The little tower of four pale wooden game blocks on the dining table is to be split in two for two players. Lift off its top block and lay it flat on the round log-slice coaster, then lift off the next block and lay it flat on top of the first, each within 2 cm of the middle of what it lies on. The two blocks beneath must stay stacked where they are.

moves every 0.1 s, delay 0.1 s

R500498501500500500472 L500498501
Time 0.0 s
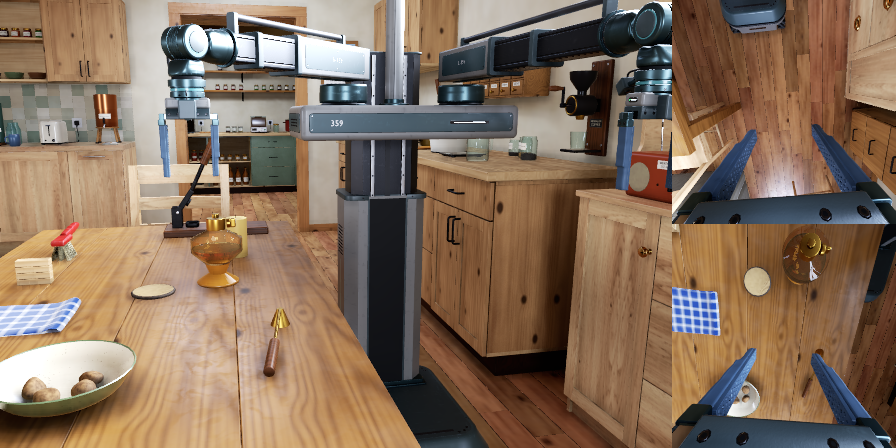C512 R430533522500600501598500519080e444470542 L624533469500600500598500519080e620470495

R496498501498503500500
R489498500495508500500
R483498500493513499500
R479497500492515499500
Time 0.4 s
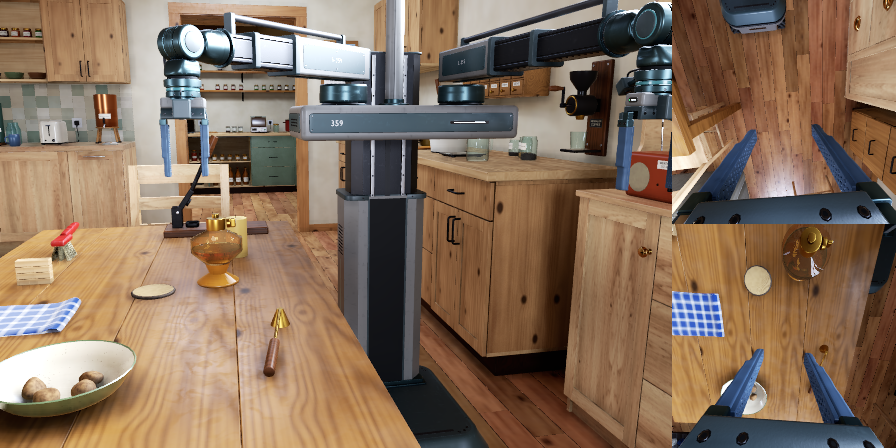C512 R427533521500600496599500511053e442470544 L624533469500600500598500519080e620470495

R475497501491516500500 L501498501
R472496501491516501500
R470495502491516501500
R469495504491516502500
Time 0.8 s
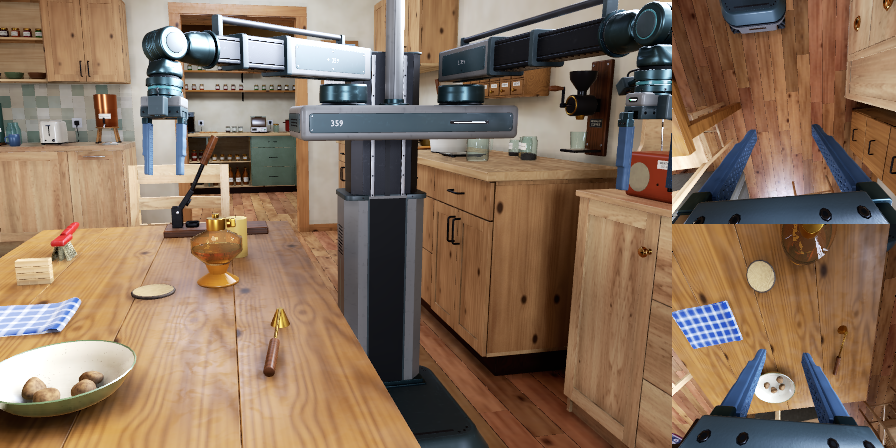C512 R416532521498599483599500486052e434470550 L624533469500600500598500519080e620470495

R467494506491517503500
R466493507492517503500
R464493509492516503500
R462492511492516504500
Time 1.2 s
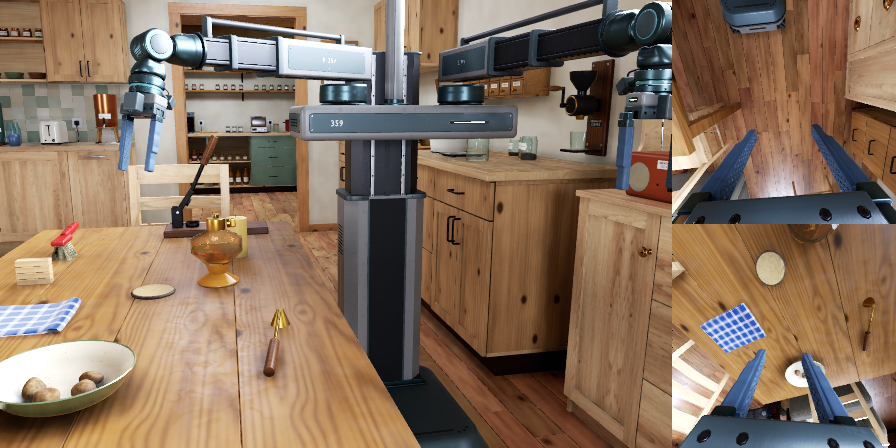C512 R401530523489596473592500462052e427470557 L624533469500600500598500519080e620470495

R461491514492517505500
R461490516492517505500
R461490519492516505500
R460489522493516506500
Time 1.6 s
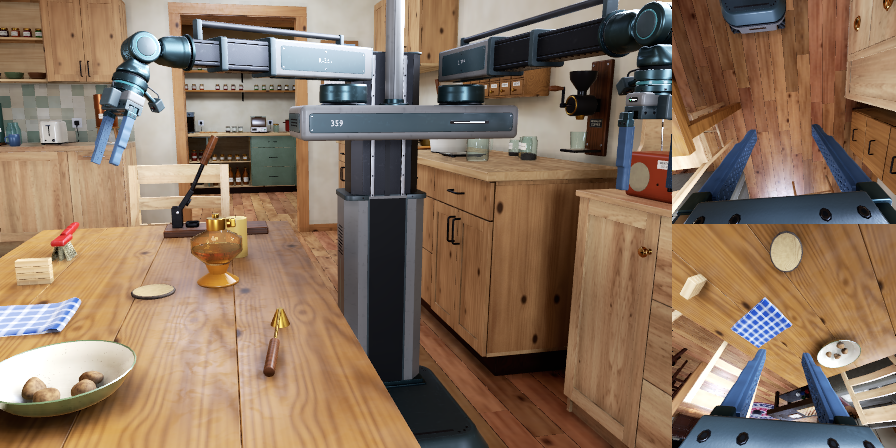C512 R383527529475591466580500440052e420470565 L624533469500600500598500519080e620470495

R459489525494517507500
R460488528494517507500
R460487530494516507500
R461487533495516508500
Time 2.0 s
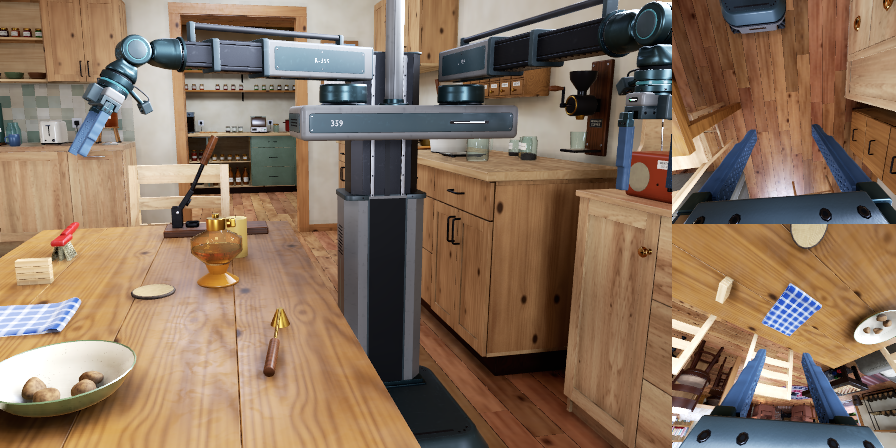C512 R365523540458584466562500422052e413470574 L624533469500600500598500519080e620470495

R462487536495517508500
R462486539495517508500
R465486541496516508500
R468486542497516508500
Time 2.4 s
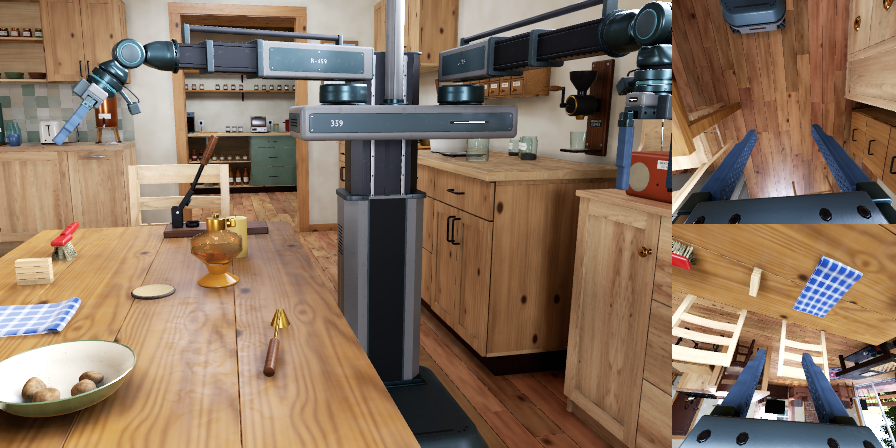C512 R348518556441576473541499409052e408470583 L624533469500600500598500519080e620470495

R472486541498515508500
R477487536498512507500
R485490526499508505500
R494495513500504502500
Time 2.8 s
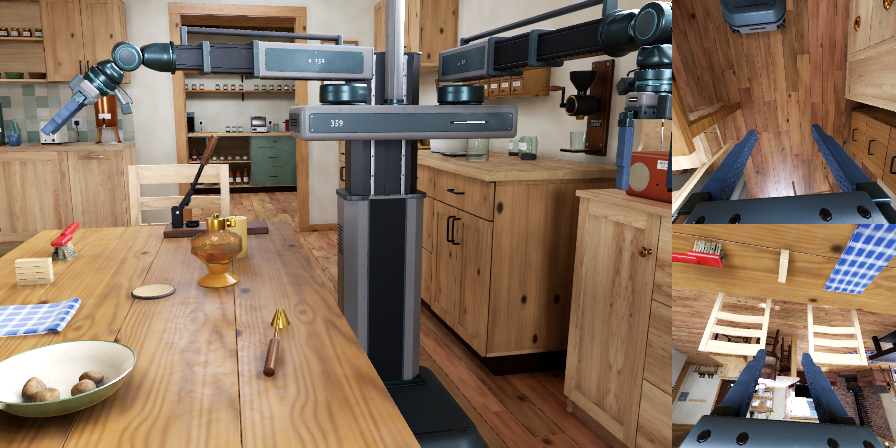C512 R337513572429568483522499402052e404470591 L624533469500600500598499519080e620470495

hold
hold
hold
hold
R501498501
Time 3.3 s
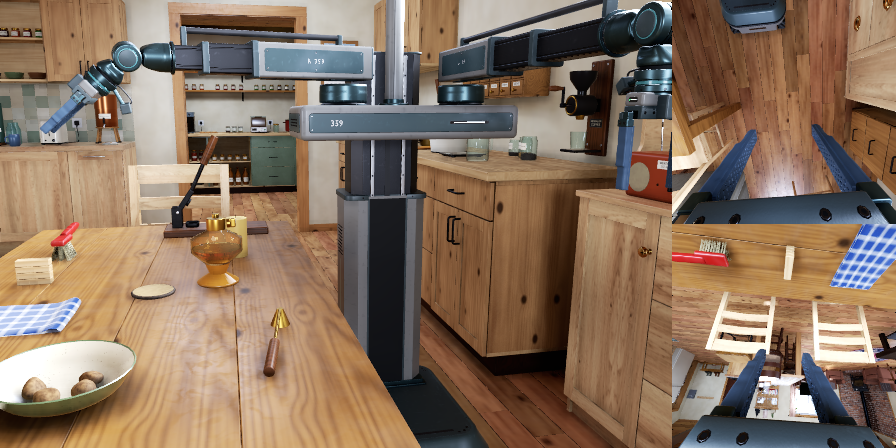C512 R336513573428568485520500402052e404470592 L624533469500600500598499519080e620470495

hold
R501498502
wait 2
R501498501
R501499501 L501500501
R501502501e501504499 L501503501e500504500
R501507501e501509500 L500508501e500509501
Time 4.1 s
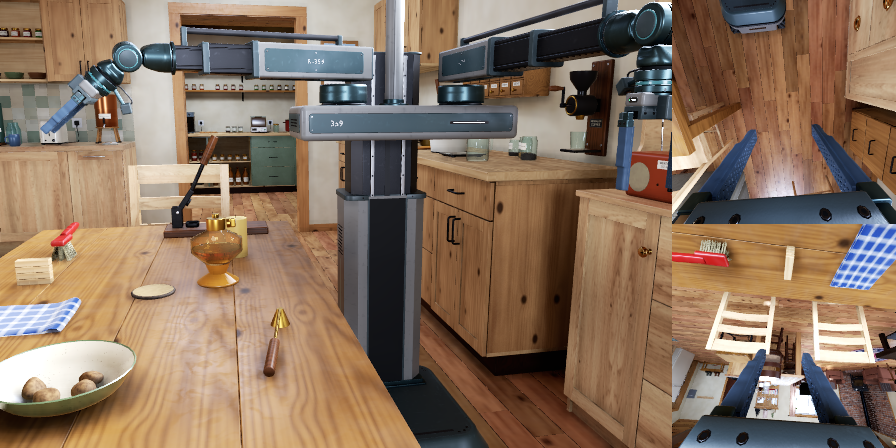C512 R336513574428568485520500402052e404470593 L624533469500600500598499519080e620470495

R501512501e500514500 L500513501e500514501
R501516501e500518500 L501517501e500518501
R501520501e499520499 L501520501e500520501
R500524501e498522499 L501524501e500522501
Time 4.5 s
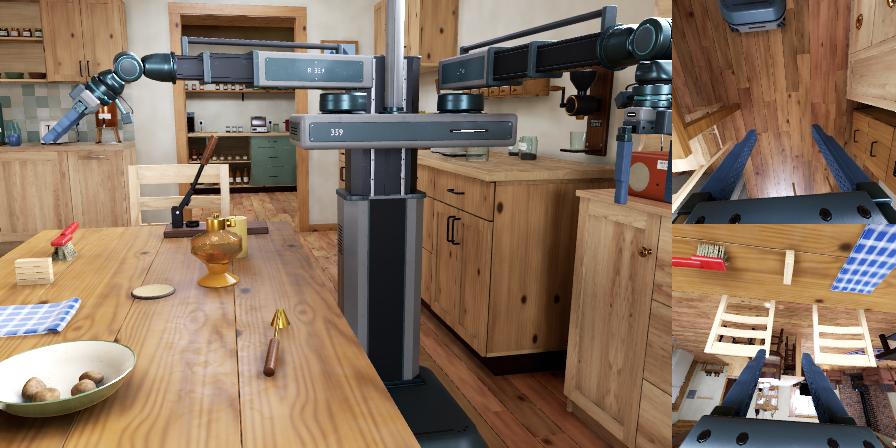C512 R336520574428568485520500402052e404476593 L624540469500600500598499519080e620476495

R500526501e497522499 L500528501e500522501
R501525501e498521499 L500527501e500521501
R501523501e500521500 L501526501e500521501
R501523501e500522500 L501527501e500522501
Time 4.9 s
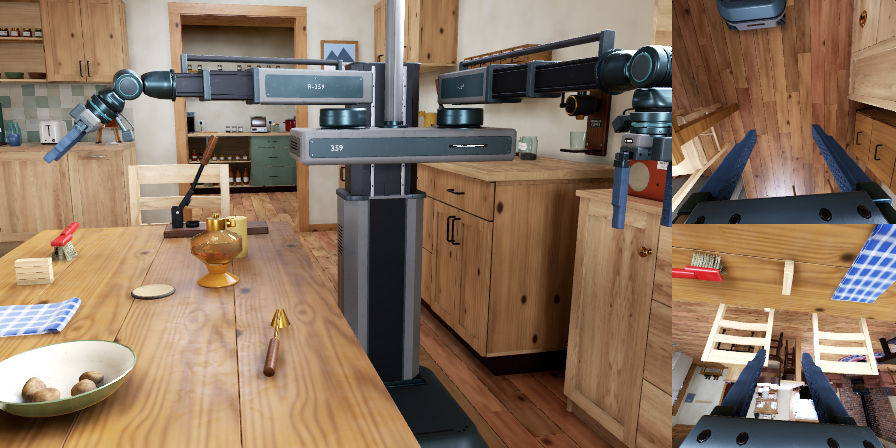C512 R336530573429569485520500402052e403486592 L624550469500600500598500519080e620486495

R501523502e500522500 L501527501e500522501
R501522502e500521500 L500526501e500521501
R501522501e500522500 L501526501e500522501
R500523501e499522499 L501527501e500522501
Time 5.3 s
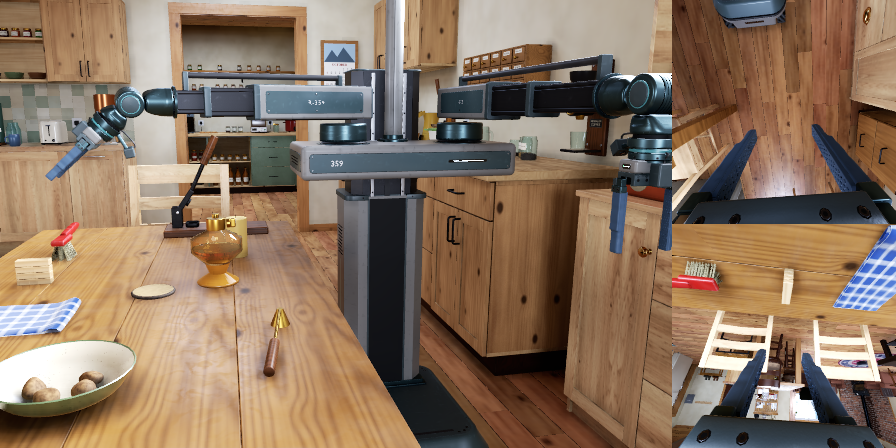C512 R336540574429569485520500402052e403496592 L624560469500600500598500519080e620496495

R500523501e499522499 L501526501e500522501
R501523501e500522500 L500527501e500522501
R501522501e500521500 L500526501e500521501
R501524501e499521499 L500527501e500521501
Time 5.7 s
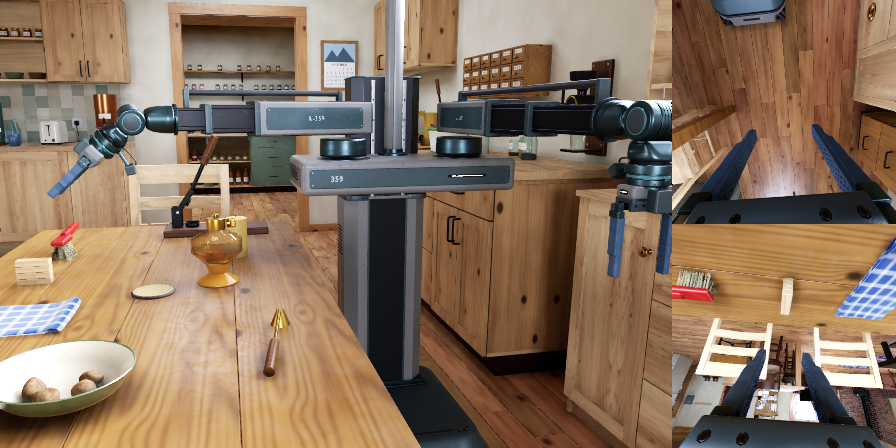C512 R336550574429569485520500402052e403506592 L624570469500600500598500519080e620506495

R500524501e499522499 L501527501e500522501
R500522501e500522500 L501527501e500522501
R501522501e500521500 L501527501e500521500
R501523501e500522500 L501527501e500522500
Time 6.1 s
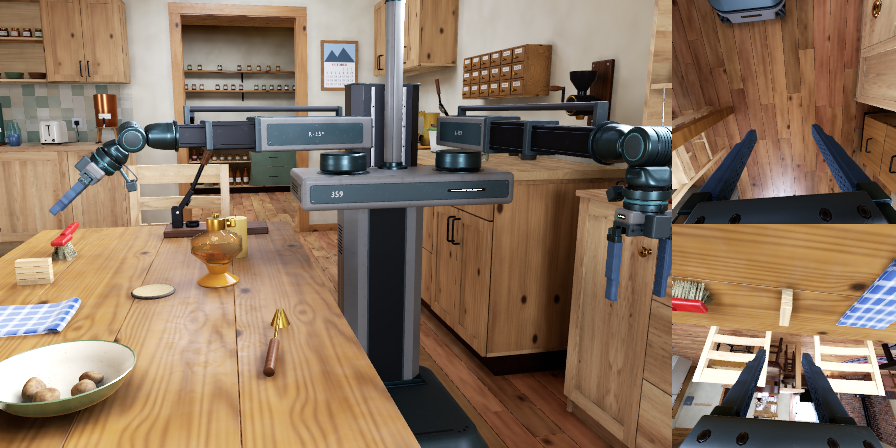C512 R336560574429569485520500402052e403516592 L624580469500600500598499519080e620516495

R501523501e500521499 L500526501e500521500
R501523501e500521500 L500527501e500521500
R501523501e500522500 L500527501e500522500
R500523501e499522500 L501527501e500522500
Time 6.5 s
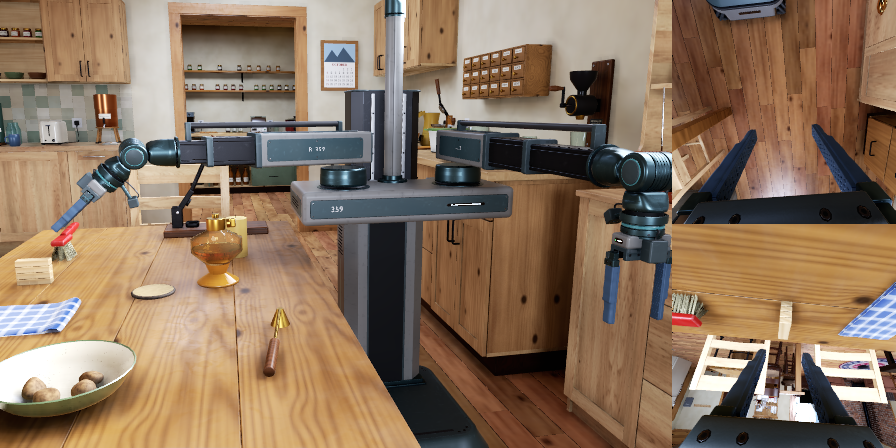C512 R336569574429569485520500402052e403526592 L624589469500600500598500519080e620526495

R500521501e500522500 L501525501e500522500
R500518501e503522500 L501521501e500522500
R501512501e503517500 L500516501e500517500
R501507501500500501500e502510500 L500509501e500510500
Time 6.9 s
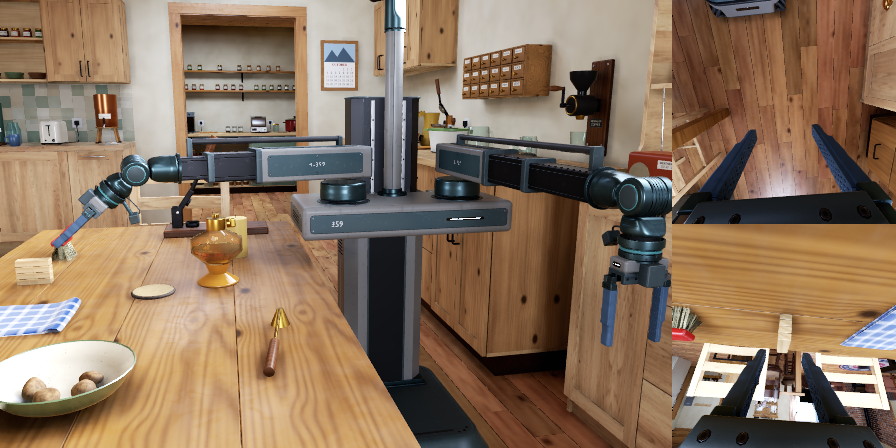C512 R336579574428568485520500402052e404536593 L624600469501600500598499519080e620536495

hold
hold
hold
hold
R483505497500501496500
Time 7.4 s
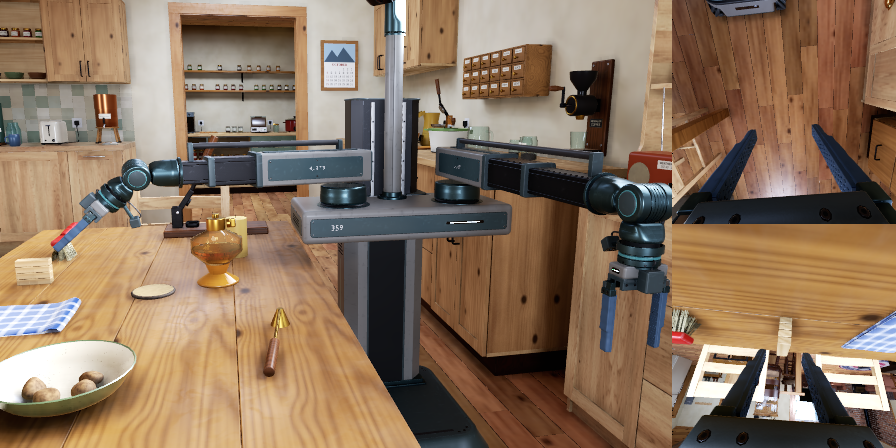C512 R336581574428567485520500402052e404538593 L624601469500600500598500519080e620538495

R467512495501502492500
R464516495502502489500
R473514496502501489500
R483510498502500492500
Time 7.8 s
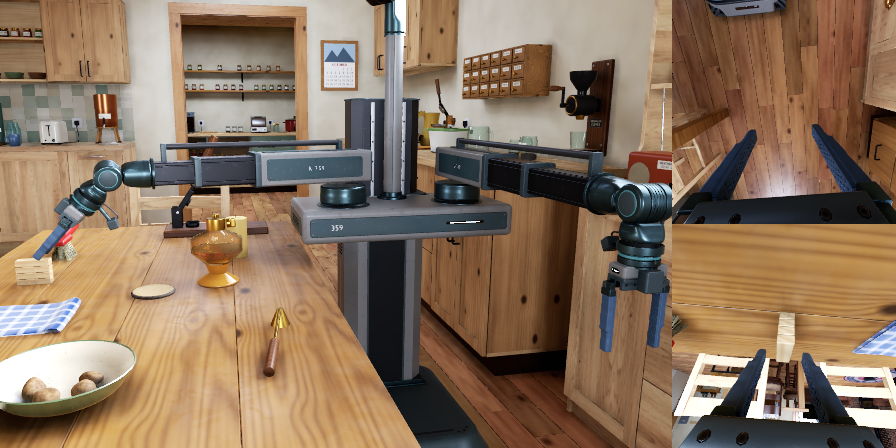C512 R323586571436576488518500402052e389538588 L624601469500600500598499519080e620538495

R491506499501500495500
R497502500500500497500
hold
hold
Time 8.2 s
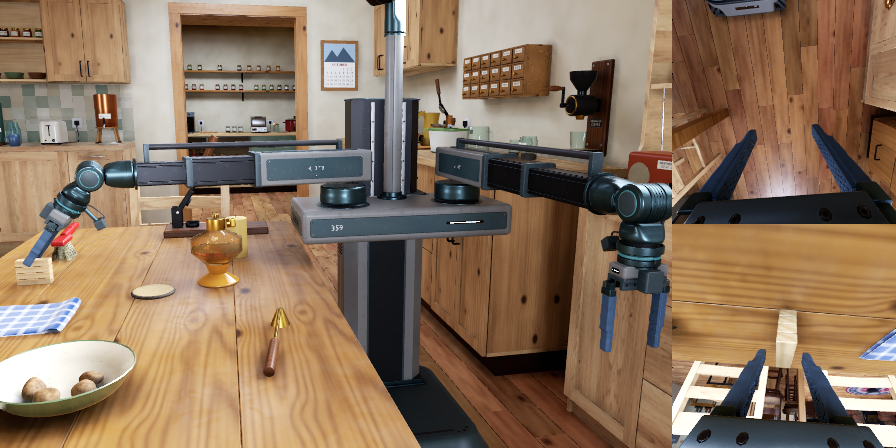C512 R320589571442581489518500402052e379538586 L624601469501600500598499519080e620538495

hold
R501498501500500500460
R501498501500500500460
R500498501500500500460
hold
R501498501500500500462
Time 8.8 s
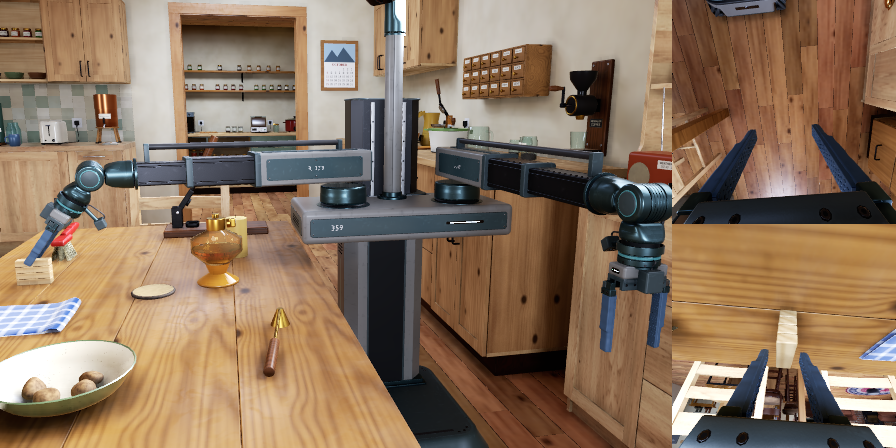C512 R320589571442581489518500402038e379538586 L624601469501600500598499519080e620538495

hold
R501497500500500501500
R501491500499499505500
R504485500498498510500
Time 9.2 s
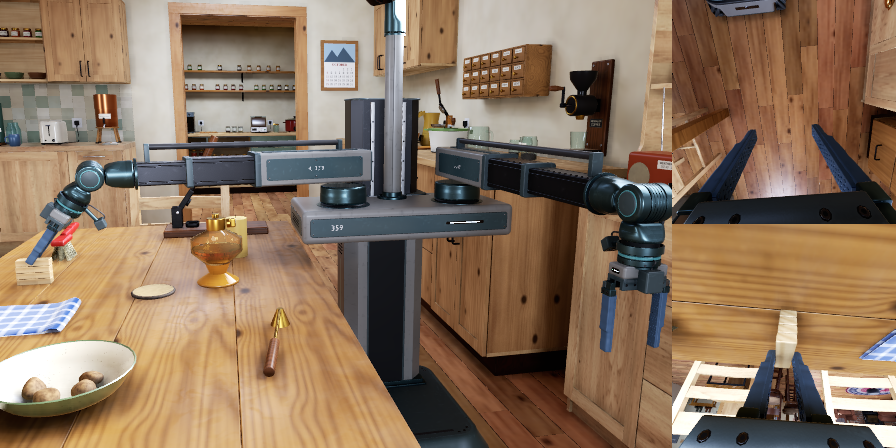C512 R320589571442581489518500402024e379538586 L624601469501600500598499519080e620538495

R511482499497494511500
R517482496497489510500
R522485495498485508500
R525489493498483506500
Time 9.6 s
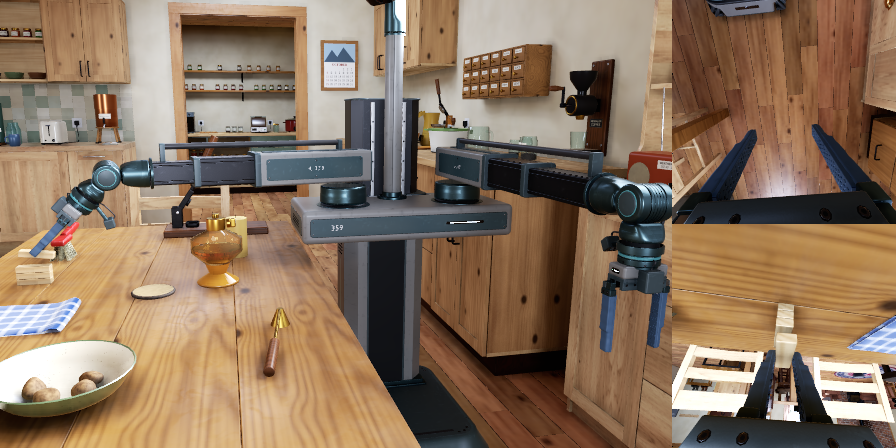C512 R324583570432571481527500404024e389538590 L624601469501600500598499519080e620538495

R526491493498482504500
R527493493498482503500
R528495493499481502500
R528496492499481502500
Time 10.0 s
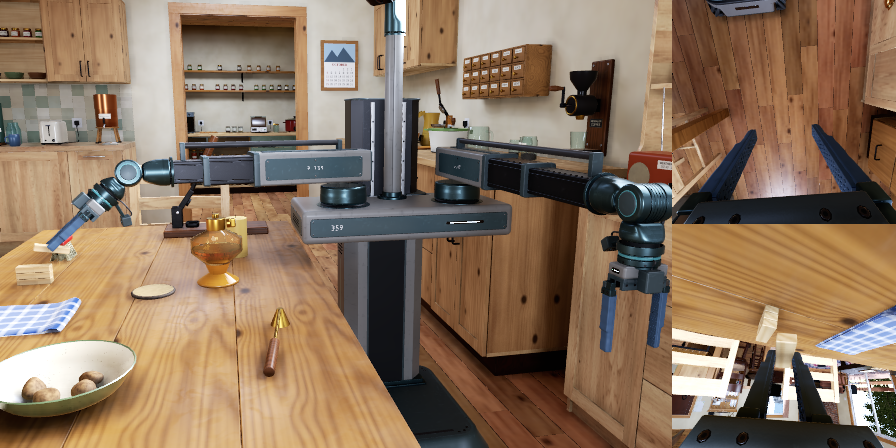C512 R335580566435566461551500414024e399538598 L624601469501600500598499519080e620538495

R528497493499481501500
R528498493500481501500
R528498492500481500500
R529499493500481500500 L501499500
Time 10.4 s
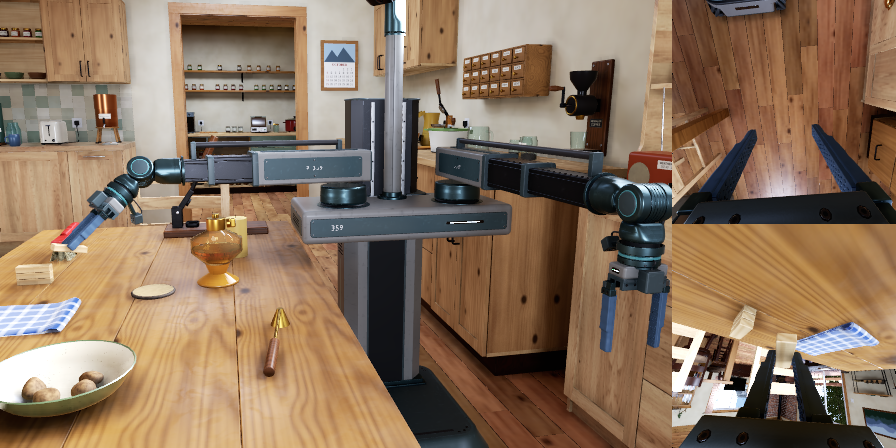C512 R347579562448564444574500432024e403538605 L624601469500600500598499519080e620538495

R529499493500481500500
R530499493500481500500
R530499493500481500500
R530499494500481500500
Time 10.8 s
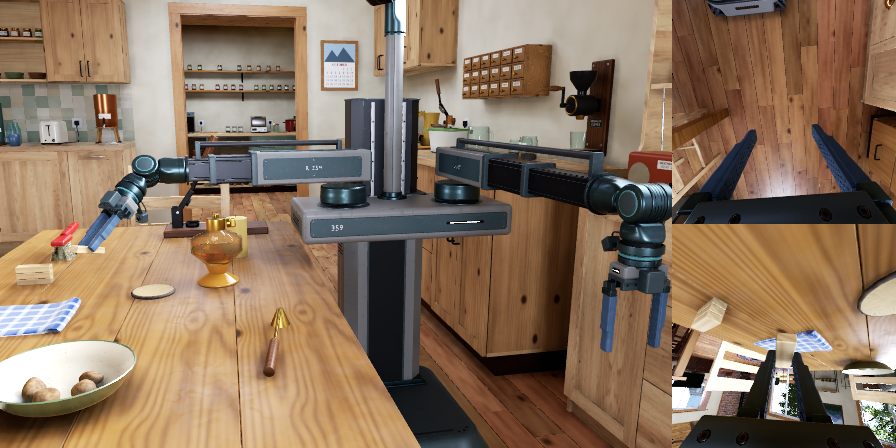C512 R360579559466564431590500456024e405538608 L624601469500600500598499519080e620538495

R530499494500481500500
R530500494501481499500
R530501494501481499500
R530502494502481500500
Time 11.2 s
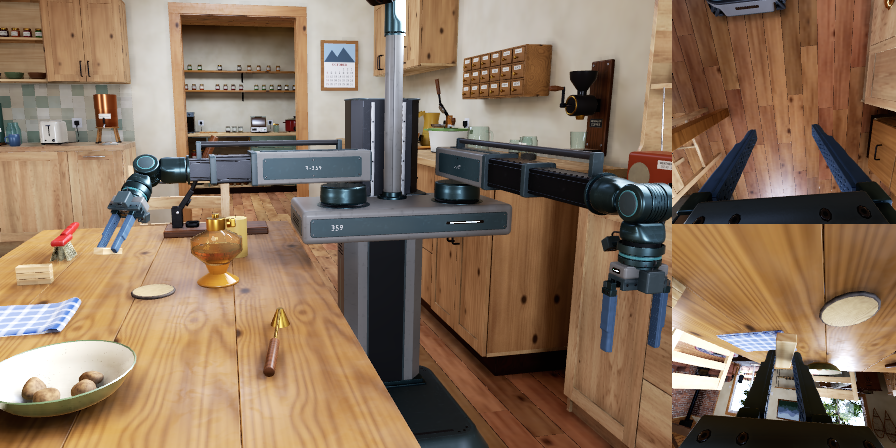C512 R373579556487565425599500484024e405538609 L624601469500600500598499519080e620538495

R530503494503482500500
R531504494503482500500
R530506495504482501500
R529508496506483501500
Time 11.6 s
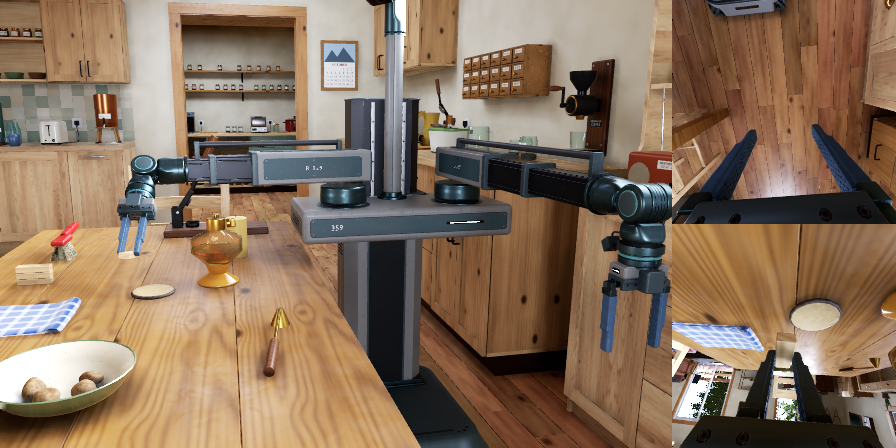C512 R386581553508568427599500512024e405538606 L624601469500600500598499519080e620538495

R524511497508486501500
R517512498509490502500
R509512499509495503500
R503511500508499503500
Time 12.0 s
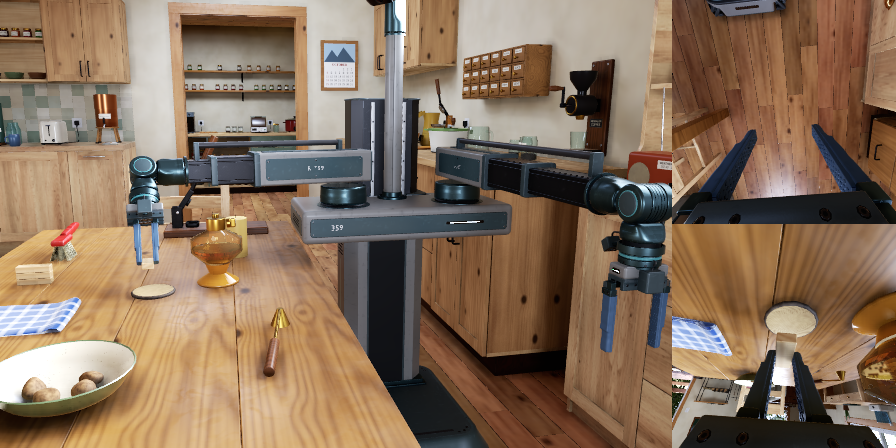C512 R397586551522576438594500533024e406538598 L624601469500600500598499519080e620538495

R501506500505500502500
hold
hold
hold
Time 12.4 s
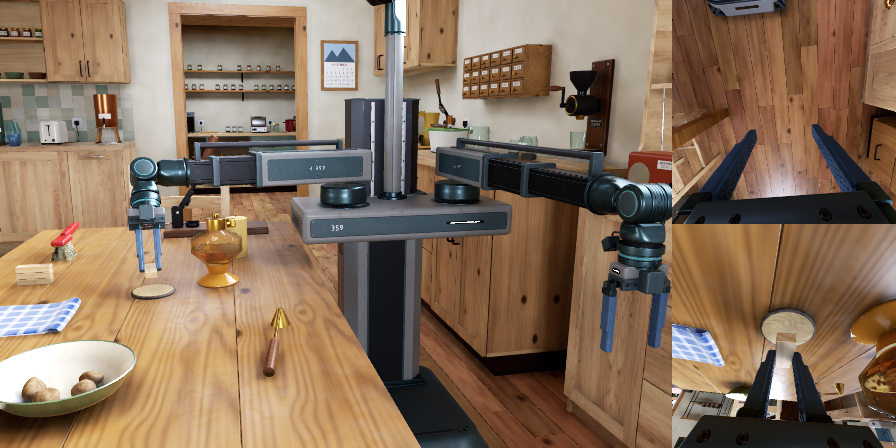C512 R397589551520581445594500534024e408538595 L624601469500600500598499519080e620538495

R501501501 L500501501
R500508501e500509500 L500508501e500509501
R500515501e500517500 L501516501e500517500
R500520501e500521500 L501520501e500521500
R501518501e500519500 L501518501e500519500
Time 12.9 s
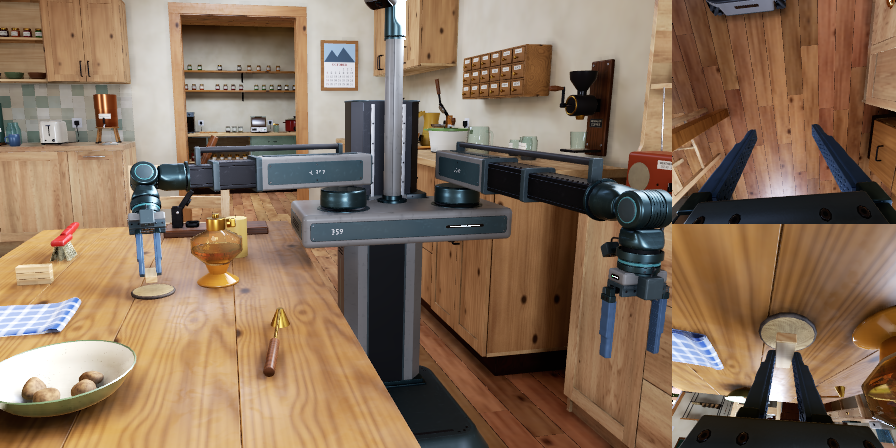C512 R397593551520581444594500534024e408542595 L624605469500600500598499519080e620542495

R501511501e500513500 L500511501e500513500
hold
R500500501 L500499500
hold
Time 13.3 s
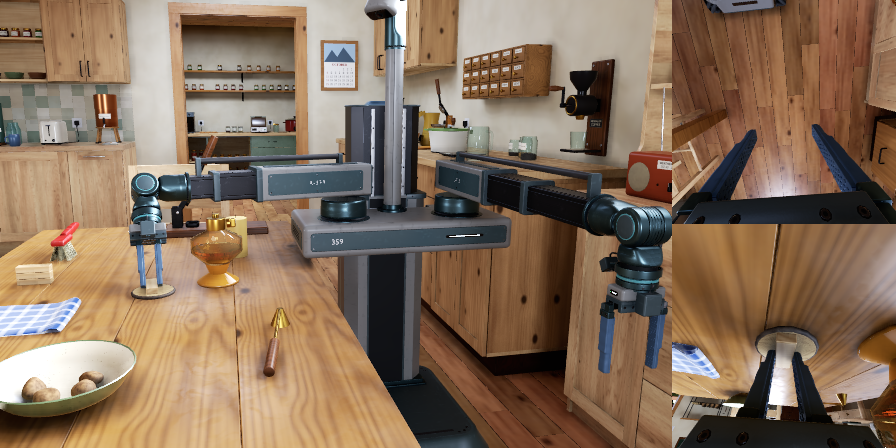C512 R397598551520580444594500534024e408548595 L625611469500600500598500519080e620548495

hold
hold
R500500501501500501528
hold
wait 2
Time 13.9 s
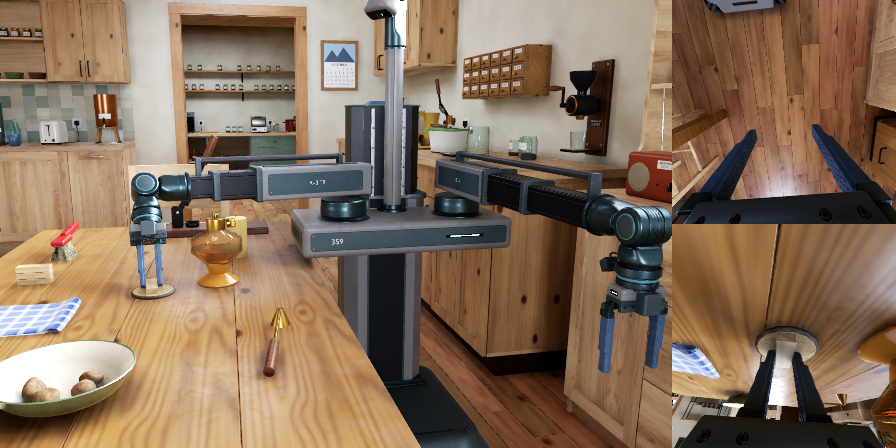C512 R397598551520581444594500534024e408548595 L624611469500600500598500519080e620548495

hold
R501499501500500500500
R501496501498500499500
R500489501493500498500
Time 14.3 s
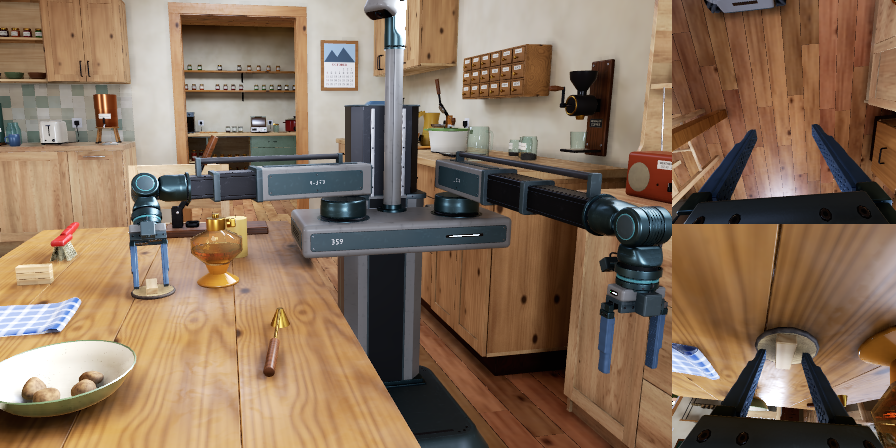C512 R397599551520581445594500534052e408548595 L624611469500600500598499519080e620548495

R499483502489500497500
R497478503487502496500
R492477503487506496500
R484481505489512497500
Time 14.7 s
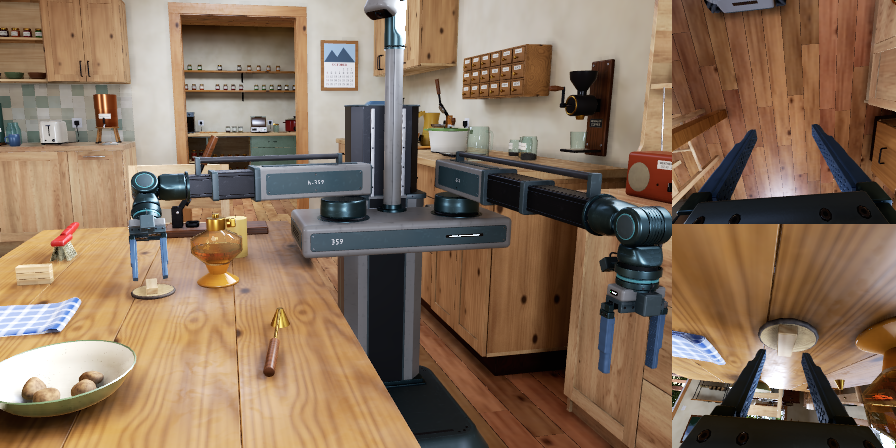C512 R397593551522571433595501532052e406548601 L624611469500600500598499519080e620548495

R478485507492516498500
R476489508494518499500
R475493508496519499500
R475495508498519500500
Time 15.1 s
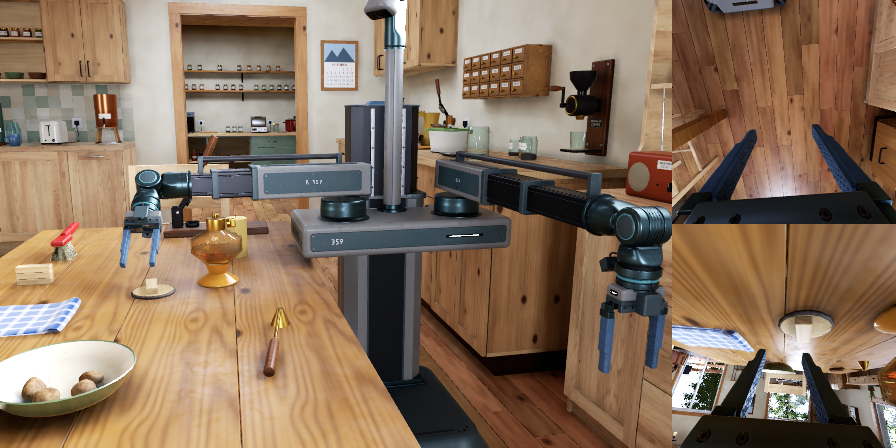C512 R388586553508561422599501511052e406548609 L624611469500600500598499519080e620548495

R474496509498519500500
R475497509499519500500
R476498509499519501500
R477498509500519501500
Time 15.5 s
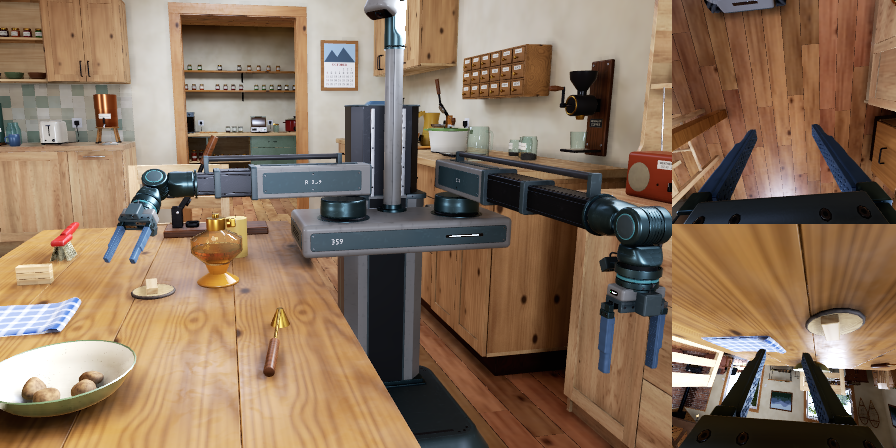C512 R376585557486560421598500482052e409548612 L624611469500600500598499519080e620548495

R477498509500519500500
R476499509500519500500
R476498509500519500500
R477498510500519501500
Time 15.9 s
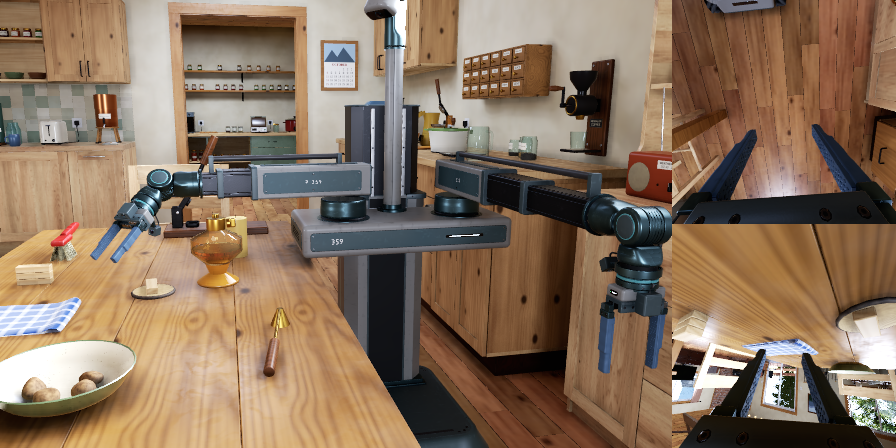C512 R366585561464560428589500455052e412548612 L624611469500600500598499519080e620548495

R478498510500518501500
R478498510500518500500
R477498510499519500500
R478498510500519500500
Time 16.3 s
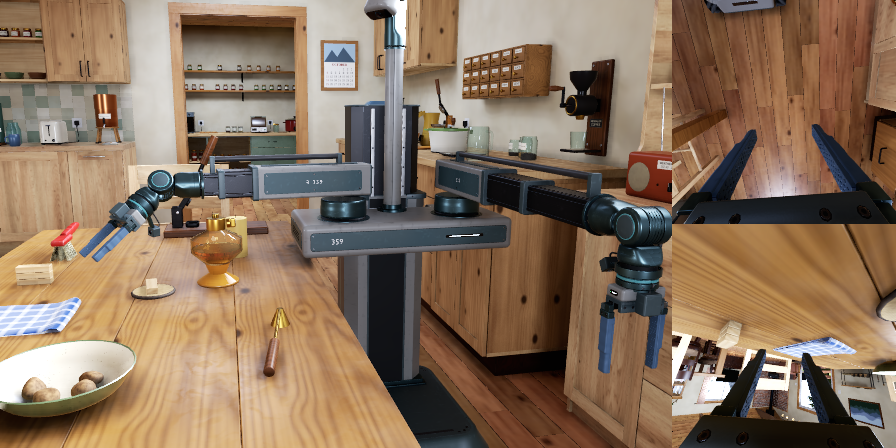C512 R355585565445559441573500432052e413548608 L624611469500600500598499519080e620548495

R478498510500519500500
R478498510500519500500
R479499510500519500500
R481499509500518500500
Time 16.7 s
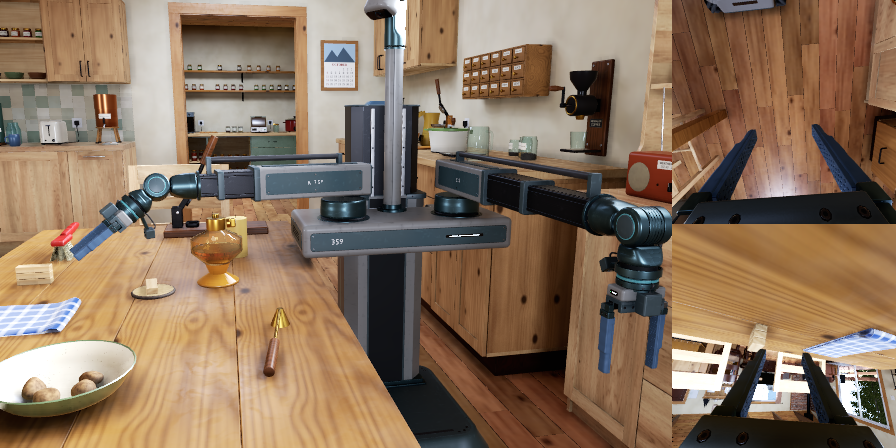C512 R345585569430559459551500414052e412548602 L624611469500600500598499519080e620548495

R481498510499517500500
R482498509499517500500
R486499507500513500500
R493498505500507500500
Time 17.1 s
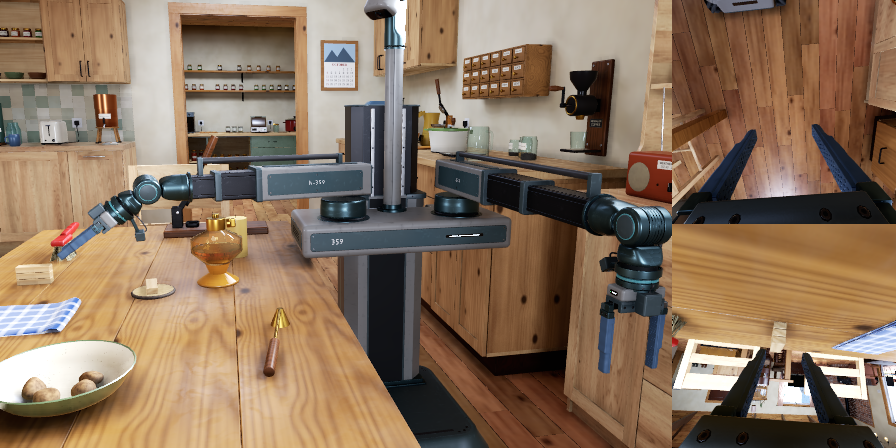C512 R337585572422559479526500404052e408548595 L624611469500600500598499519080e620548495

hold
hold
hold
R485504498501501497500
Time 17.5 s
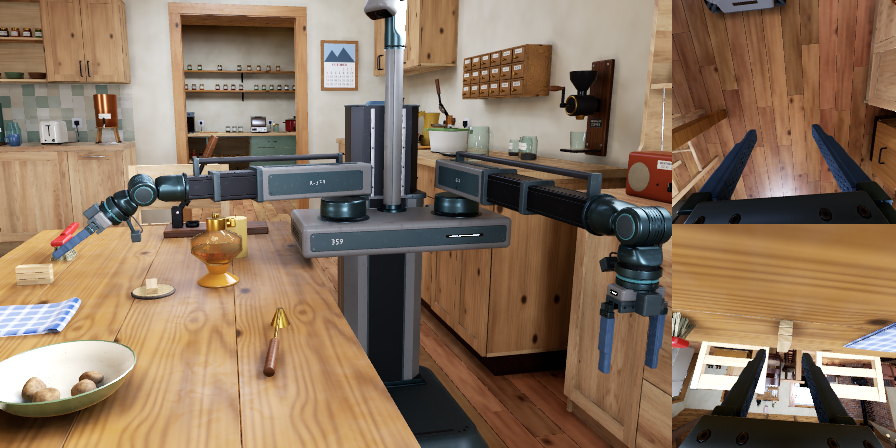C512 R335585574421559484520500402052e407548593 L624611469500600500598499519080e620548495

R470510495501502494500
R467513494501501492500 L500499501
R473513495502500492500
R482510497502500493500
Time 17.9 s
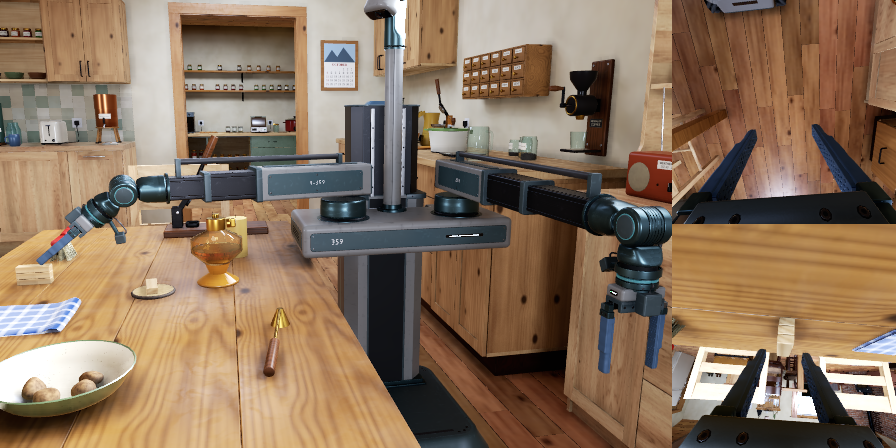C512 R325589572426565486519500402052e394548590 L624611469500600500598499519080e620548495

R491507499501500495500
R497502501
hold
R501499501
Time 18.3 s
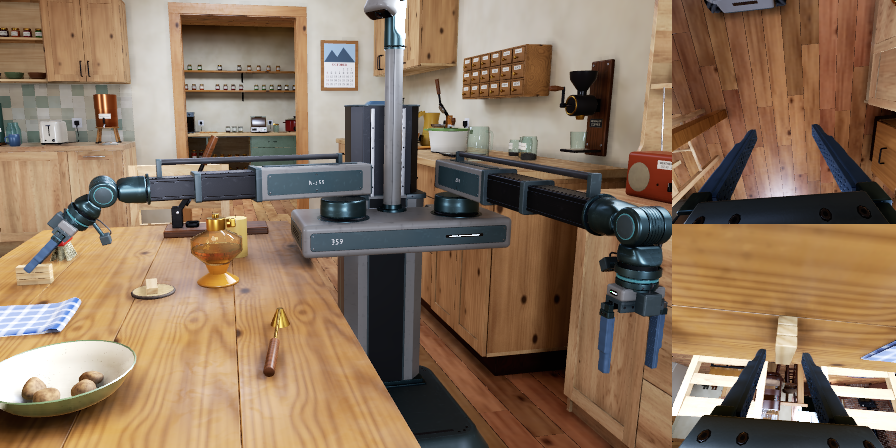C512 R319593570431571487519501402052e385548588 L624611469500600500598499519080e620548495

hold
R501499501500500500460
R501498501500500500460
R501498501499500500460
R500498500499500500460
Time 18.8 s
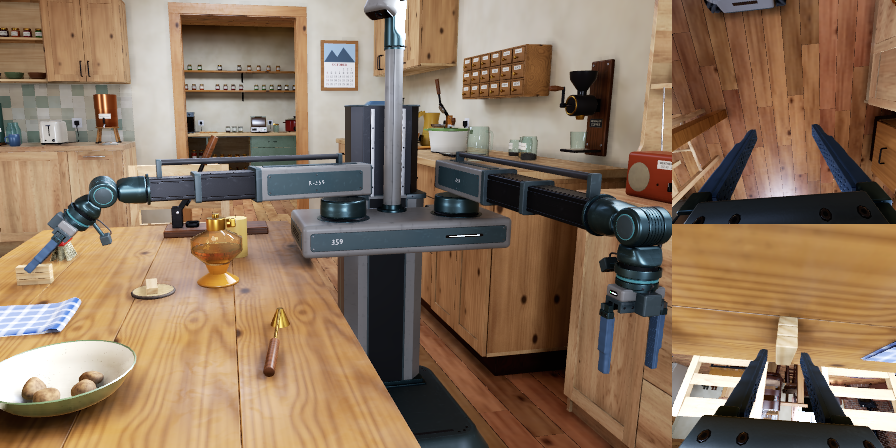C512 R319593571431571487519501402040e386548588 L624611469501600500598499519080e620548495

R500498501500500500467
hold
R502497501
R505493499499497503500
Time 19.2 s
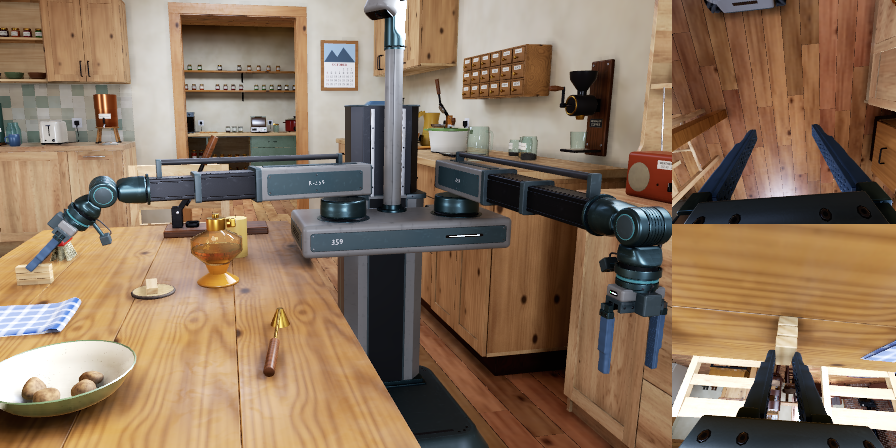C512 R319593571431571487519500402023e385548588 L624611469501600500598499519080e620548495

R510488498498494506500
R517488496498489506500
R522490494499485505500
R525493493499483503500
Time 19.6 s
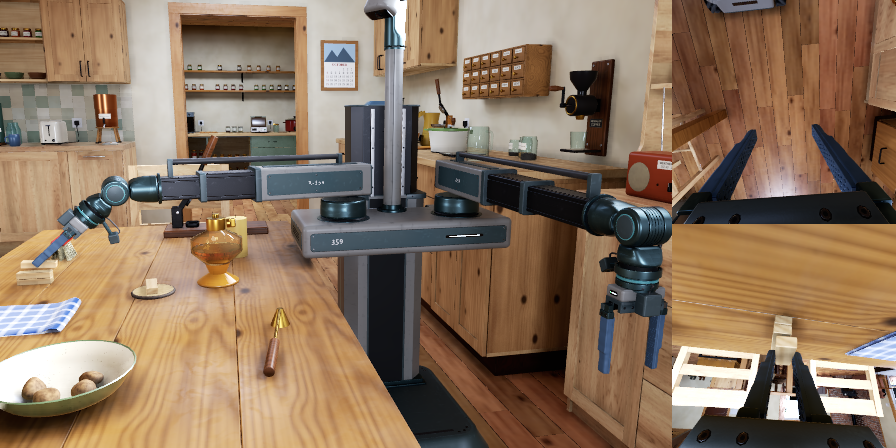C512 R325590569429566477531500405023e391548591 L624611469501600500598499519080e620548495

R527495493499482502500
R527496493499482501500
R527497493499482501500
R527497493500481501500
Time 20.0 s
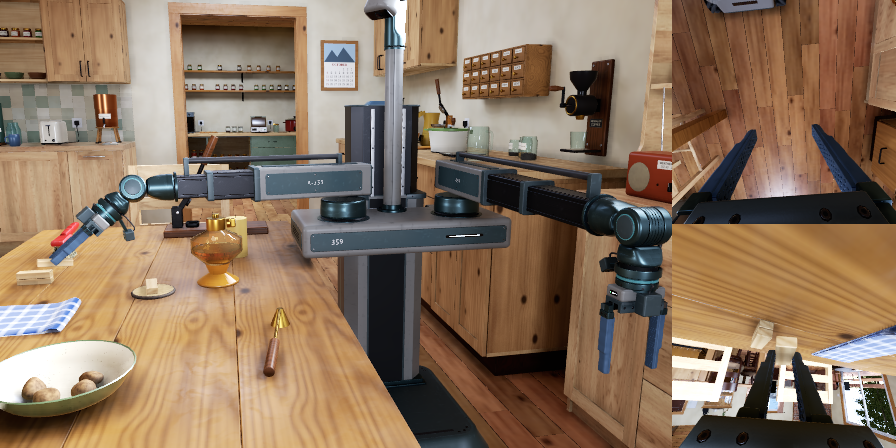C512 R336588565436564458555500416023e399548599 L624611469500600500598499519080e620548495

R528497493500481501500
R528498493500482500500
R528498493500481500500
R528498493500481500500
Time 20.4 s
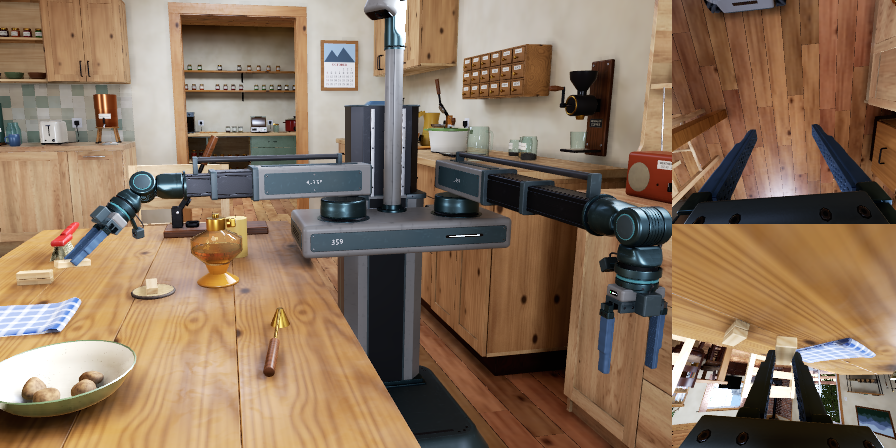C512 R349588562450563441576500435023e403548605 L624611469500600500598499519080e620548495

R529499493500482500500
R529499493500482500500
R529499493500481500500
R529499494500481500500
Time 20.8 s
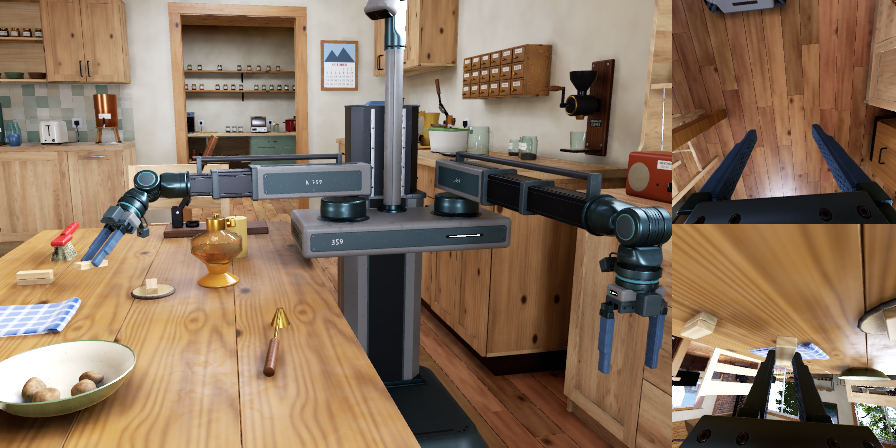C512 R361588558468563429591500459023e405548609 L624611469500600500598499519080e620548495

R530499494500481500500
R530500494501482499500
R530500494501482499500
R531500494501481500500
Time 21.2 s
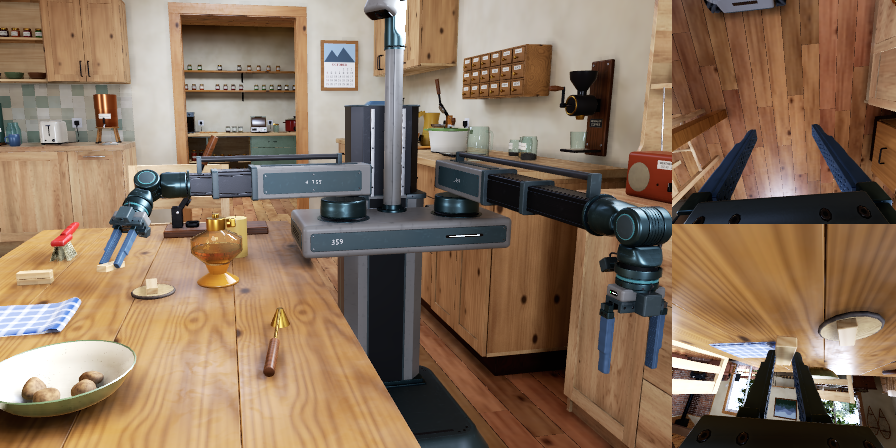C512 R374588555489564424599500486023e405548609 L624611469500600500598499519080e620548495

R531500494501481500500
R530501495502482500500
R530502495502482500500
R529503496503484500500
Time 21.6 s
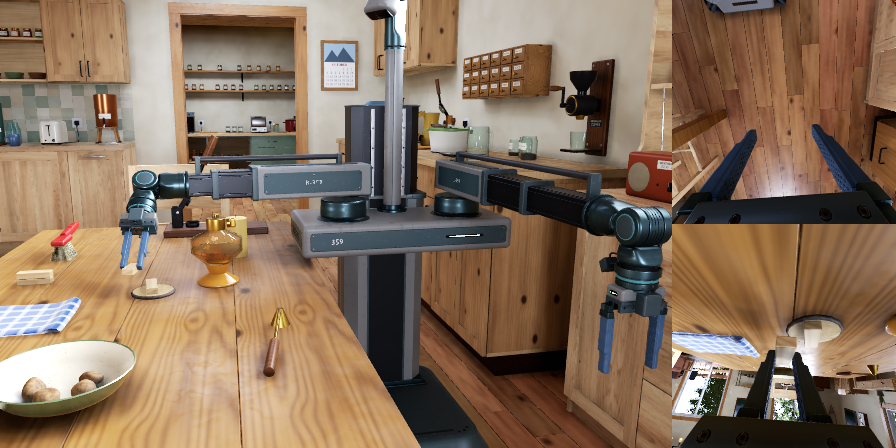C512 R387589552511565425599500514023e404548607 L624611469500600500598499519080e620548495

R524504497503486501500
R517506498505490502500
R511508499506494502500
R506505500504497501500
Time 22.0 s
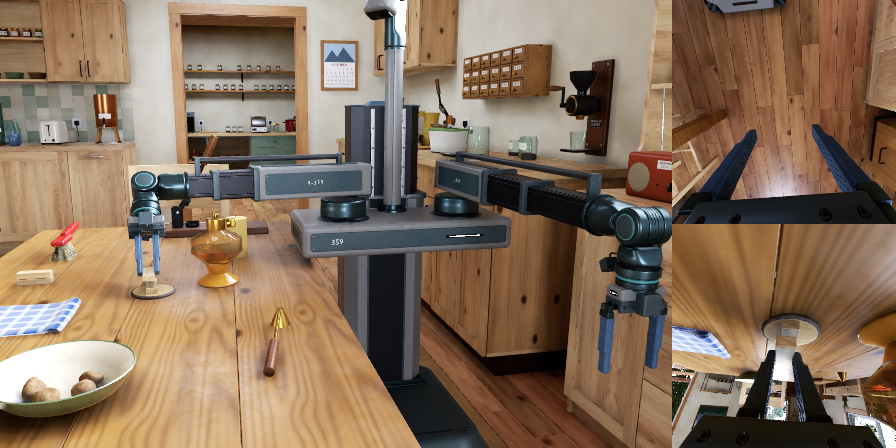C512 R396592551523570432595500532023e405548602 L624611469500600500598499519080e620548495

hold
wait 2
R500499501 L501500501
R500502501 L501503501
R500504501 L500505501
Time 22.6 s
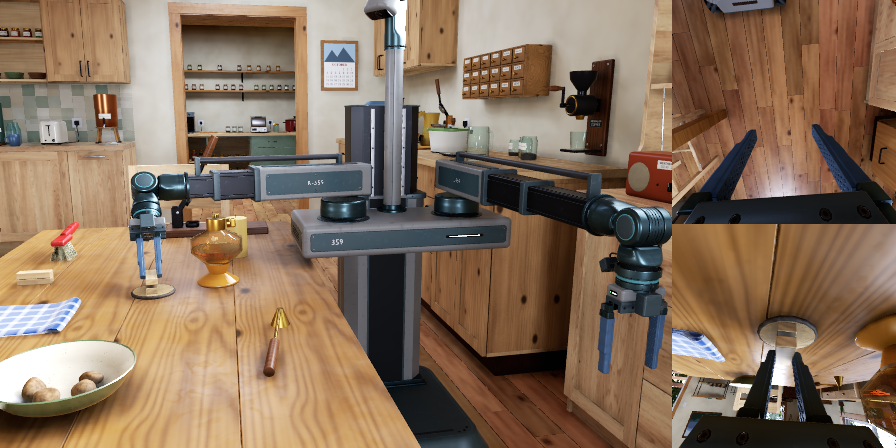C512 R397593551524571434594500534023e406548600 L624611469500600500598499519080e620548495

R500503500
hold
hold
hold
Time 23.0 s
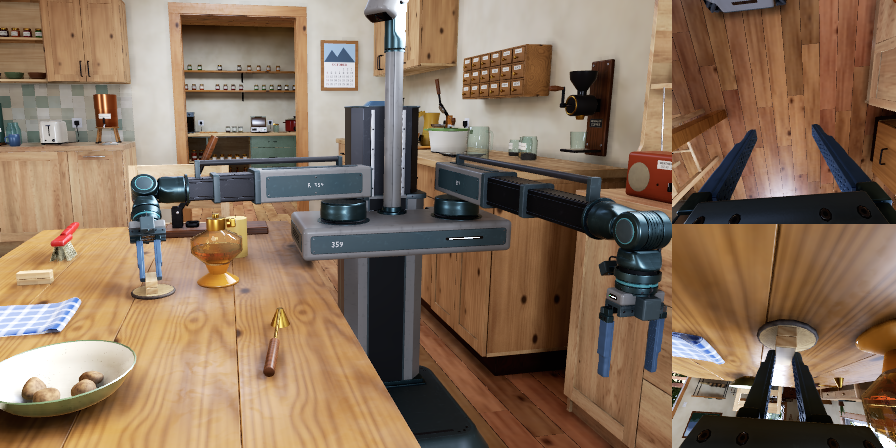C512 R397594551524571434594500534023e406550600 L624612469500600500598500519080e620550495

R501499501500500500528
hold
hold
hold
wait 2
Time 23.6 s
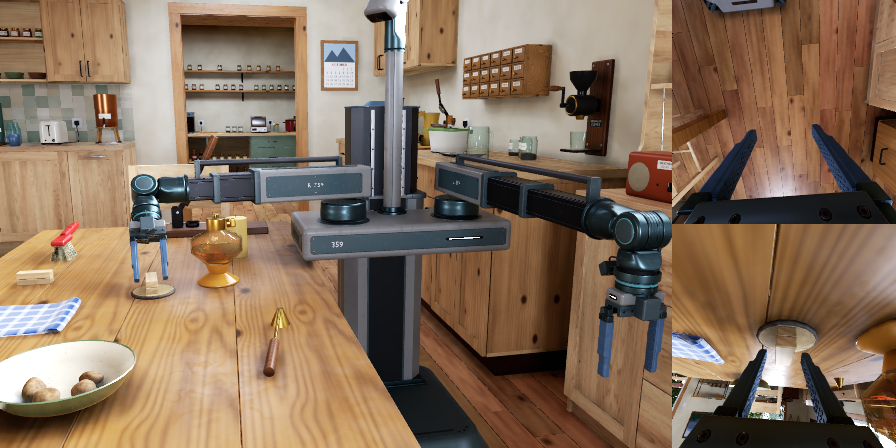C512 R397595551524571434594500534051e406550600 L624612469500600500598499519080e620550495

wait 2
R500497501 L501497500
R500491501e500493500 L501492500e500493500
R500483501e501485500 L501483501e500485500
R501476501e501479501 L500476501e500479501
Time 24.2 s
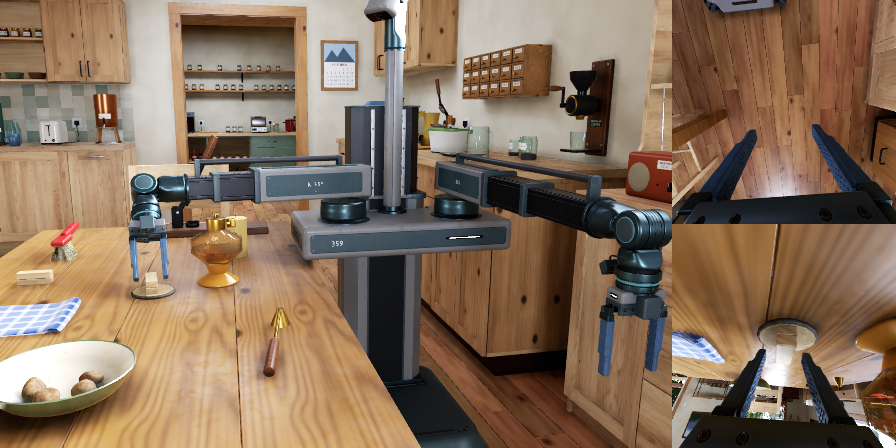C512 R397593551524571434594500534051e406548600 L624611469500600500598499519080e620548495

R501471501e500478502 L500471501e500478501
R500471501e500478503 L500470501e500478500
R500472500e500479502 L501470501e500479500
R501474500e501479500 L501471501e500479500
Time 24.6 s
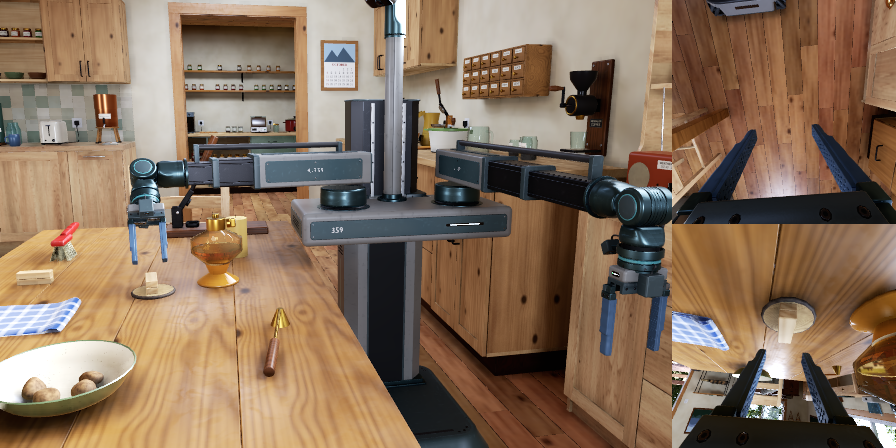C512 R397583551524570433594500534051e406539601 L624601469500600500598500519080e620539495

R501478501e502479499 L501475501e500479500
R500486501e502484498 L500483501e500484500
hold
L500499500
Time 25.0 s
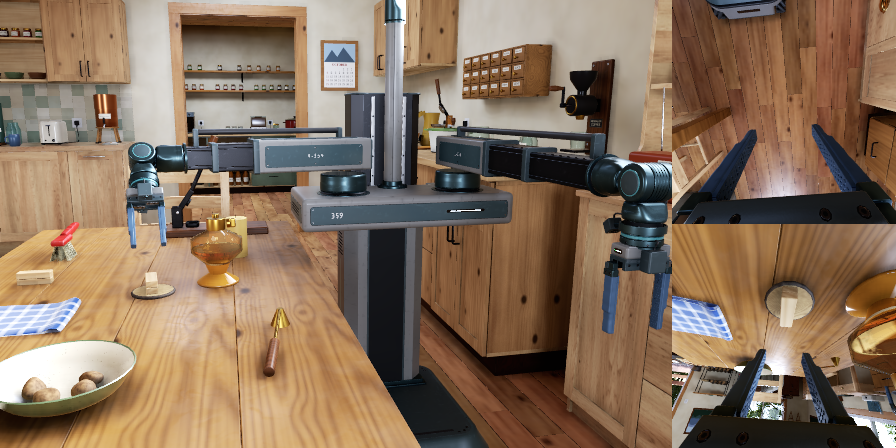C512 R397574551524571434594500534051e406530600 L624592469500600500598499519080e620530495

R501499501
hold
hold
hold
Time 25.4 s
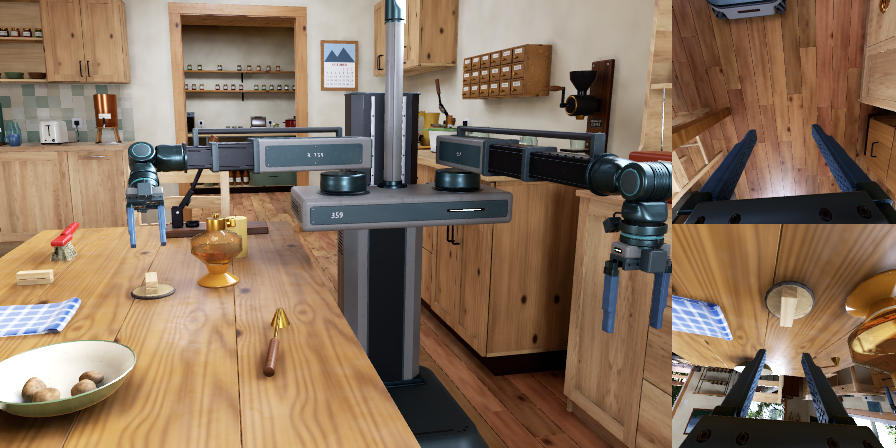C512 R397575551524571434594500534051e406530600 L624593469500600500598499519080e620530495

hold
hold
hold
hold
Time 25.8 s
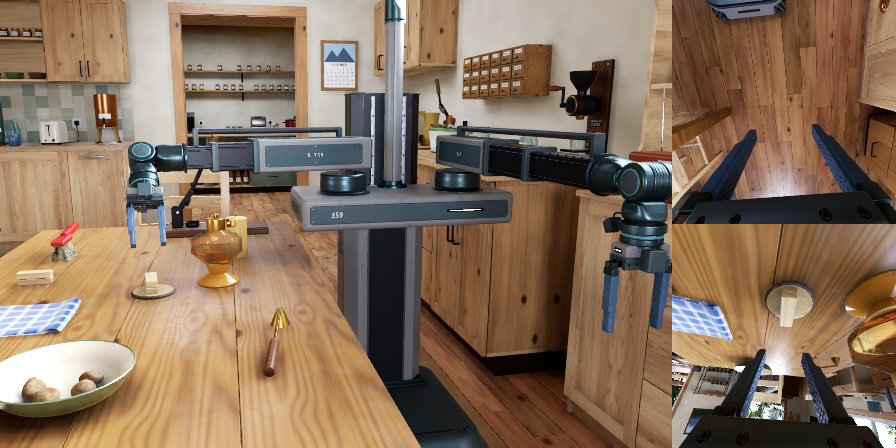C512 R397575551524571434594500534051e406530600 L624593469500600500598499519080e620530495

hold
hold
hold
hold
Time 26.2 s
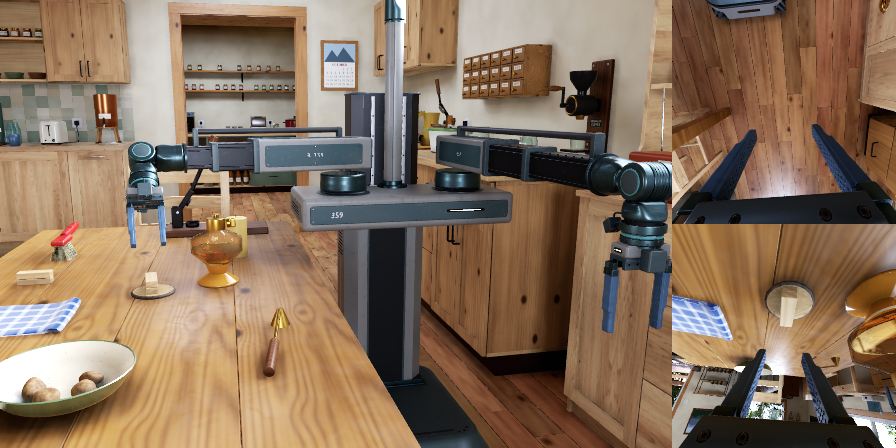C512 R397575551524571434594500534051e406530600 L624593469500600500598499519080e620530495

done
